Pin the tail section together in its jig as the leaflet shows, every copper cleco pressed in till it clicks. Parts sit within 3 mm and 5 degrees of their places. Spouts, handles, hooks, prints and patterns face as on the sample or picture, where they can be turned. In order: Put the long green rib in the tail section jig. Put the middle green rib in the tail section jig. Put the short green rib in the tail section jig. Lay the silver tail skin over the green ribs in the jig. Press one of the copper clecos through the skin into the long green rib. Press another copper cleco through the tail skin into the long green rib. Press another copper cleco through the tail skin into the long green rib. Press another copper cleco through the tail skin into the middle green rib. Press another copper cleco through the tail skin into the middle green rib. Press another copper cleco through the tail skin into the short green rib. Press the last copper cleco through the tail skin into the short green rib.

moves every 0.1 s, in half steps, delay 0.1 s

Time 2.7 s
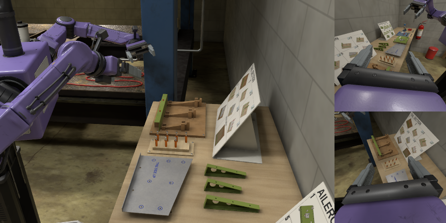C528 R467587477548553570587476458094e402587370 L472605583529507405406520472094e374582633

hold
B495500495
B483500482
B468501465
R488496495 L490494495 B456502451
R483494492 L487492491 B448503443
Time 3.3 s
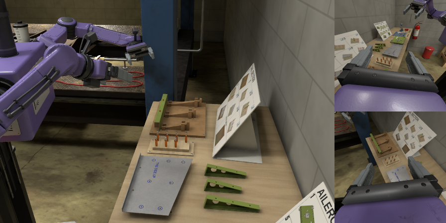C528 R457587469553553566584476452094e388587367 L470606574523507403404519479094e374582631

B445503442
B448503446
B458502456
B472501471
L509504503 B487500488
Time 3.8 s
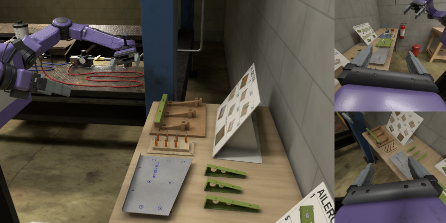C528 R422586449565552555574476437094e333588362 L455604550504507400402520497094e374582624

R513504502 L510504503 B499500492
R513504502 L510504503 B506500482
B510500466
L500500496 B512500451
R495500493 B514499441
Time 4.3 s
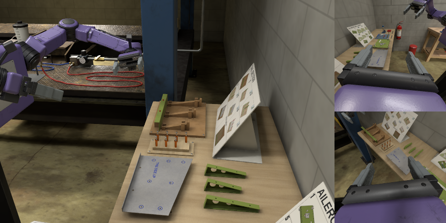C528 R419587442569553549568476431094e323587362 L460605539496507400402520506094e382582621

L499500494 B516499433
B518499429
B518499427
L502500499 B518499427
B517499430
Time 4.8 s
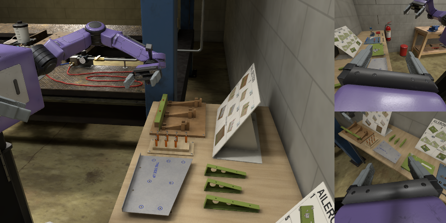C528 R411587418579553532550476417094e298588364 L473605503473507404406520528094e418582599

B516499437
B514499446
B511500458
L500500506 B507500472
B503500487
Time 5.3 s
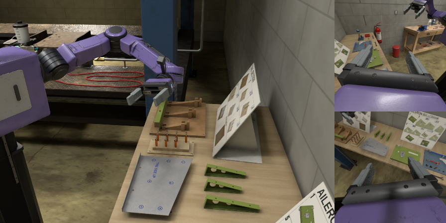C528 R398587397584553514530476408094e276588370 L478605465451507413415520549094e446582573

R500498506 L499498507 B504500503
B512500521
B523501538
L510506498 B533501552
L510506498 B540502561
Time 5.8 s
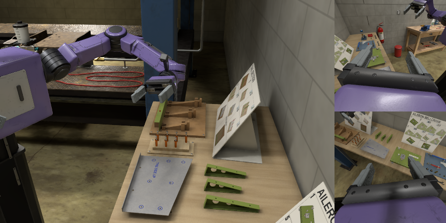C528 R408586398583552519536475410094e285587364 L484604471457507410412521543094e448582573

R508502500 B543502566
B541502566
B537502559
B530501548
B521501532
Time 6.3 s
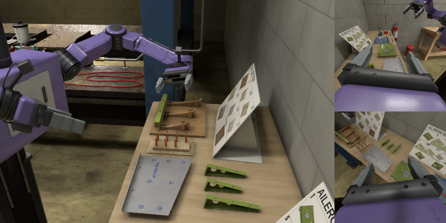C528 R448587405576553538556476421094e335587344 L504605494479507402404520522094e443582585

R493498497 L496498498 B510500516
L494496497
hold
hold
hold
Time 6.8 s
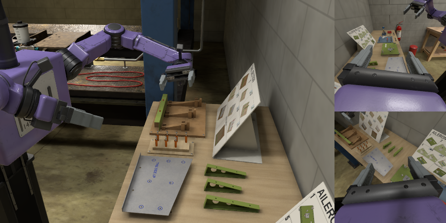C528 R453586407575553541559476423094e348587341 L506604499483507402404520518094e442582588

hold
E505500
E526500
E557500
E591500
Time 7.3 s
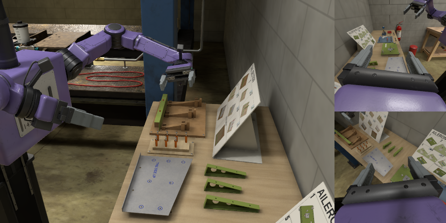C528 R454587407575553541559476423094e348587341 L507605499483507402404520518094e442582588

E616500
E625500
E616500
E590500
E554500
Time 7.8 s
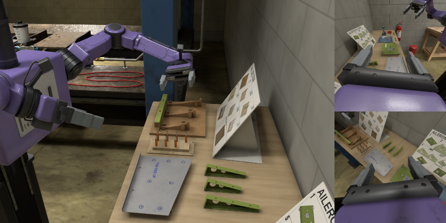C528 R454587407575553541559476423094e348587341 L507605499483507402404520518094e442582588

hold
hold
hold
hold
hold
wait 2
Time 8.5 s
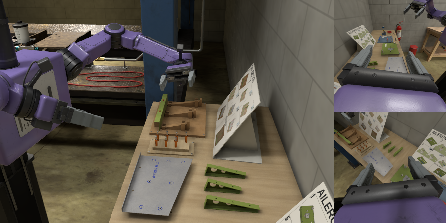C528 R454587407575553541559476423094e348587341 L507605499483507402404520518094e442582588

L505500497500498500500
L512498493501494502500
L527498484503490503500
L542498476505484505500
L558500468505476505500
L572500461506470508500
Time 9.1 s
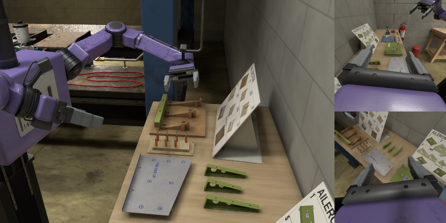C528 R454587407575553541559476423094e348587341 L511604496489508401402518512094e444580586

L585504454508466508500e531478469
L593510446512460509500e537478460
L601520440514456510500e541478453
L605528433514452510500e546478444
L606538429516450510500e551480435
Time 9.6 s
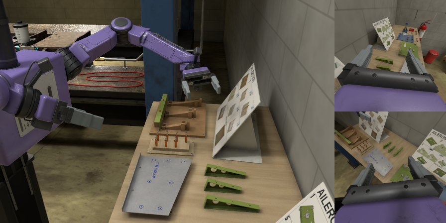C528 R454587407575553541559476423094e348587341 L533607484519517403402510483094e452574578

L601550425518448511500e550486429
L592562425520448511500e553492419
L580574424521448514500e550500414
L564584424525448515500
L543596425526448517500
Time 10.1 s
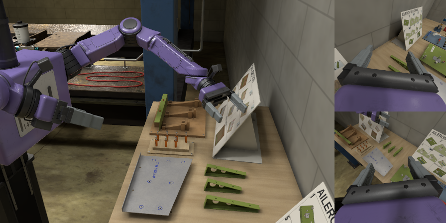C528 R454587407575553541559476423094e348587341 L555620466551534421415506447094e464571560

L522602427526450519500
L505604429523452521500e536538404
L489598431522454520500e530544404
L479588430518454519500e521548404
L473572431513454520500e513548404
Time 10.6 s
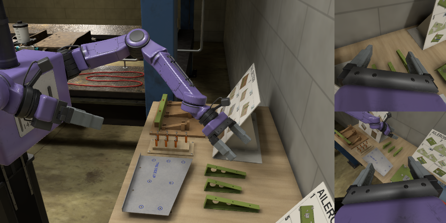C528 R454587407575553541559476423094e348587341 L558644449568556453440507421094e473577538

L468558434507454520500e508554407
L463548438503456519500e502556414
L456544447499460518500e497552425
L454542457499464518500e492546438
L453538465497468518500e492536446
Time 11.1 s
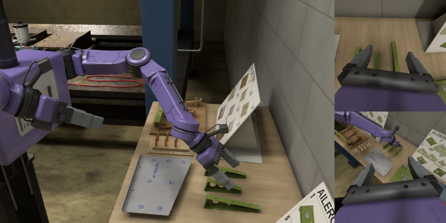C528 R454587407575553541559476423094e348587341 L551655436570568478467504406094e475589517

L457532474498474516500e491532456
L464526480498480514500e492526467
L474518489499486510500
L487508494
hold
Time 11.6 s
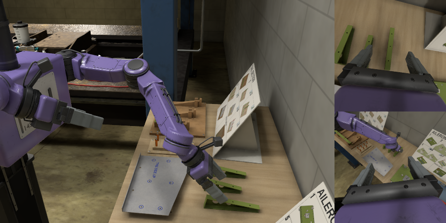C528 R454587407575553541559476423094e348588341 L541663429564576491487500401094e473597508

hold
hold
L504516499500500500460
L511534497500500500460
L516550496502498501460
L518554496502498501486
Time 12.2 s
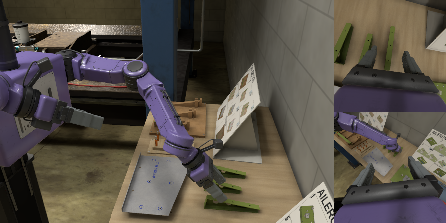C528 R454587407575553541559476423094e348588341 L541665429564576491487500401071e472599506

L516548496
L513540497
L509522498
L504510501
hold
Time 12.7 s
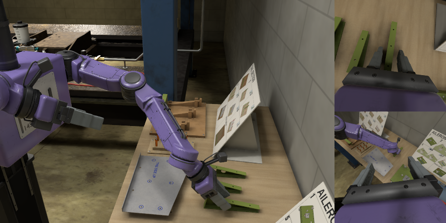C528 R454587407575553541559476423094e348588341 L545676428564577493488501401041e469606500

hold
hold
L500500500500500500460
L500500500500500500460
L500500500500500500473
hold
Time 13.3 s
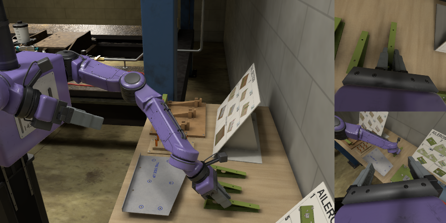C528 R454587407575553541559476423094e348588341 L546676428564576493488501401017e469606500

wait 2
L496476501
L490448508
L480420528499500498500
L465414553
L450424580499500498500
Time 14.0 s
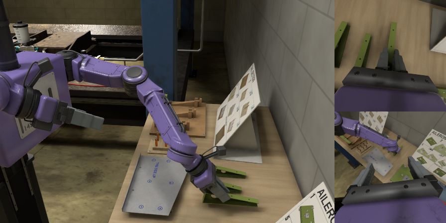C528 R454587407575553541559476423094e348588341 L544668430565576492488500401017e472600505

L441440596501500496500
L441456606501500496500
L445464612501498496500
L454470618
L463478623501498498500
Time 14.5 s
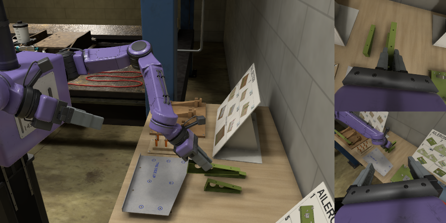C528 R454587407575553541559476423094e348588341 L531655451567573492487500401017e475585532

L474488628501500498500
L484494630499500496500
L488498631
L490500632
L490500632501500498500
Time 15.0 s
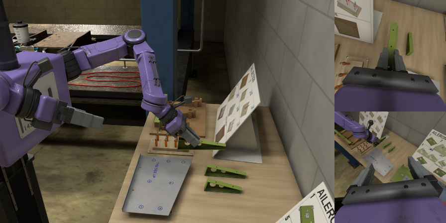C528 R454587407575553541559476423094e348588341 L525651480569572491487500401017e466582561

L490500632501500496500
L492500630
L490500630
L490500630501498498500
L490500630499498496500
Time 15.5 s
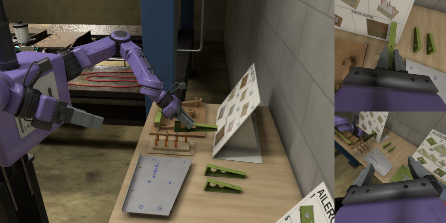C528 R454587407575553541559476423094e348588341 L523651511571570491487500401017e445590587

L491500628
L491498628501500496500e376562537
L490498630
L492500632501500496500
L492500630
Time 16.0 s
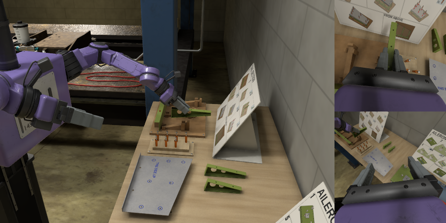C528 R454587407575553541559476423094e348588341 L521651541572569491487501401017e416605599

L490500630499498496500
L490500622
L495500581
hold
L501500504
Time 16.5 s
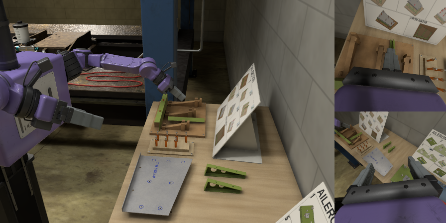C528 R454587407575553541559476423094e348588341 L519651569574567491488500401000e398611599

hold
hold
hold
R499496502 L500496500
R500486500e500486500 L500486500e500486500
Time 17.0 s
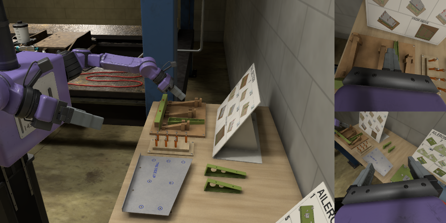C528 R454587407575553541559476423094e348588341 L519651570574567491488500401000e398611599

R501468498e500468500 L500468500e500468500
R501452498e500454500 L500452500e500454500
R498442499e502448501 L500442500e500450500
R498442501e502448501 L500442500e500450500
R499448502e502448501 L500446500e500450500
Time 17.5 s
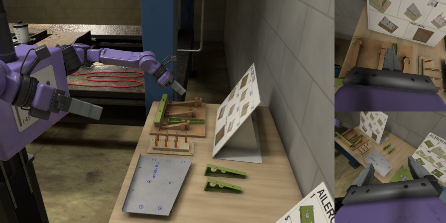C528 R454578407575553541559476423094e348581341 L519643570574567491488500401000e398604599

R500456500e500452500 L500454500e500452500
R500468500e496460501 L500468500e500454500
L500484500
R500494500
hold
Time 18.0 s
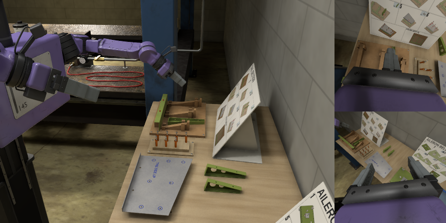C528 R454569407575553541559476423094e348571341 L519634570574567491488500401000e398594599

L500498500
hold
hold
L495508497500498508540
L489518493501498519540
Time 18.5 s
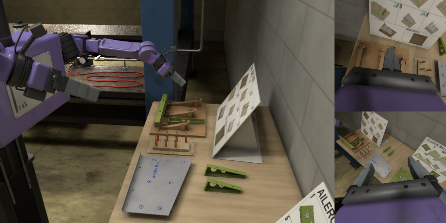C528 R454569407575553541559476423094e348571341 L519634570574567491488500401000e398594599

L484528490501496529540
L480534489501494535523
L477538486502494540500
L475540485504494540500
L475540485503494542500
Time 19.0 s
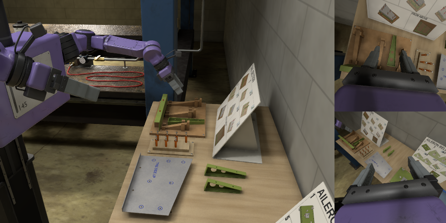C528 R454569407575553541559476423094e348571341 L515640568558582494492499400056e405589600

L475538485501492542500
L475538485501492542500
L473542485503494542500
L473548485503494542500
L475554485501494542500
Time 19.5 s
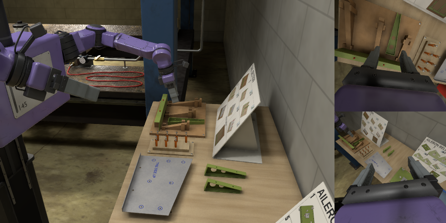C528 R454569407575553541559476423094e348571341 L508651564524597498498499400056e418584599

L476570488500494537500
L482580491501496529500
L487576494501498519500
L495558497
L498534499
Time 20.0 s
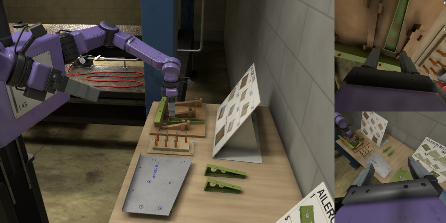C528 R454569407575553541559476423094e348571341 L504667561500600500502500400056e432581594

hold
hold
hold
hold
L500518500
L498536499500498500500
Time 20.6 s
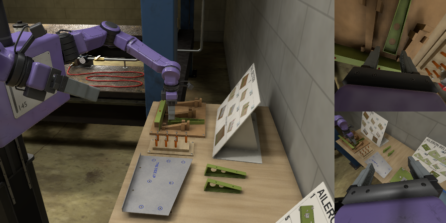C528 R454569407575553541559476423094e348571341 L504670561500600500502500400056e434581593

L496546499
L498542499
L500526500
L499512502
hold
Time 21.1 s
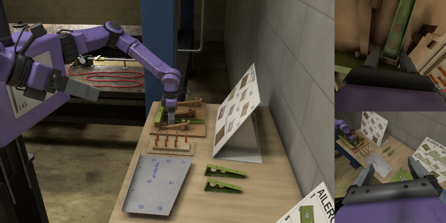C528 R454569407575553541559476423094e348571341 L504679561500600500503500400056e438581591

hold
hold
L500500500500500500460
L500500500500500500460
L500500500500500500460
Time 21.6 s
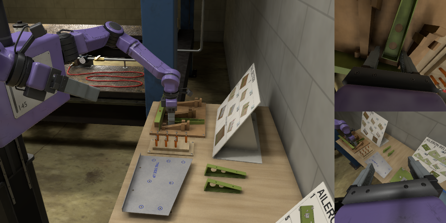C528 R454569407575553541559476423094e348571341 L504679561500600500503500400056e438581591

L500498500500500500490
L500498500500500500490
L501500498500500500490
L501500498
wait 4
L500476500
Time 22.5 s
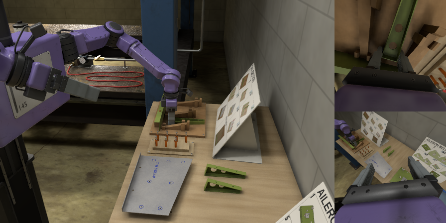C528 R454569407575553541559476423094e348571341 L504679561500600500503500400043e438581591

L500450500
L500422500
L499408498502502499500
L497412487508510492500
L495428472515518483500
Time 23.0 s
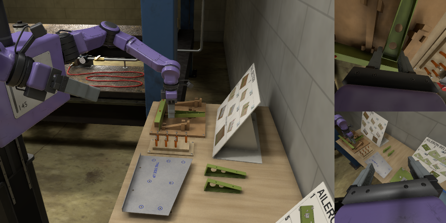C528 R454569407575553541559476423094e348570341 L504667561501600500502500400043e433581594

L495454464520526478500
L497474458523528475500
L497492458523528475500
L495498457521528475500
R500500500 L495500457521528475500
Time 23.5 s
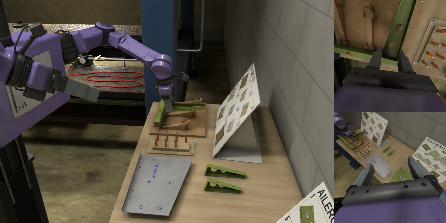C528 R454569407575553541559476423094e348570341 L503656553518597514485517403043e429581596

L495498457521528475500
L495498455521526475500
L495498455521526475500
L495498455521528475500
L495496455523528475500
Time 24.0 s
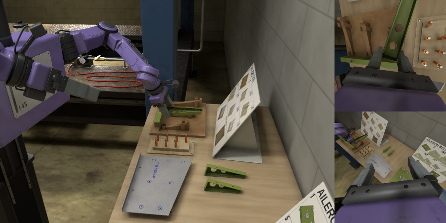C528 R454569407575553541559476423094e348571341 L502656543542588524470538413043e432581594

L493496455523528475500
L492496454521528475500
L490496454521528475500
L490496454521528475500
L488496453523528475500
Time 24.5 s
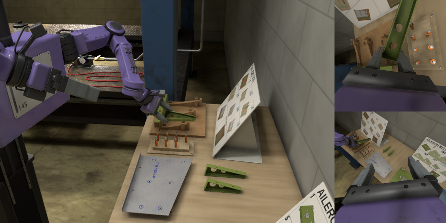C528 R454569407575553541559476423094e348571341 L500655533564572526462560429043e440581590

L486496453523526475500e549508465
L484496452523526475500
L481494454521528475500
L481494454521528475500
L477494453521528475500
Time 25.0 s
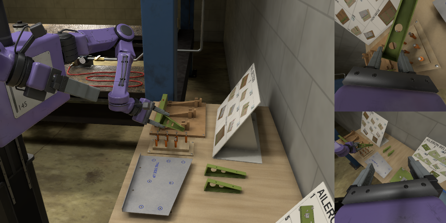C528 R454569407575553541559476423094e348570341 L497654523580555523462577449043e451582582

L476494452521528475500
L474494452523528475500
L471496453523526475500
L467496452523526475500
L465496451521528475500e535526431
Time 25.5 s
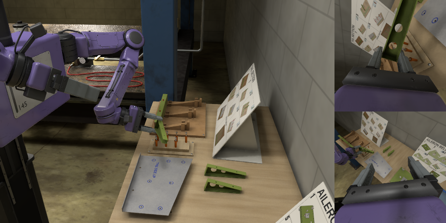C528 R454569407575553541559476423094e348570341 L491653510594532509471592474043e463585568

L465500451521528475500e517544453
L467510452521526475500e502560476
L468522456521524477500e488572491
L476542467515520483500e478574498
L485558479509514490500e475568502
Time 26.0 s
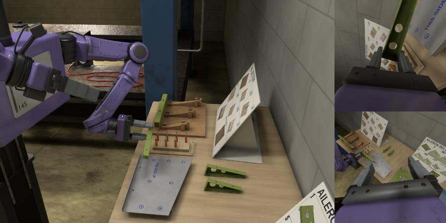C528 R454569407575553541559476423094e348570341 L483654499599512493487599496043e467596557

L492558490e482550497
L497546497
L500526500
L500510500500500500500
L500502500
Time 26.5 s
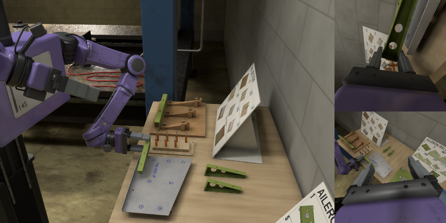C528 R454569407575553541559476423094e348570341 L481665496599508487492600501043e463607556

hold
hold
L500510500
L498518499
L498522501
L499518502
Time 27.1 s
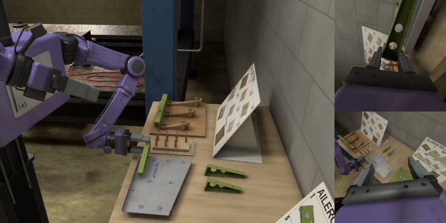C528 R454569407575553541559476423094e348570341 L481667496599508487492600501043e463608555

L499514502
L500508500
hold
hold
L500502500500500500514
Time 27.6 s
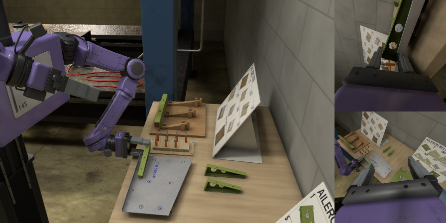C528 R454569407575553541559476423094e348570341 L481670497599508487492600501043e463609554

hold
L500500500
hold
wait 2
L483500502e486514515
L465500505e469528529
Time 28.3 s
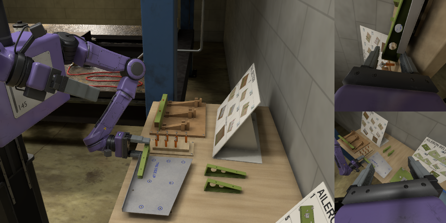C528 R454569407575553541559476423094e348570341 L481670497599508487492600501057e463609554

L453500506e459536539
L455498507e459532539
L470486504e471516532
L487468503
L498442499
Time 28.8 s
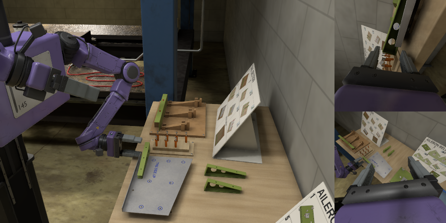C528 R454569407575553541559476423094e348570341 L472670498599508487492600501057e455616561

L504424499499500502500
L522422494497504510500
L545434487495508519500
L563460480492512529500
L573484476491512535500
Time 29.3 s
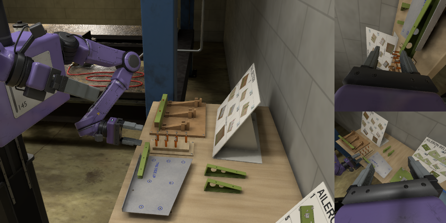C528 R454569407575553541559476423094e348570341 L476654497598514485486599500057e458604568

L573498476490512537500
L566502478492512539500
L553502479492514539500
L541502480490514539500
L524502481490514539500
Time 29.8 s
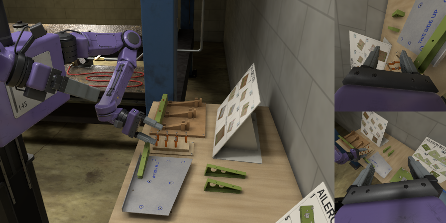C528 R454569407575553541559476423094e348570341 L492652491588539474458591496057e458586575

L509500484490514539500
L493502488492514539500
L484504491492514539500
L479506494490514539500
L476506496490514539500
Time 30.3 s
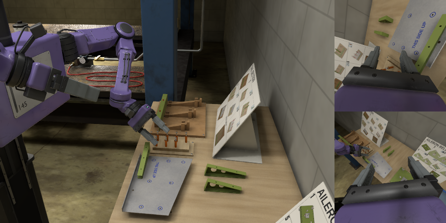C528 R454569407575553541559476423094e348570341 L494653488569561461432573495057e450580583

L476506498490514539500
L474506497490514539500
L474506497490514539500
L474504497490514539500
L474504497490514539500
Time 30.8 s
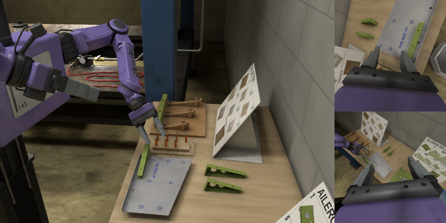C528 R454569407575553541559476423094e348570341 L489654487545574450414551498057e443578588

L471504499492514539500
L471504499492514539500
L471504499490514539500
L471502499490512537500
L473502499491512535500
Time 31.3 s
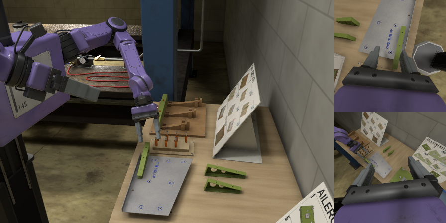C528 R454569407575553541559476423094e348570341 L482655487513579440402520507057e443576589

L477500500492510529500
L484500500494508521500
L492498500497504512500
L496500499498502506500
hold
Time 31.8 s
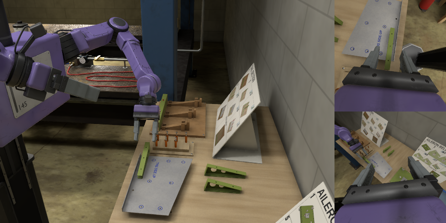C528 R454569407575553541559476423094e348570341 L477655487492576436401501513057e445576587

hold
hold
L500516494500500500477
L497532487
L496548482
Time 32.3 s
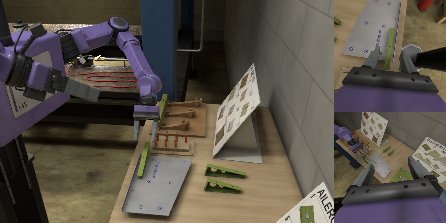C528 R454569407575553541559476423094e348570341 L477656487491576436401500513040e445576587

L496552482
L496548482
L497540487
L498524491
hold
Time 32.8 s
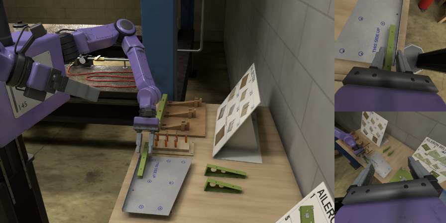C528 R454569407575553541559476423094e348570341 L477666483491576436401500513034e453577580

hold
hold
L500500500500500500466
hold
hold
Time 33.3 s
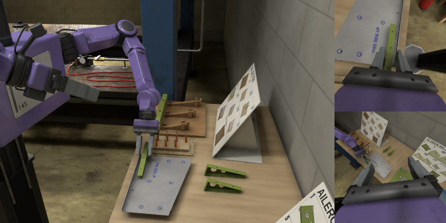C528 R454569407575553541559476423094e348570341 L476668482491576436401500513034e454577580

hold
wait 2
L499476504500496500500
L497450510501490498500
L500432525499480498500
L500432539497470497500
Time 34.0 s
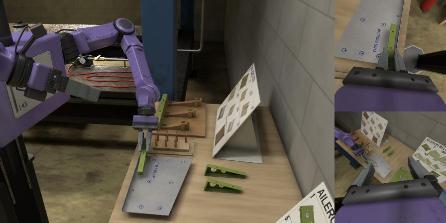C528 R454569407575553541559476423094e348570341 L477665483493576436401500510017e451576582

L505444551494462498500
L509460558494460498500
L514474566497458497500
L520480574497458497500
L527484586497458497500
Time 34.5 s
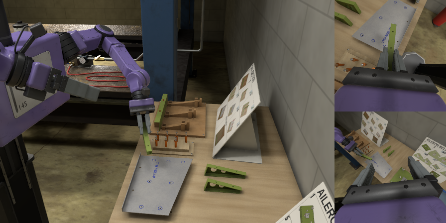C528 R454569407575553541559476423094e348570341 L478653495514574434402502482017e426585597

L532488598497458497500
L539492610497460497500
L545498618497462497500
L548500623497462497500
L548502623497462497500
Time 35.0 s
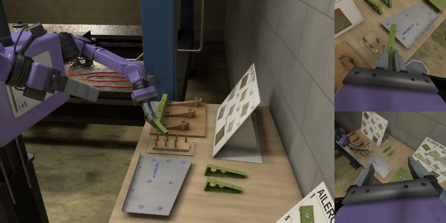C528 R454569407575553541559476423094e348570341 L487650520538571441414503449017e399596598

L548500623499464498500
L548500623499464498500
L548500623497464497500
L548500623497462497500
L546500622497462497500
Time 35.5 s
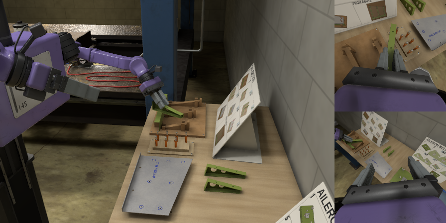C528 R454569407575553541559476423094e348570341 L498650548555568453433503426017e388600596

L546498624499464498500e499506498
L546498624497464497500e506504500
L548498623497464497500
L546500622497462497500
L544500621499462498500
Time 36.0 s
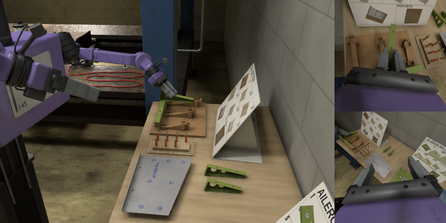C528 R454569407575553541559476423094e348570341 L509650577568566469457501410017e388602595

L544500623499462498500
L543504619499464498500
L536530599499472498500
L525556569499480498500
L515564537501488498500
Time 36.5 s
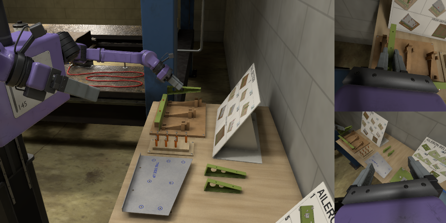C528 R454569407575553541559476423094e348570341 L518653603575564486483500402017e394603596

L505554514
L499532502
hold
hold
hold
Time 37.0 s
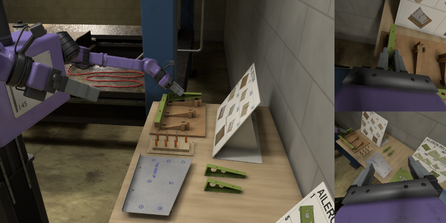C528 R454569407575553541559476423094e348570341 L519662606576564490486500401017e398607594

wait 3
L494506500
L487516503
L487524503
L491526502
L496522501
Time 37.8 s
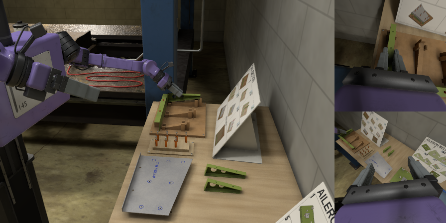C528 R454569407575553541559476423094e348570341 L518664607576564489486500401017e397608594

L498518499
hold
hold
hold
L500502500500500500525
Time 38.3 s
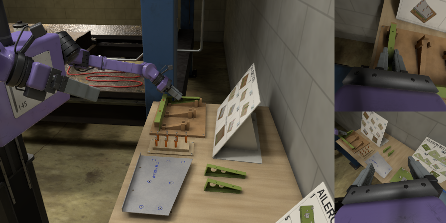C528 R454569407575553541559476423094e348570341 L517668607576564490486500401017e397610593

hold
hold
hold
L500498500
hold
hold
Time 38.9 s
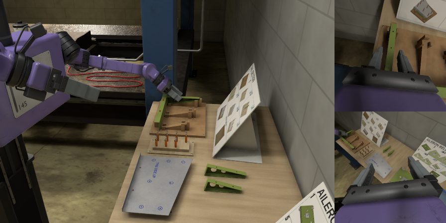C528 R454569407575553541559476423094e348570341 L517668607576564490486500401042e397610593

hold
Le501492504
Le504482509
Le507472514
L498486499e502466515
L496462499
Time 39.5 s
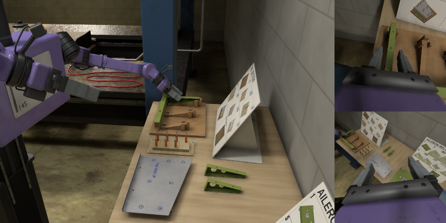C528 R454569407575553541559476423094e348570341 L517668607576564489486500401042e397607595

L498440483
L501426459501500502500
L507436427501500504500
L516462401500500506500
L523486384
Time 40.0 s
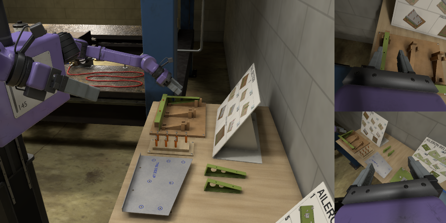C528 R454569407575553541559476423094e348570341 L517656600575565490486500401042e395598598

L524500378501500504500
L522502378501500504500
L522502378500500506500
L522500378
L522502378500500506500
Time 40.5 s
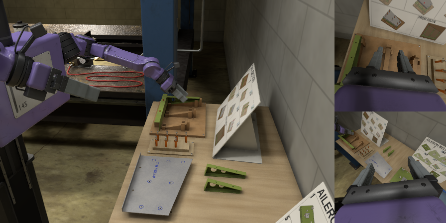C528 R454569407575553541559476423094e348570341 L522654572572569490486500401042e404595599

L522502378
L522502378500500506500
L522500378
L523500382500500506500
L523500384
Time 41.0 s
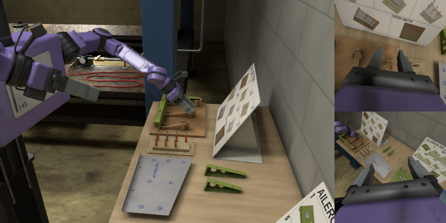C528 R454569407575553541559476423094e348570341 L527655546570571491486500401042e427586596

L522502380500500506500
L521504375498500506500
L521504373498500506500
L525506376498500506500
L527508377501500504500
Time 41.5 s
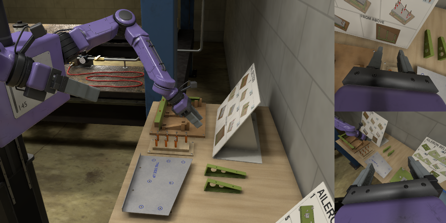C528 R454569407575553541559476423094e348570341 L533655518567574491487500401042e456565575

L530512380501500504500
L532516380501500504500
L535520383
L537522386499502504500
L536522396
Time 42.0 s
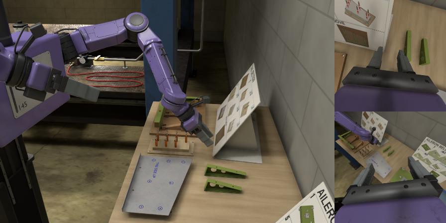C528 R454569407575553541559476423094e348570341 L540659487564577492487500401042e471566549

L534520410499502502500
L525514436499500502500
L515506469
L506500493
hold
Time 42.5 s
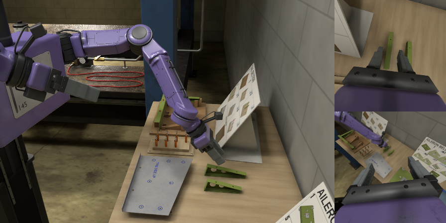C528 R454569407575553541559476423094e348570341 L547663468561578492487500401042e475572531

hold
hold
hold
L506516502
L512532501
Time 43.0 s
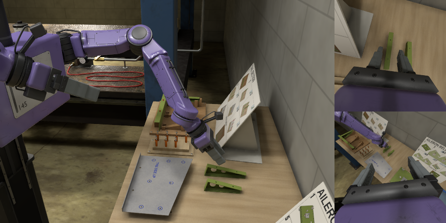C528 R454569407575553541559476423094e348570341 L547663468562578491487500401042e475572531

L516550500
L518552501501500498500
L516550500
L513540499
L506524500
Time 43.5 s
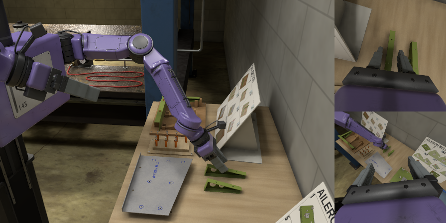C528 R454569407575553541559476423094e348570341 L551673468562578492487500401042e475580527

L502510501
hold
hold
L500500500500502500460
L500500500500502500460
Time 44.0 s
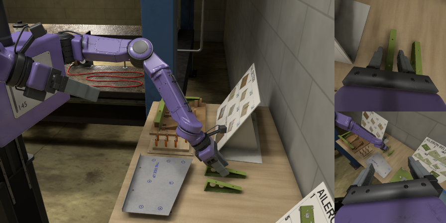C528 R454569407575553541559476423094e348570341 L551676468562578492487500401042e475583525

L500500500500500500478
hold
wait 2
L498474501
L490446506
L476418519501500498500
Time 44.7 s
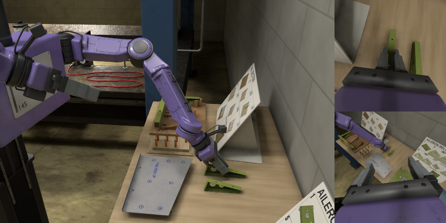C528 R454569407575553541559476423094e348570341 L551676468562578491486500401017e475582526

L457412536499500496500
L441418557499500496500
L430432575500500494500
L429450589500498494500
L434462598500498494500
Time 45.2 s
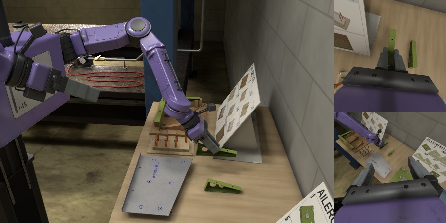C528 R454569407575553541559476423094e348571341 L541657478565575491486500401017e473566542

L446474610500498494500
L456482617
L466490621499500496500
L471496625499500496500e421518611
L475500626500500494500
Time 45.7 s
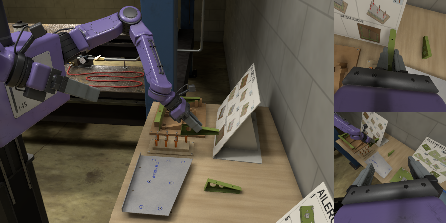C528 R454569407575553541559476423094e348571341 L530651500568573491487500401017e461562569

L477500624500498494500
L479500608
L483500587499498496500
L483502570e374648553
L483502580499500496500e365640532
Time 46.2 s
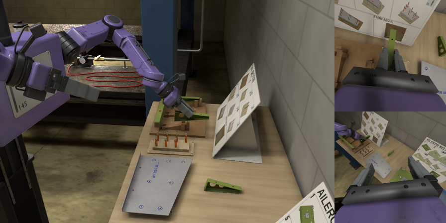C528 R454569407575553541559476423094e348570341 L524650528571570491487500401017e435577593

L480502606501500496500e363606515
L477500626502500494500e370566507
L476498630502498494500
L476498630500498492500
L479500627
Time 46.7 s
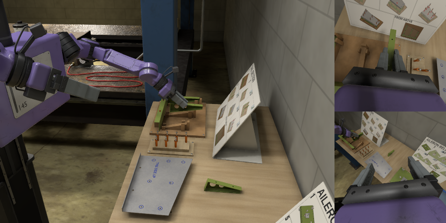C528 R454569407575553541559476423094e348571341 L519650553574567490487500401017e405600597

L482522607502500494500
L487548581501500496500
L491564549
L496562522
L499542504
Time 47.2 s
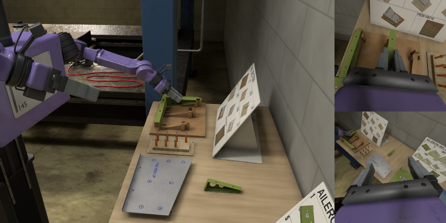C528 R454569407575553541559476423094e348570341 L515656575576564490487500401017e394600597

hold
hold
hold
hold
L491506502
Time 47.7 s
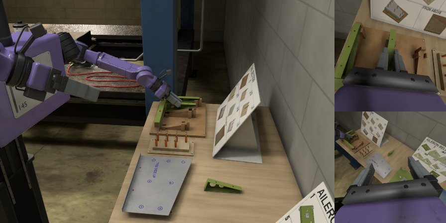C528 R454569407575553541559476423094e348570341 L515663577576564490487500401017e395602596

L485514502
L487522503
L494526500
L498524499
L498518499
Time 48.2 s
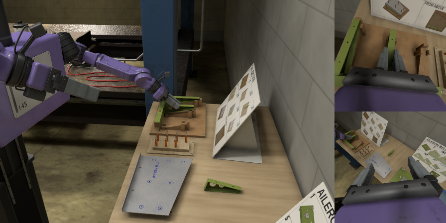C528 R454569407575553541559476423094e348570341 L513666577576564490487500401017e393603596

L500512500500500500500
L502506501
hold
hold
L500502500500500500525
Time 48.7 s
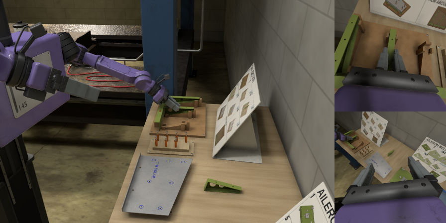C528 R454569407575553541559476423094e348570341 L513669577576564490487501401017e393604595

hold
hold
hold
L500498500
hold
hold
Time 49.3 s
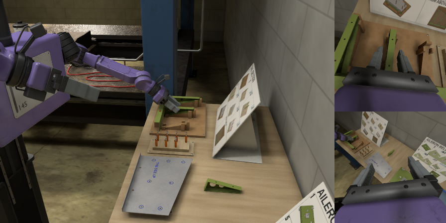C528 R454569407575553541559476423094e348570341 L513669577576564490487501401042e394604595

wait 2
Le505486505
Le512476509
L498484499
L496458499
L498434483499500502500
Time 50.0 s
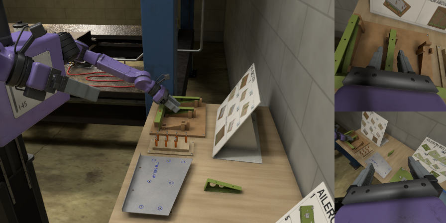C528 R454569407575553541559476423094e348570341 L513669577576564490487501401042e395600597

L503420457501500504500
L512434425501500504500e521488506
L519462397500500506500e548500505
L526488381500500506500
L529500375500500506500
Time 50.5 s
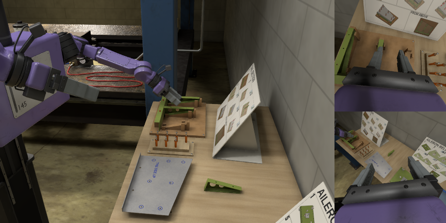C528 R453569407575553541559476423094e348570341 L514654565574566491487501401042e397597598

L527502375500502506500
L525502374500502508500
L524500380502500507500
L525500391502500507500e671358448
L524502395502500507500e663360415
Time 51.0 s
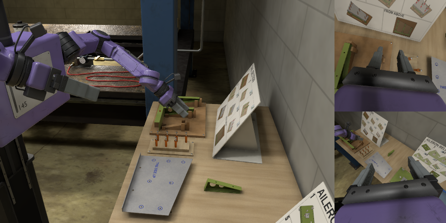C528 R454569407575553541559476423094e348570341 L520654538571570490486500401042e426588596

L525504384500500508500
L523502374498500508500
L524502372498500508500
L524502372500502506500
L526502372500502506500
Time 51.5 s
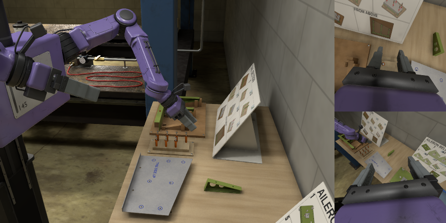C528 R454569407575553541559476423094e348571341 L526655512567574492487501401042e458565573

L527504375500502506500
L529508375500500508500
L532512378500500506500
L536516379500500506500
L540520382
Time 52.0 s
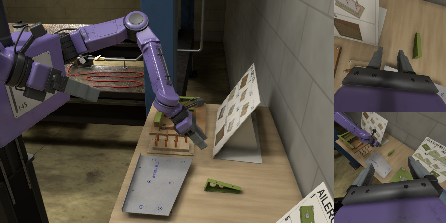C528 R454569407575553541559476423094e348570341 L533657480562578493487501401042e472564546

L543522385499502504500
L543526393499502504500
L539524407499502504500
L531518430
L518508463500500500500
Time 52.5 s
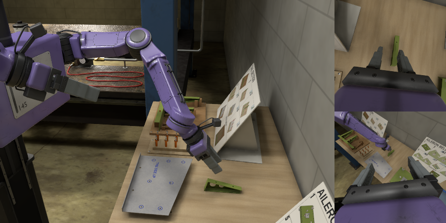C528 R454569407575553541559476423094e348571341 L543663453559580492487500401042e475574520

L509502490
hold
hold
hold
hold
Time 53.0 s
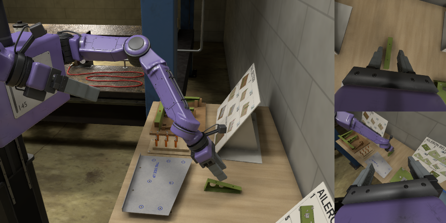C528 R454569407575553541559476423094e348571341 L545664448559581492487500401042e474578515

hold
L503500503
hold
hold
hold
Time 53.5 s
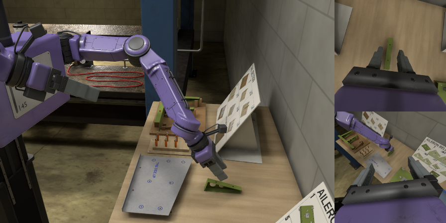C528 R454569407575553541559476423094e348571341 L545664449559580492487500401042e474578515

hold
L504516499
L511532499
L515548500
L516554500
L515550500
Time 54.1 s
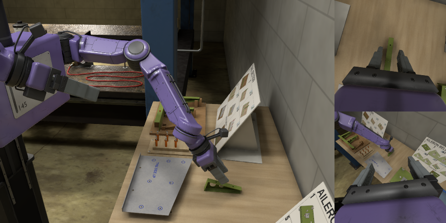C528 R454569407575553541559476423094e348571341 L547669449559581492487500401042e474582513

L513542499
L508524500
hold
hold
hold
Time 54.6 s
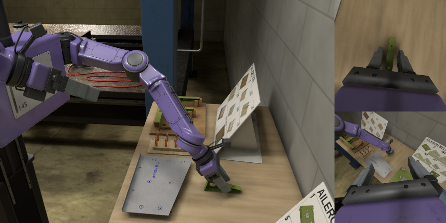C528 R454569407575553541559476423094e348571341 L549677449559581492487500401042e472590509

hold
L500500500500502500460
L500500500500502500460
L500500500500500500460
L499500502500500500483
hold
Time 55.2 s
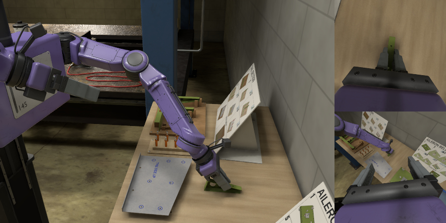C528 R454569407575553541559476423094e348571341 L549677448559580492486500401017e472590509

hold
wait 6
L499500498
hold
hold
hold
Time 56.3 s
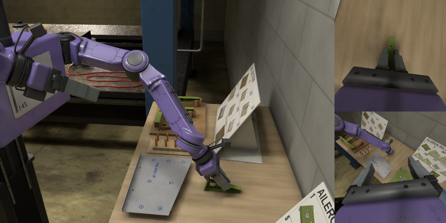C528 R454569407575553541559476423094e348571341 L549677448559580492486500401017e472590509

L498474501
L492444506
L476416519499500498500
L456406534499500496500
L436412553500498494500
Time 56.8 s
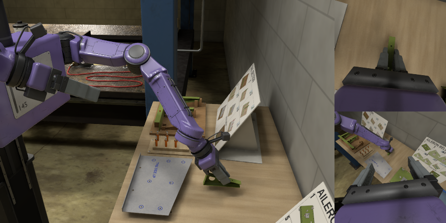C528 R454569407575553541559476423094e348571341 L548669449559580492486500401017e474582514

L423428571500498494500
L421448587500500494500
L428460599500500492500
L442472611500500492500
L453482620500498492500e469468608
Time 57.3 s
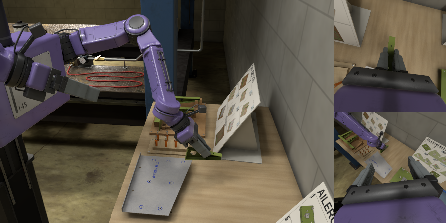C528 R454569407575553541559476423094e348571341 L531653466564576491486500401017e473563536

L464492627500498494500e462480612
L468498628500500494500
L472500629500500494500
L472500629500500494500
L472498629500498494500
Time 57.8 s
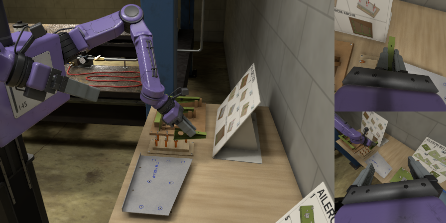C528 R454569407575553541559476423094e348570341 L523650495569572490486500401017e464559563

L471498623500498492500
L476500599500500494500
L482500574499500496500
L489502551e435536549
L491502543501500496500e463490521
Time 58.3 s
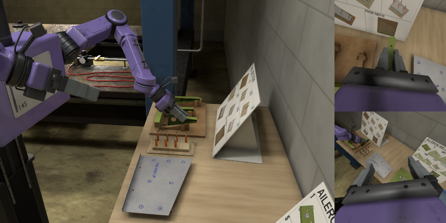C528 R454569407575553541559476423094e348571341 L517650521572568490486500401017e442570589

L490500547501500496500e481446503
L484500576499500496500e483402487
L478502606500498494500e487376470
L477526610e498410470
L479552586501498498500e510472484
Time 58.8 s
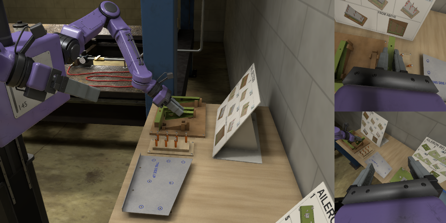C528 R454569407575553541559476423094e348570341 L515650532575566489485500401017e435556589

L487566550e519520497
L494562523e523536500
L498540506e516528500
L500516500e508514500
Le502502501
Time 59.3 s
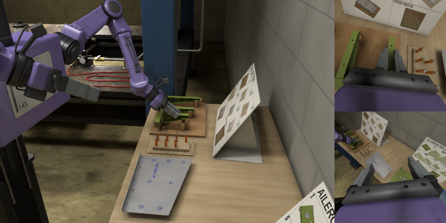C528 R454569407575553541559476423094e348571341 L511662547576565490486500401017e439557587

hold
hold
L494508500e502502499
L485516500e507506498
L485522500e509512498
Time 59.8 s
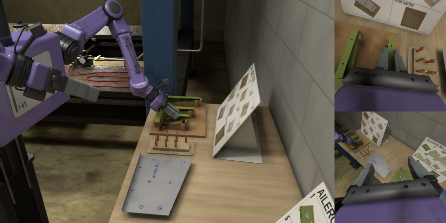C528 R454569407575553541559476423094e348570341 L511663547576565490487500401017e439557587

L492522500e508518500
L498522501e505522503
L499518502
hold
hold
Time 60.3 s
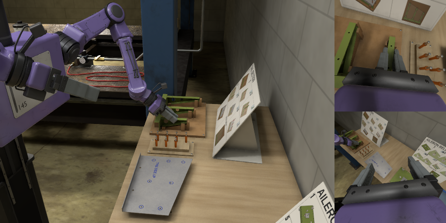C528 R454569407575553541559476423094e348570341 L509668547576564490487500401017e441561588

L498500499
hold
hold
L500500500500500500525
hold
hold
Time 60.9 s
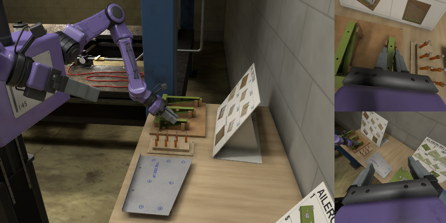C528 R454569407575553541559476423094e348570341 L509668547576564490486500401037e440561588

hold
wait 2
L498474499500498500486
L495448497500494500500e516428463
L491424481500484500500e523406444
L484424460499474502500e525416438
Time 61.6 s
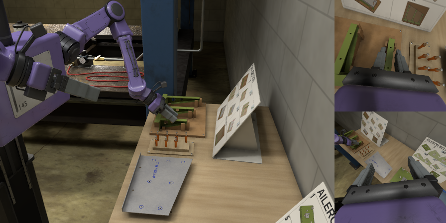C528 R454569407575553541559476423094e348570341 L509664547576564491488500401028e441556586

L481444441498464501500e533452445
L477472432497460503500e548490451
L472494428497458503500e563518449
L470502426497458503500e570526440
L464504424499458504500e574528424
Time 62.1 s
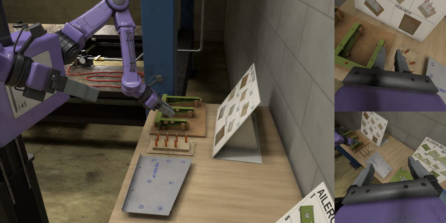C528 R454569407575553541559476423094e348570341 L504653534575566510515498401028e451546573

L460504423497458503500e569524411
L457502422497458503500
L455502422497458503500
L452502423497458503500
L452504425497458503500
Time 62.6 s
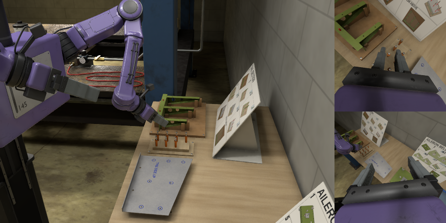C528 R454569407575553541559476423094e348570341 L496654519566568532545498411028e466552552

L450504425497458503500
L450504425497458503500
L450502423495458503500
L450504423495458503500
L451506421497458503500
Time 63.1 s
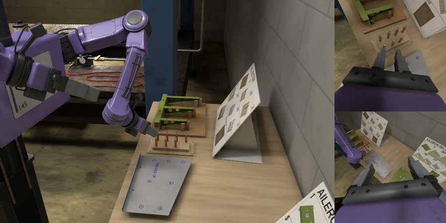C528 R454569407575553541559476423094e348570341 L483655499548570552575497434028e473560531

L454510417497458505500
L460516411497458505500
L465522406497460503500
L470528403497460503500
L476530403497462503500
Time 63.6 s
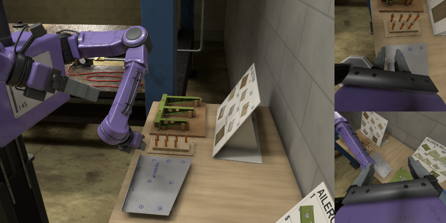C528 R454569407575553541559476423094e348570341 L473657481528573563592499460028e473571512

L483528417495468503500
L488522437496476501500
L495514465498486499500
L499506487
hold
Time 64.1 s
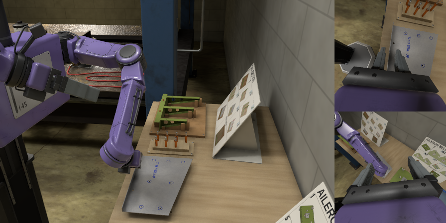C528 R454569407575553541559476423094e348570341 L468663461509574567599500486028e469581498

hold
hold
hold
hold
L501522502
L501544502498502499500
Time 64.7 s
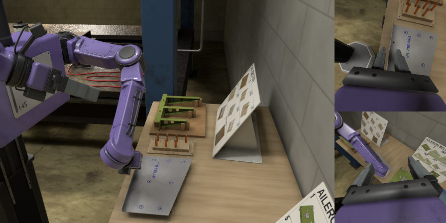C528 R454569407575553541559476423094e348570341 L468663461509574567599500487028e469581497

L499554502
L499546502
L500528500
L500512500
hold
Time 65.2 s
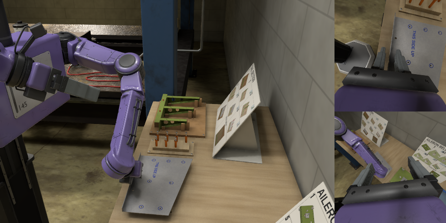C528 R454569407575553541559476423094e348570341 L468673461509574566599500486028e467588496

hold
hold
L500500500500500500472
hold
hold
hold
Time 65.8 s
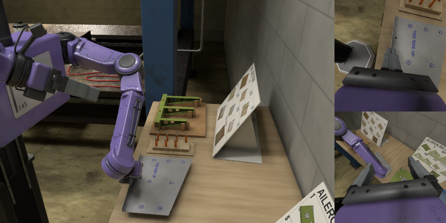C528 R454569407575553541559476423094e348570341 L468673461510575566599500486001e467588496

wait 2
L499476502
L503452505
L508428523
L513420545501500498500
L521426576
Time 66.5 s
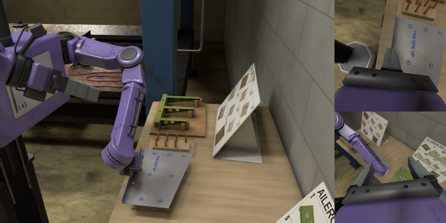C528 R454569407575553541559476423094e348571341 L469664464509575566599500486001e469583499

L526442598501500498500e525440592
L531466616e520450603
L532482620
L532494622
L532496622
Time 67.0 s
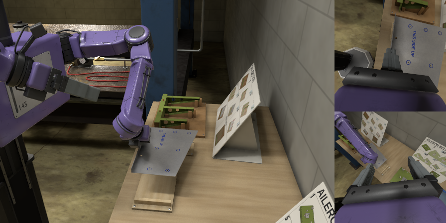C528 R454569407575553541559476423094e348571341 L475654487510575565599500485001e475570520

L531498624
L533498625
L533500625501500496500
L533498625
L531498624
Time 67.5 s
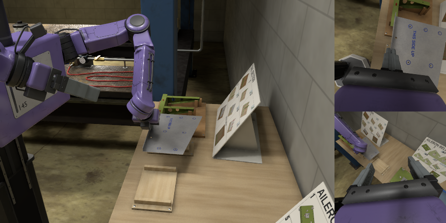C528 R454569407575553541559476423094e348571341 L483654516511575565599499485001e472565546

L532498622
L533498623
L533498625
L533498625
L533498625
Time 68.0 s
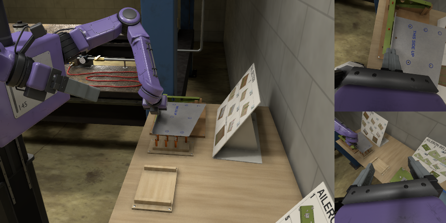C528 R454569407575553541559476423094e348571341 L491654545511575565599499485001e461563569

L533498623
L530498620
L527504607
L521512591
L516520564
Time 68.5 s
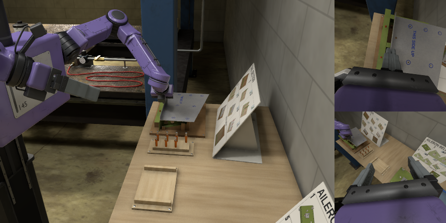C528 R454569407575553541559476423094e348571341 L498655571511575565599499485001e444568587

L510524540
L505516520
hold
hold
L500498500
hold
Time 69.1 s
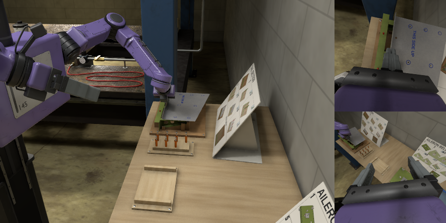C528 R454569407575553541559476423094e348570341 L499658578511575566599499485001e441571589

hold
hold
L492498506
L480500513501498498500e473518516
L471502517e464520519
L466504518e474496514
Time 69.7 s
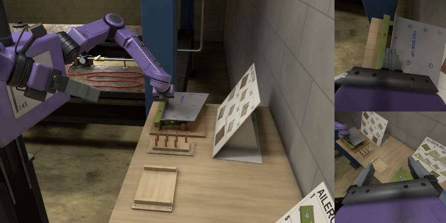C528 R454569407575553541559476423094e348571341 L499658579511574566599499485001e439573591

L466504518499500498500
L468504520e497446495
L475506516e505458491
L483510508e506478493
L491512504e508494494
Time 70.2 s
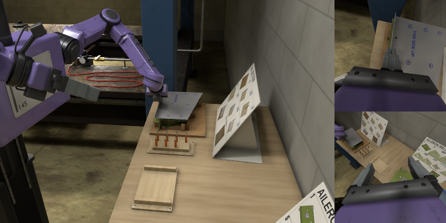C528 R454569407575553541559476423094e348570341 L491660584511575566599497486001e435567592

L498512501e507500496
L500510500e507500496
L501510498e510500494
L501508498e507500496
L500510500e507500496
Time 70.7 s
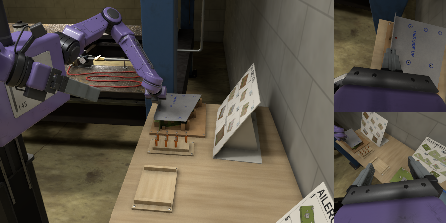C528 R454569407575553541559476423094e348570341 L490663585511575566599498486001e437566591

L500506500e505500497
Le502498499
hold
hold
L500502500500500500525
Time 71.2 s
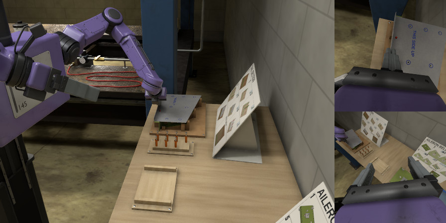C528 R454569407575553541559476423094e348570341 L490664585511575566599498486001e438566590

hold
hold
hold
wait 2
L500478500e507466488
L501454498500502500500e508432477
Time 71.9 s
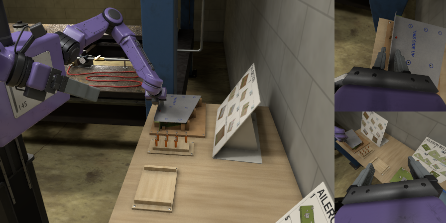C528 R454569407575553541559476423094e348570341 L490664585511575566599498486026e438566590

L502428486500506500500e507404465
L500422469502512501500e508400455
L501442436502522501500e519422451
L502474407502532501500e533460455
L503496389502538501500
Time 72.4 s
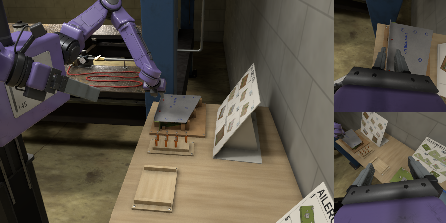C528 R454569407575553541559476423094e348570341 L490651579516574565598497479026e440548582

L504502385504540501500
L502502383504540501500
L503502381502540501500
L502502376500540500500
L502502376500538500500
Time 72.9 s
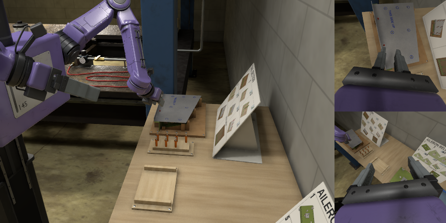C528 R454569407575553541559476423094e348570341 L490650552535572559586499450026e452546571

L502504376502534501500
L502510385502528501500e552506413
L503530412500520500500e546520421
L502550445498512499500
L500554475
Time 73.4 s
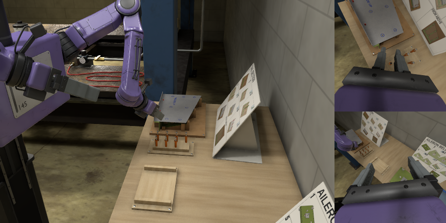C528 R454569407575553541559476423094e348570341 L491652526549572550571501430026e465548552

L500544492
L502526501
hold
L500502500
hold
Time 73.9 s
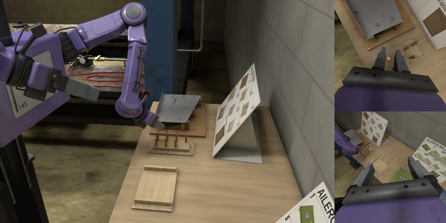C528 R454569407575553541559476423094e348570341 L491661523550572548569500428026e469555547

hold
L500512500
L500524500
L498530499
L499526498
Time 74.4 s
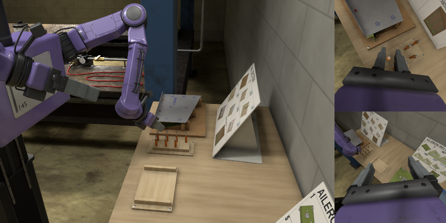C528 R454569407575553541559476423094e348570341 L491662523550572548570500428026e470556546

L499516498
hold
hold
hold
L500500500500500500474
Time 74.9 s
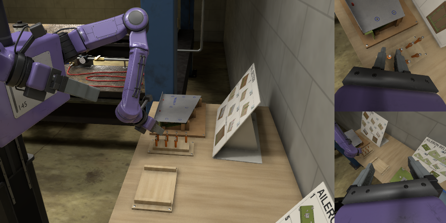C528 R454569407575553541559476423094e348570341 L490667522550572548569500428026e471559544

hold
hold
hold
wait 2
L500476500
L501450502
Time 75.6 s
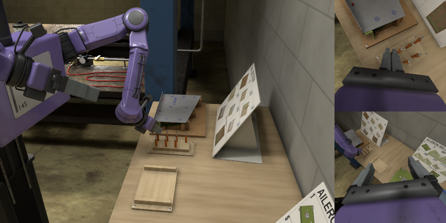C528 R454569407575553541559476423094e348570341 L490666522550572548569500428006e471559544

L509422515
L516412533
L532416560502500501500e438436577
L544434582e432450585
L552460599e434474586
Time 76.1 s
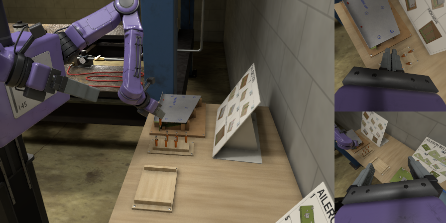C528 R454569407575553541559476423094e348570341 L493650528550572548569500428006e462547556

L557480606e439492581
L559494611e447504569
L561498614e449506559
L561500614e456512550
L561500613e460510543
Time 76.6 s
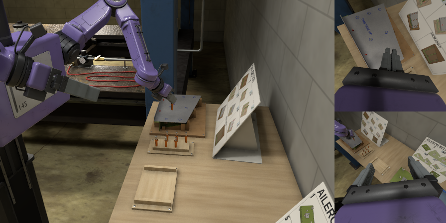C528 R454569407575553541559476423094e348570341 L508645554550572548569500428006e448545574

L561500613e468512535
L561500613e477510525
L561500613e492500506
L561500613e501498498
L561498613e511496490
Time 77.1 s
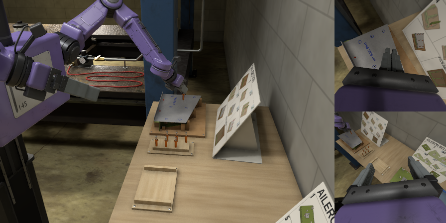C528 R454569407575553541559476423094e348570341 L520645577550572548569500428006e441547581

L559498611e512508495
L556500602e512520501
L547506589
L531516562
L517524536
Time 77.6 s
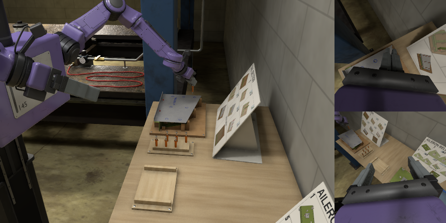C528 R454569407575553541559476423094e348571341 L534646603550572548569500428006e444550581

L507526514
L503520503
L502512501
L500506500
hold
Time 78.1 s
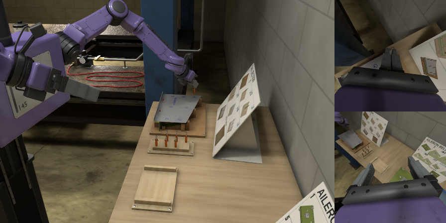C528 R454569407575553541559476423094e348570341 L536651606550572549569500428006e446556582

hold
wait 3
L498506499
L498512501
L498518501
L500516500
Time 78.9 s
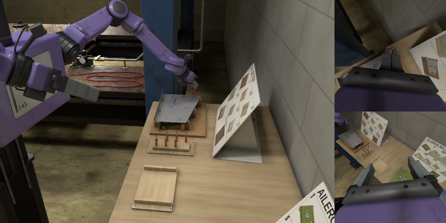C528 R454569407575553541559476423094e348570341 L536653606550572549569501428006e446556582

L500512500
hold
hold
hold
L500506500
L500514500
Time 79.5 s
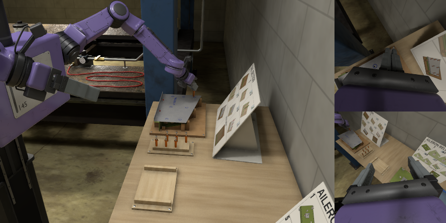C528 R454569407575553541559476423094e348570341 L536655606550572549569500428006e446558583

L500522500
L500528500
L498538499
L498546501
L499544504
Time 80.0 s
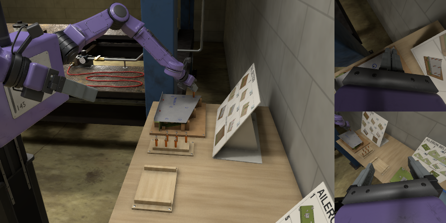C528 R453569406575552541559476423094e348570341 L535656606551570550569500428006e447561583

L499542504
L499532504
L499522504
L499510504
L499500504
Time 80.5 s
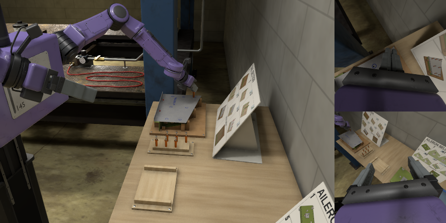C528 R452569406575552541559476423094e348571341 L535656606552569550569500428006e447561583

L499498502
hold
L500498500
hold
hold
L500498500500500500520
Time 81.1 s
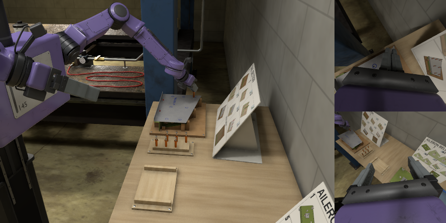C528 R454569407575553541559476423094e348570341 L536656606550572548569500428006e446560583

hold
hold
hold
hold
hold
L499478496
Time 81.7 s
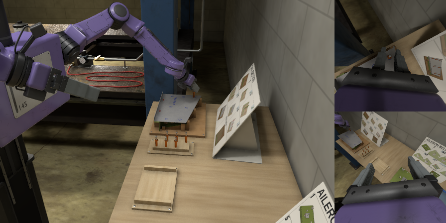C528 R454569407575553541559476423094e348570341 L536656606550572548569500428026e446560583

L493458488
L480454459
L463470430
L453486405e496456482
L447496395e504462478
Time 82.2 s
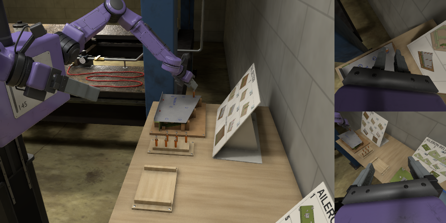C528 R454569407575553541559476423094e348570341 L532649599550572548569500428026e444553582

L446502390e508470477
L445504388e512478476
L445504388e517480474
L443504389e523484469
L444502390e528488464
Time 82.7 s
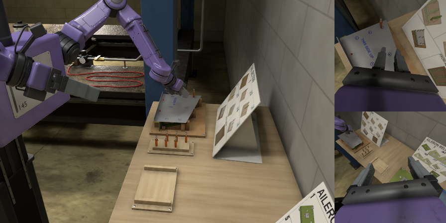C528 R454569407575553541559476423094e348570341 L520649574550572548569500428026e446546577

L445502388e534490457
L445502388e540492451
L445504388e544498443
L445504388e544498437
L444506390e546502429
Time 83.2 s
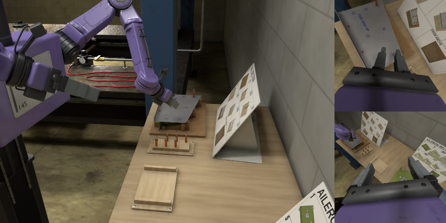C528 R454569407575553541559476423094e348570341 L506649546550571549569500428026e454543567

L446510390e548508420
L446518390e550516412
L448530393e550528406
L452540400e546540405
L464556426e540552420
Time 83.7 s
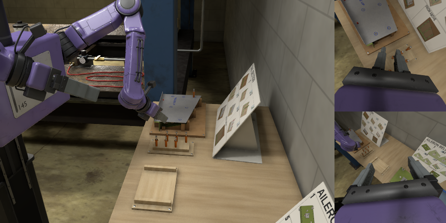C528 R454569407575553541559476423094e348570341 L493653521550571549569500428026e465546547

L479568455e532558440
L491564481e522552463
L498550493e514538479
L500528500
hold
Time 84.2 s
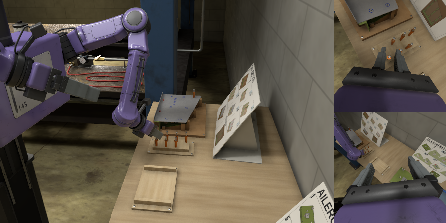C528 R454569407575553541559476423094e348570341 L489666513550572549570500428026e472557533

hold
hold
L500500500500498500474
L500500500
hold
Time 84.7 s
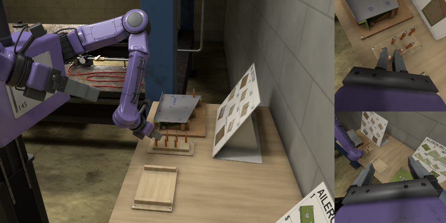C528 R454569407575553541559476423094e348570341 L489667513550572549570500428007e473558533

hold
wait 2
L500476500
L501450502
L505424514
L510414534500500500500
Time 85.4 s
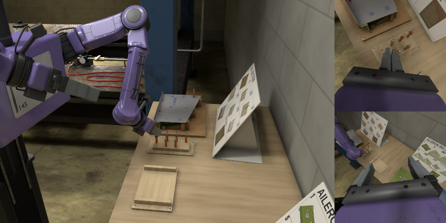C528 R454569407575553541559476423094e348570341 L489663512550572549570500428006e471555535

L519418561
L529434586
L534458604e441462596
L539480612e443476588
L540494614e445488583
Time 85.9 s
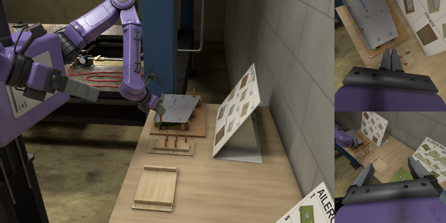C528 R454569407575553541559476423094e348571341 L494646527550572548570500428006e460542555

L539498616e444496578
L539500618e444500570
L539500618e447500560
L540500620e450500549
L540500620e457496536
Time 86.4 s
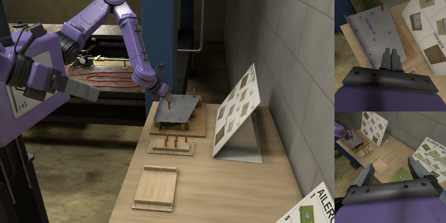C528 R454569407575553541559476423094e348571341 L504645557550572548570500428006e447541572

L541500619e473484509
L541498619e492470483
L541498619e507468467
L541498619e516476465
L539498618e512496485
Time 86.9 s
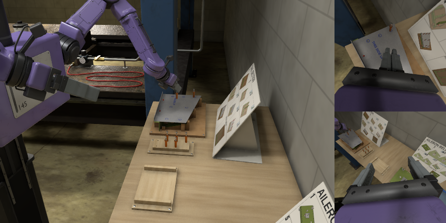C528 R454569407575553541559476423094e348570341 L513646581550572548570500428006e442537574

L538500614e507512506
L532512598
L525526577
L515536545
L507538519
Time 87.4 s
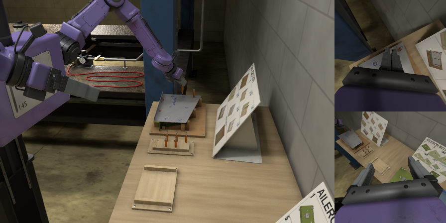C528 R454569407575553541559476423094e348570341 L521648606549572548570500428006e444541575

L501532502
L500524500
hold
hold
hold
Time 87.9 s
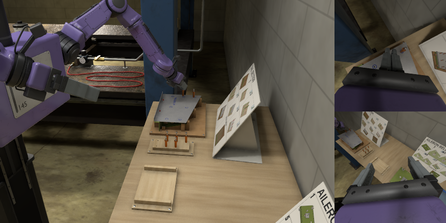C528 R454569407575553541559476423094e348570341 L522654608550572549570500428006e445547578

hold
L500508500
L500516500
L498522499
L498526499
L498536499
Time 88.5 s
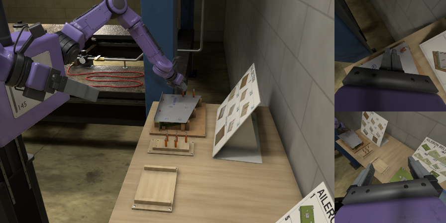C528 R453569407575552541559476423094e348570341 L522656608550571549570500428006e446549579

L499542502
L499542504
L499540504
L499532504
L499520504
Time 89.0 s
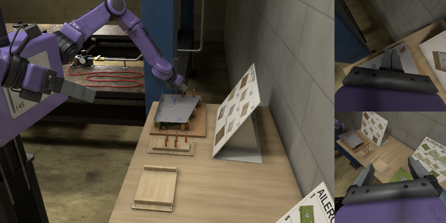C528 R452569406575552541559476423094e348570341 L522656608552569551570500429006e446551580

L499510504
L499502504
L499500504
hold
hold
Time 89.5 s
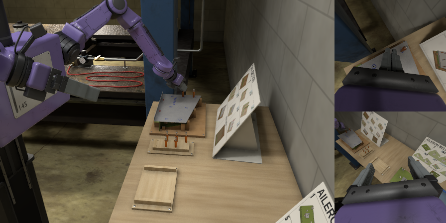C528 R454569407575553541559476423094e348571341 L522656608550572549570500428006e445549579

L499498502500500500520
hold
hold
hold
hold
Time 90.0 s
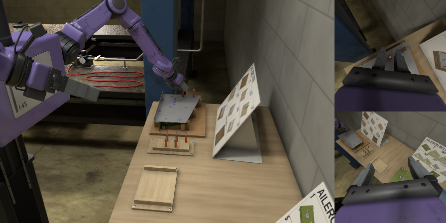C528 R454569407575553541559476423094e348570341 L522656608550572548570500428026e445549579

L501500498
hold
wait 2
L499480496
L497460487e498460477
L490456458500502500500
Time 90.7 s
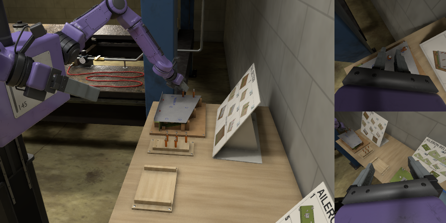C528 R454569407575553541559476423094e348570341 L522656608550572549570500428026e445548579

L480468426499506502500
L475484400499506502500
L474494389500508500500
L473502385500508500500
L473502383500508500500e516486471
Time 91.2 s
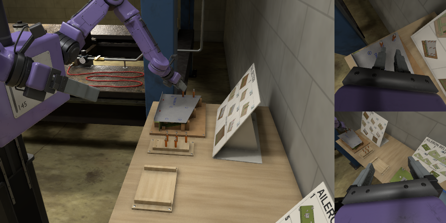C528 R454569407575553541559476423094e348570341 L518649591551572547567500426026e444539573

L471502383500506500500e524488465
L471502383500506500500e526492464
L471502383500508500500e529496462
L471504383499508502500e532498459
L471504385499508502500e533500453
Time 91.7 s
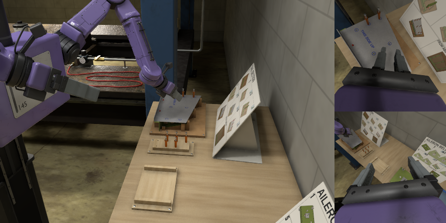C528 R454569407575553541559476423094e348570341 L511649564554572544563500422026e449537566

L473506385500508500500e537504446
L473510385500508500500e541510439
L473518385498508499500e545516433
L472530387498508501500
L475540398498508499500
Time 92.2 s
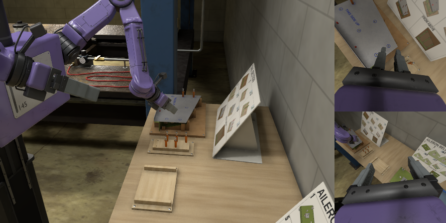C528 R454569407575553541559476423094e348570341 L505651536557572541558500418026e458538552

L483554425
L489564456
L496562482499502502500
L499548496
L500526500
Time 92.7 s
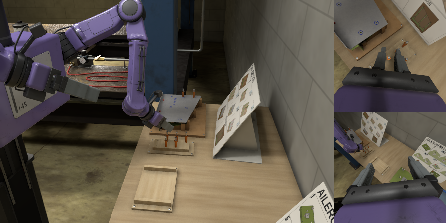C528 R454569407575553541559476423094e348570341 L501662521558572538555500417026e469549538

hold
hold
hold
hold
L499500502500500500474
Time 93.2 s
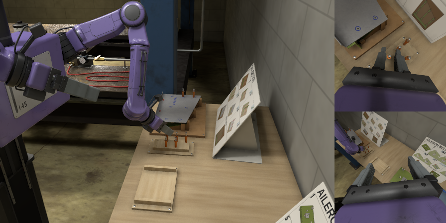C528 R454569407575553541559476423094e348570341 L501666520558572538554500416026e470552538

hold
hold
L500500500
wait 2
L500476500e491478502
L499452502e480458511
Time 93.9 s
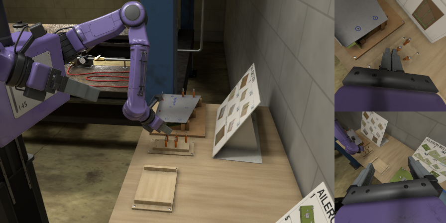C528 R454569407575553541559476423094e348570341 L501667521558572538554500416006e470552538

L502424515e463434531
L503414534
L506416564
L507432589
L509458608
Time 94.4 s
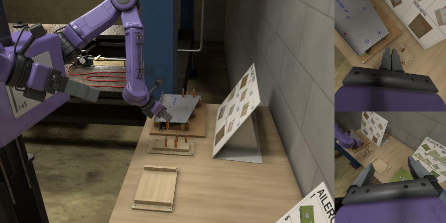C528 R454569407575553541559476423094e348570341 L501651526558572537554500416006e461538547

L510480617e439478573
L509494620e446486562
L511498621e448490554
L511500623e453492545
L511500623e464484517
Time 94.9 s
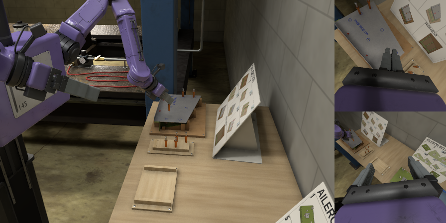C528 R454569407575553541559476423094e348570341 L504645553558572537554500416006e446532565

L509500622e479478494
L511498623e489482489
L511498623e489494503
L511498623e482506522
L509500622e476516537
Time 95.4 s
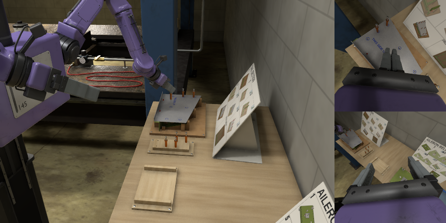C528 R454569407575553541559476423094e348570341 L506645582558572538554500416006e440529567

L510502619e476522545
L508514602e484532545
L506528578e493540542
L502538546e507538529
L501538519e517532515
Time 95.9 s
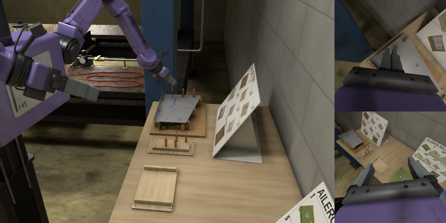C528 R454569407575553541559476423094e348570341 L508648607558572538554500416006e436535577

L501530502e517522507
L501522498e511518505
hold
L498506499
hold
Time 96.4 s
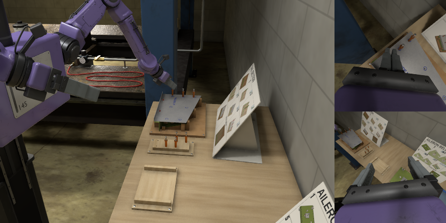C528 R454569407575553541559476423094e348570341 L509654609558572538554500416006e438540579

L500500500
hold
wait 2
L500508500
L500516500
L500522500
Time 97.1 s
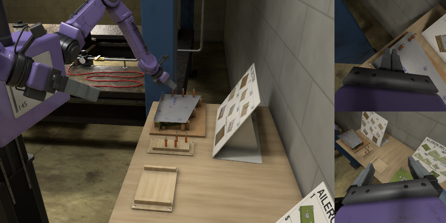C528 R454569407575553541559476423094e348570341 L509655609558572538554500416006e438541579

L500524500
L498534499
L498540501
L499538502
hold
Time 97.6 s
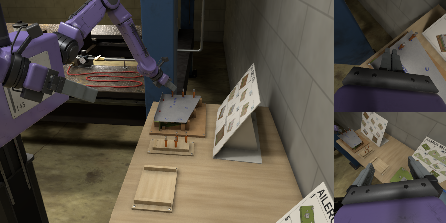C528 R453569406575552541559476423094e348570341 L509656609559570539555501416007e439544581

L499528502
L499518504
L499508504
L499500502
L499498502
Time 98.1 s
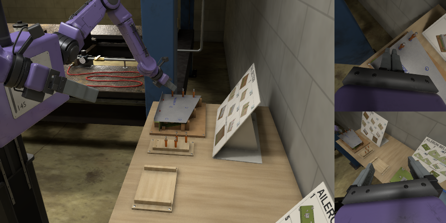C528 R453569407575553541559476423094e348571341 L509656609559571538554500416006e438543581

hold
hold
hold
L498498499500500500520
hold
L498500499
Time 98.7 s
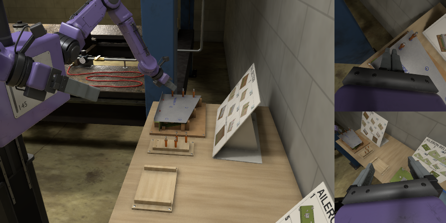C528 R454569407575553541559476423094e348570341 L509656610558572538554500416017e438542581

hold
hold
hold
L500476494
L498456483
L495454449500502500500e500452461
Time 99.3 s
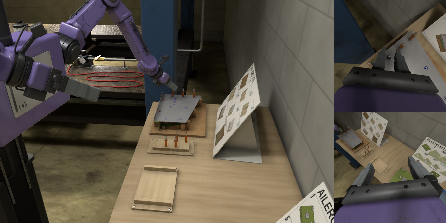C528 R454569407575553541559476423094e348570341 L509654609558572538554500416026e438541580

L492472413500504500500e512458456
L489488387500506500500e521468454
L490498375500506500500
L488502373500506500500
L488502373500506500500
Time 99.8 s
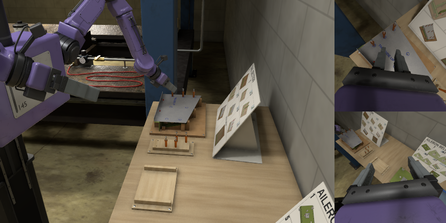C528 R454569407575553541559476423094e348570341 L507649587560572536551500414026e440532570

L488502373500506500500e534492451
L489502371500506500500e537494446
L487502370500506500500e538498444
L489502371500506500500e538500442
L489502371500508500500e539504438
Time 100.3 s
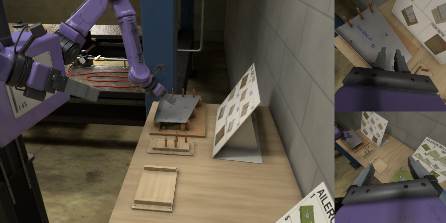C528 R454569407575553541559476423094e348570341 L504649557561572533548500412026e449530558

L489504371e540506434
L486508372498506501500e539512430
L488514373498506501500e539520423
L490524375498508499500e541530418
L490538381500508500500e543542416
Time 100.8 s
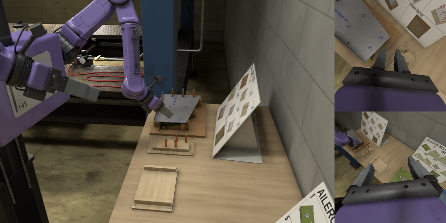C528 R454569407575553541559476423094e348570341 L501651526563572530543500410026e458533542

L493556409e544556427
L495568443e540564442
L498566475498502499500e533558463
L500550492e522544479
L500528500e511524490
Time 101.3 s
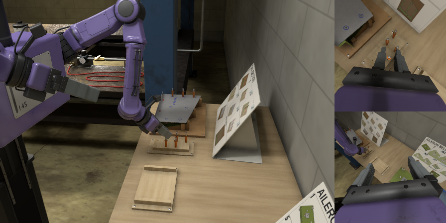C528 R454569407575553541559476423094e348570341 L500664510564572529541500409026e468545525

hold
hold
hold
L500500500
L500500500500500500474
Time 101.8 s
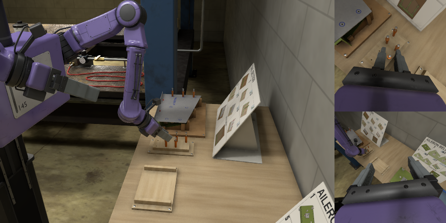C528 R454569407575553541559476423094e348571341 L500666510564572528540500408026e469548524

hold
L500500500
hold
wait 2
L499476502
L501448504
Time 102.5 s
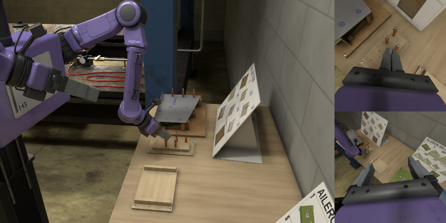C528 R454569407575553541559476423094e348571341 L500666510564572528540500408006e469548524

L506422518
L513410537e449420559
L524416564e443426576
L534434590e442442584
L541462608e455466585
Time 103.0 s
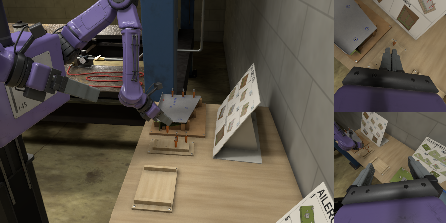C528 R454569407575553541559476423094e348571341 L502650516564572528540500408006e460534535

L545484618e464486579
L547496620e470498573
L545500620e472504567
L545498620500500500500e471506561
L545498620
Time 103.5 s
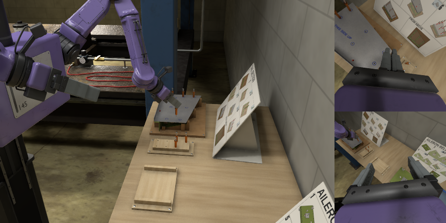C528 R454569407575553541559476423094e348571341 L512645543564572528540500408006e451530554

L545500620
L543502617
L539512603
L530524582
L518536550e512538526
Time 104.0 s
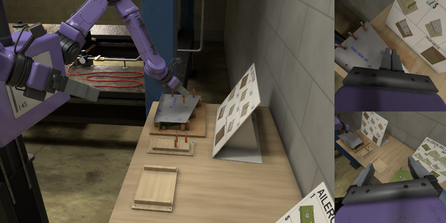C528 R454569407575553541559476423094e348570341 L522646570564572527540500408006e446534567

L509538521
L501534502
L501524498
L498512499
hold
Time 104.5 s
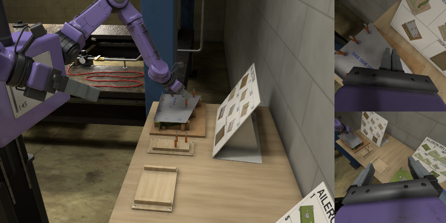C528 R454569407575553541559476423094e348570341 L525654577564572528540500408006e448542572

hold
hold
L500508500
L500516500
L500522500
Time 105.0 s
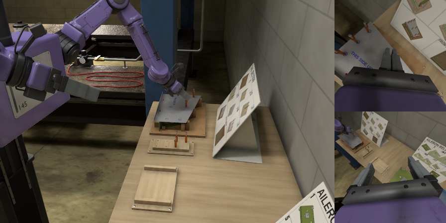C528 R454569407575553541559476423094e348570341 L525655577564572528540500408006e449543572

L498524499
L498532501
L499540502
L503538505
hold
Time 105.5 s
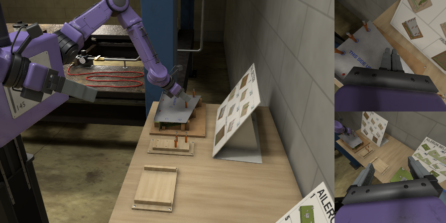C528 R453569406575552541559476423094e348570341 L525656576565570529540500408006e449546574

L501526504
L501518504
L499508504
L499500504
L499498502
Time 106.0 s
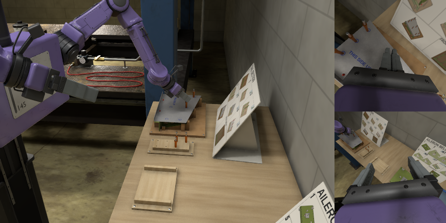C528 R453569407575553541559476423094e348571341 L525656576565571528540500408006e449545573

L499498502
hold
hold
L500498500502500501520
hold
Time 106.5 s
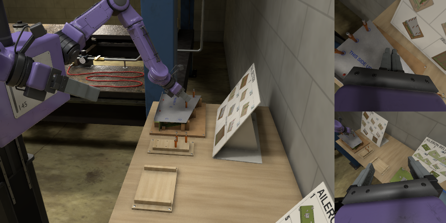C528 R454569407575553541559476423094e348570341 L525656577564572527540500408008e449544573

hold
hold
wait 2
L499478496
L495458486
L490454454e495454465
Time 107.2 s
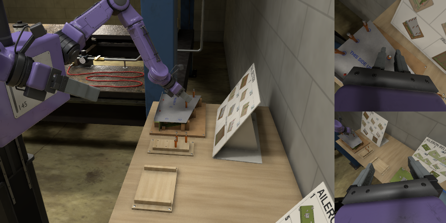C528 R454569407575553541559476423094e348570341 L525655577564572528540500408026e449543572

L480470420e508462455
L475488394e520474449
L473498385e527486447
L472504381e531492444
L472506381e535496439
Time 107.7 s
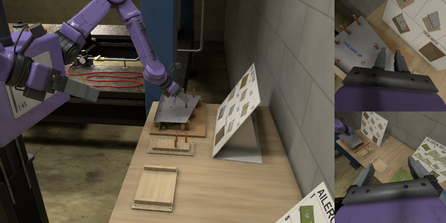C528 R454569407575553541559476423094e348570341 L520649559564572528540500408026e451535562

L470512380498502499500e538502436
L470516380
L471528383
L476540390
L480556418e545546431
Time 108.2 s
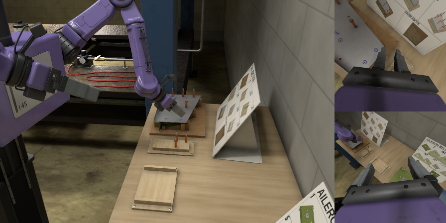C528 R454569407575553541559476423094e348570341 L514652531564572527539500408026e460537547

L488566451e542554445
L495562480
L500548494
L500528500
hold
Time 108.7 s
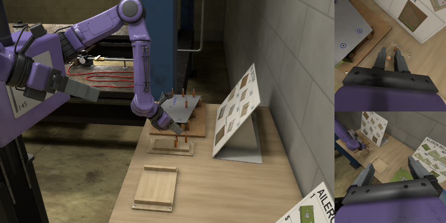C528 R454569407575553541559476423094e348570341 L511664519564572527539500408026e469548535

hold
hold
L500500500500500500474
hold
hold
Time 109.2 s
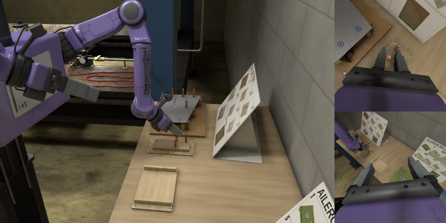C528 R454569407575553541559476423094e348570341 L511667519564572527539500408018e469549535

hold
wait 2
L500474500
L499448504
L499420520
L495408542e443422549
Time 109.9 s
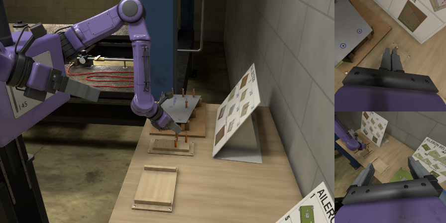C528 R454569407575553541559476423094e348570341 L511662519564572527539500408006e467546537

L495414573502500501500e433426565
L492434599e428440574
L491464618e435464582
L491484626e442482580
L490498630e445492572
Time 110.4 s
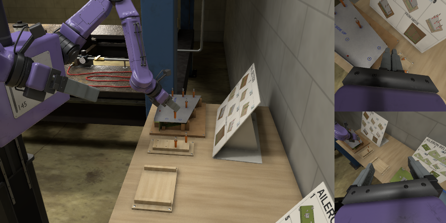C528 R454569407575553541559476423094e348570341 L510645537564572527539500408006e452531553

L490500630e445496566
L488500629e452494547
L489502625e460494535
L489514613e475504531
L492526591e493516525
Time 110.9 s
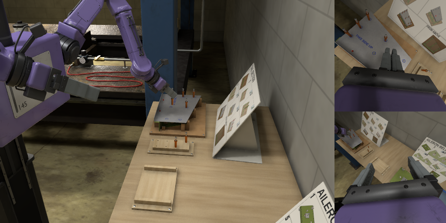C528 R454569407575553541559476423094e348570341 L508645564564572527539500408006e440529567

L495536557e509526521
L499540527e518530517
L498534506500500500500
L500524500
L501512498
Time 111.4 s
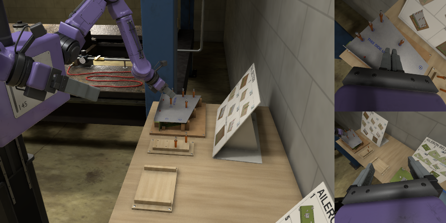C528 R454569407575553541559476423094e348570341 L506653579564572527539500408006e441535572

hold
hold
hold
L500498500
L500490500500500500500
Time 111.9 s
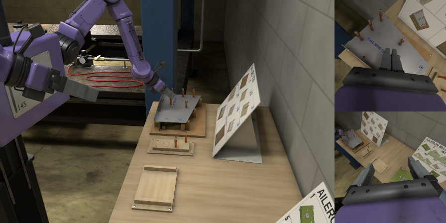C528 R453569407575553541559476423094e348570341 L506653579564571527539500408006e442536573

L502488499500500500500
L503492497500500500500
L501500496
L501508498
L500512500
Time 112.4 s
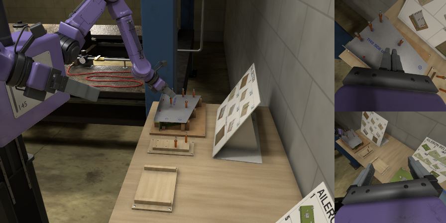C528 R454569407575553541559476423094e348570341 L506652579564572527539500408006e441535572

L500514500
L500510500
hold
hold
hold
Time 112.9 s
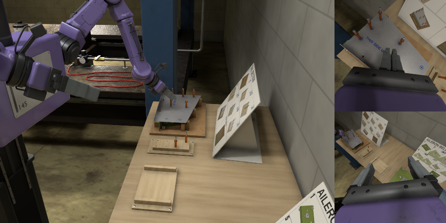C528 R454569407575553541559476423094e348570341 L507654579564572527539500408006e442537573

hold
L499508502
L499516502
L500520500
L500520500
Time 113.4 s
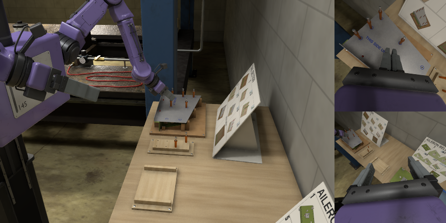C528 R454569407575553541559476423094e348570341 L507656579564572527539500408006e443538574

L498528499
L499534502
L502532501
L502530501
L502522501496500507500
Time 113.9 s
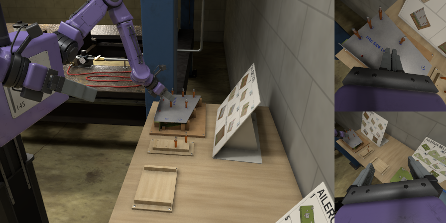C528 R452569406575552541559476423094e348570341 L506656579566570529539501408006e443540575

L501514502
L501506502
L502500501
L502498501
hold
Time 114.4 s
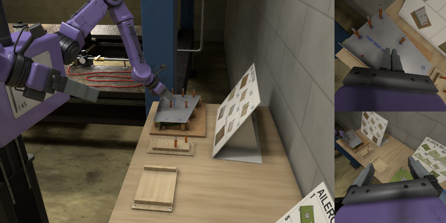C528 R454569407575553541559476423094e348571341 L506656579564572528539500408006e443539574

hold
hold
L500498500500500500520
hold
L498500499
hold
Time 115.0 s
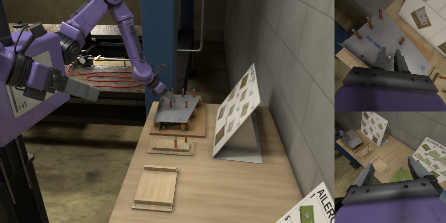C528 R454569407575553541559476423094e348570341 L507656579564572527539500408026e443538574

hold
hold
L499478496500502500500e496478484
L500458485
L502456453500506500500
L503470420500510500500
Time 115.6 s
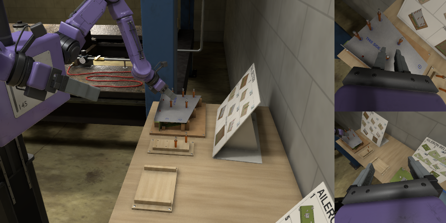C528 R454569407575553541559476423094e348570341 L507651577564572527538500408026e442535572

L506486394500512500500
L507498382500514500500e536494452
L506504377500514500500
L506504375500514500500
L506502375500514500500e542504443
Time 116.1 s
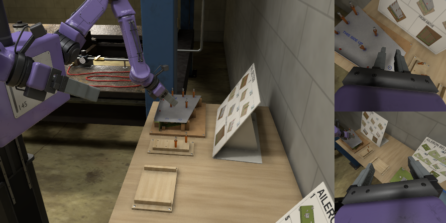C528 R454569407575553541559476423094e348570341 L508649555566572521530500405026e447531562

L504504375500514500500e542506437
L504510377500514500500e543512433
L506518377498514499500e543520431
L507528382498512499500e546530427
L505540389498512499500e547540426
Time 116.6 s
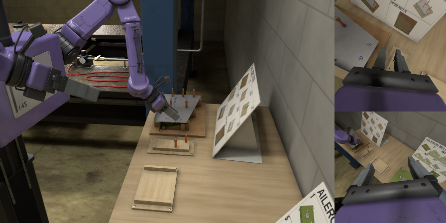C528 R454569407575553541559476423094e348570341 L509651526568572514519501402026e457534546

L503556418
L501566451500506500500
L501560480
L501546496
L499526502
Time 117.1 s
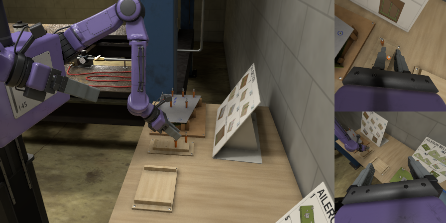C528 R454569407575553541559476423094e348570341 L510663508569572510514501401026e468545533

hold
hold
hold
L500500500499500502474
hold
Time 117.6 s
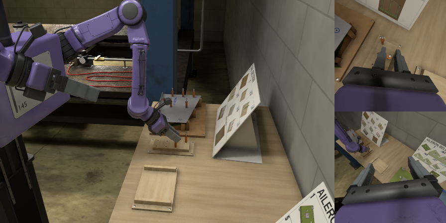C528 R454569407575553541559476423094e348570341 L510667508569572510513500401026e469548532

hold
hold
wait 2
L500478500
L501454502e479460509
L501430513e465438522
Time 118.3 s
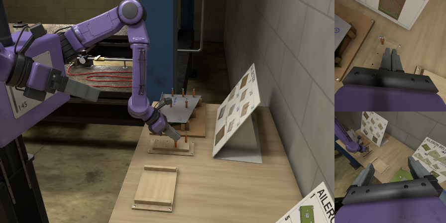C528 R454569407575553541559476423094e348570341 L510666508568572510513500401006e468547533

L503418528e453428537
L508418554e443432557
L513430576e438442570
L515454597e444464578
L519474608e452482578
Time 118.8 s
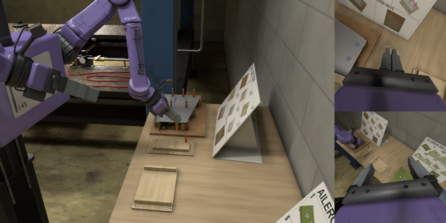C528 R454569407575553541559476423094e348570341 L511650515568572509513500401006e457532543

L517490614e459496576
L518500610e465504569
L515516593e480518561
L511530569e495530548
L506538541e508536533
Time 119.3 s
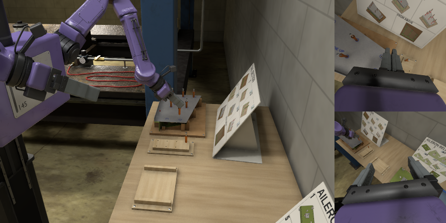C528 R454569407575553541559476423094e348570341 L515646542568572509513500401006e448531561

L504538518e516534519
L501530504e516526509
L501520498e513520506
L499512498e507512504
Le504506501
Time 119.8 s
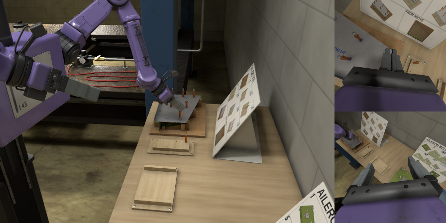C528 R454569407575553541559476423094e348570341 L516654547568572510514500401006e451538566

hold
hold
L500506500
L500514500
L500520500
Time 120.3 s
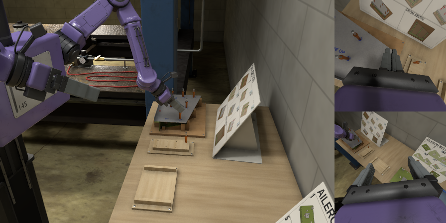C528 R454569407575553541559476423094e348570341 L516655547568572510514500401006e451539566

L499522502
L498526501
L498534501
hold
hold
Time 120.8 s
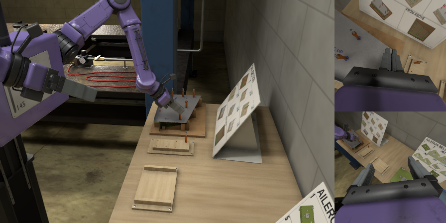C528 R453569407575552541559476423094e348570341 L516656547570571510514501401006e453542567

L501522504
L501514504
L501506504498500506500
L499500502
L499498502
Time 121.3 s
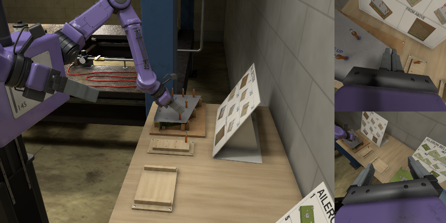C528 R454569407575553541559476423094e348571341 L516656547569572509513500401006e452542567

hold
hold
hold
L500498500500500500520
hold
hold
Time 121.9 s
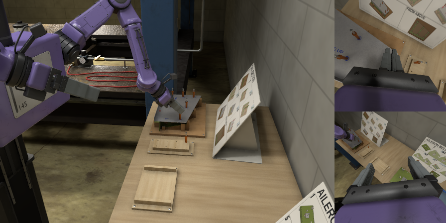C528 R454569407575553541559476423094e348570341 L516656547569572509513500401006e452541567

hold
hold
hold
L499478498500496500500e494474482
L500458492500490500500
L505456481500478500500
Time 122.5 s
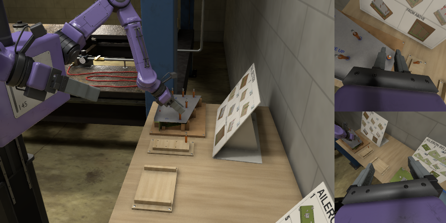C528 R454569407575553541559476423094e348570341 L516654547568572510515500401026e451540566

L507470467500468500500
L507488458500460500500
L509500453500458500500
L508508446500456500500
L511514437500456500500
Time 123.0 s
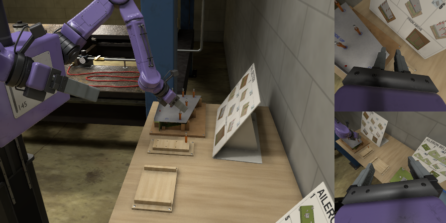C528 R454569407575553541559476423094e348570341 L517649538563572529542500409026e456534552

L511526418500460500500e549536403
L513540406500466500500
L510558418499476502500
L507570444499486502500
L502566476
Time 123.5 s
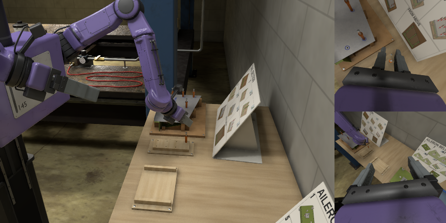C528 R454569407575553541559476423094e348570341 L520656521553572545564500423026e467543531

L502552494
L499528502
L500510500
hold
hold
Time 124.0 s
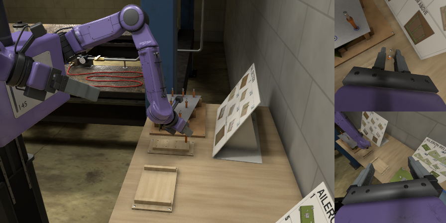C528 R454569407575553541559476423094e348570341 L520667518552572546566500425026e471553526

hold
L499500502500500500474
hold
hold
hold
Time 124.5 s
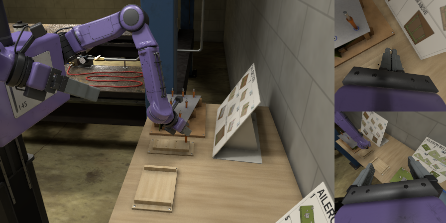C528 R454569407575553541559476423094e348570341 L520667518552572546566500425006e471552526

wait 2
L500480500
L499456502
L494430509e474442518
L486418521e465430530
L474418545e457426544
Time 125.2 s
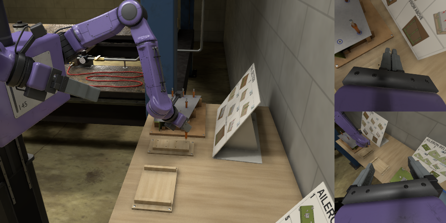C528 R454569407575553541559476423094e348570341 L520662518552572546566500425006e468547528

L460430566e452432557
L449452584
L444472593
L442488594
L443500590
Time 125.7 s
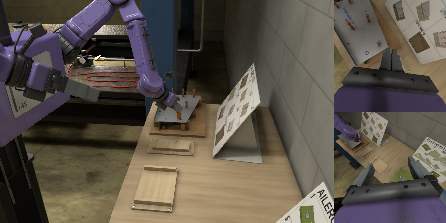C528 R454569407575553541559476423094e348570341 L511645534552572545566500424006e458532542

L451516576
L462532558
L479538534e517522507
L492538514e524526496
L499530502e520524493
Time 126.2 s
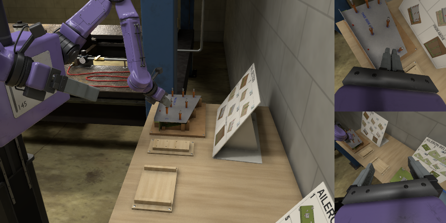C528 R454569407575553541559476423094e348570341 L501649549552572545566500425006e454532551

L501522498e515520498
L500512500e509510498
hold
hold
L500500500
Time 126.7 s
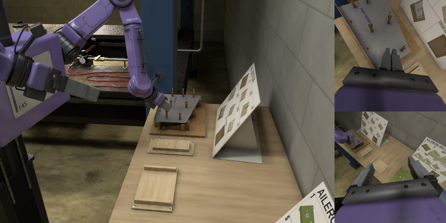C528 R454569407575553541559476423094e348570341 L500654550552572546566500425006e458536550

hold
L500502500
L500508500
L500514500
L500516500
L500516500
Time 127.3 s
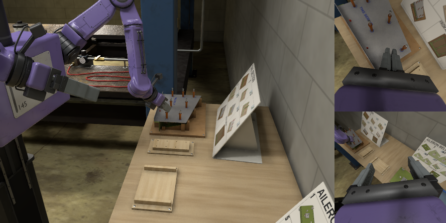C528 R454569407575553541559476423094e348570341 L500656550552572546566500425006e459537550

L500522500
L499526502
L501526504
hold
L501516504
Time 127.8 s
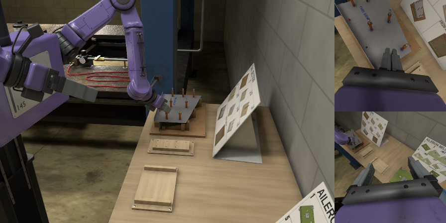C528 R453569407575552541559476423094e348570341 L500656550553571547566500425006e460538549

L501510504
L501504504
L499498504
L499496502
hold
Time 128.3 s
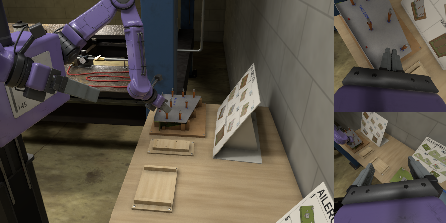C528 R454569407575553541559476423094e348570341 L500656550552572546566500425006e459538550

hold
hold
hold
L500498500500500500520
hold
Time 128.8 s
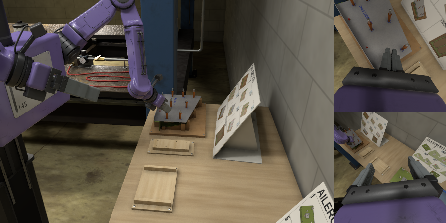C528 R454569407575553541559476423094e348570341 L500656550552572546566500425006e459537550

hold
hold
hold
hold
L500478500500500500534
L498454499
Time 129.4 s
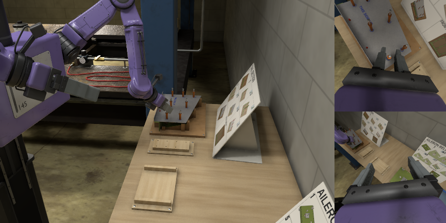C528 R454569407575553541559476423094e348570341 L501656550552572546566500425026e459537550

L495426497e446440502
L491408495e430428500
L488396491e413424500
L487396488e407430500
L487408488
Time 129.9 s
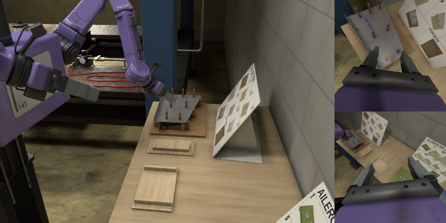C528 R454569407575553541559476423094e348570341 L500642549552572545566500425060e446524551

L489424493
L495454497
hold
hold
hold
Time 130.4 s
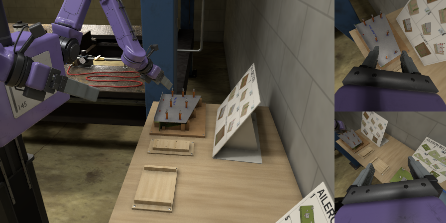C528 R454569407575553541559476423094e348570341 L497624547552572545566500425060e431515552

hold
hold
L498500499
hold
hold
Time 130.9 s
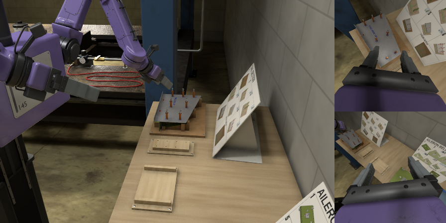C528 R454569407575553541559476423094e348570341 L497624547552572546566500425060e431515552

hold
hold
hold
hold
hold
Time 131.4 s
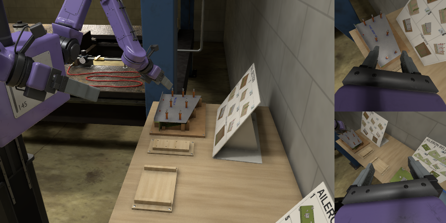C528 R454569407575553541559476423094e348570341 L497624547552572546566500425060e431515552

hold
hold
hold
hold
hold
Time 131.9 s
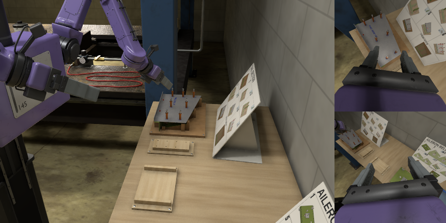C528 R454569407575553541559476423094e348570341 L497624547552572546566500425060e431515552

done
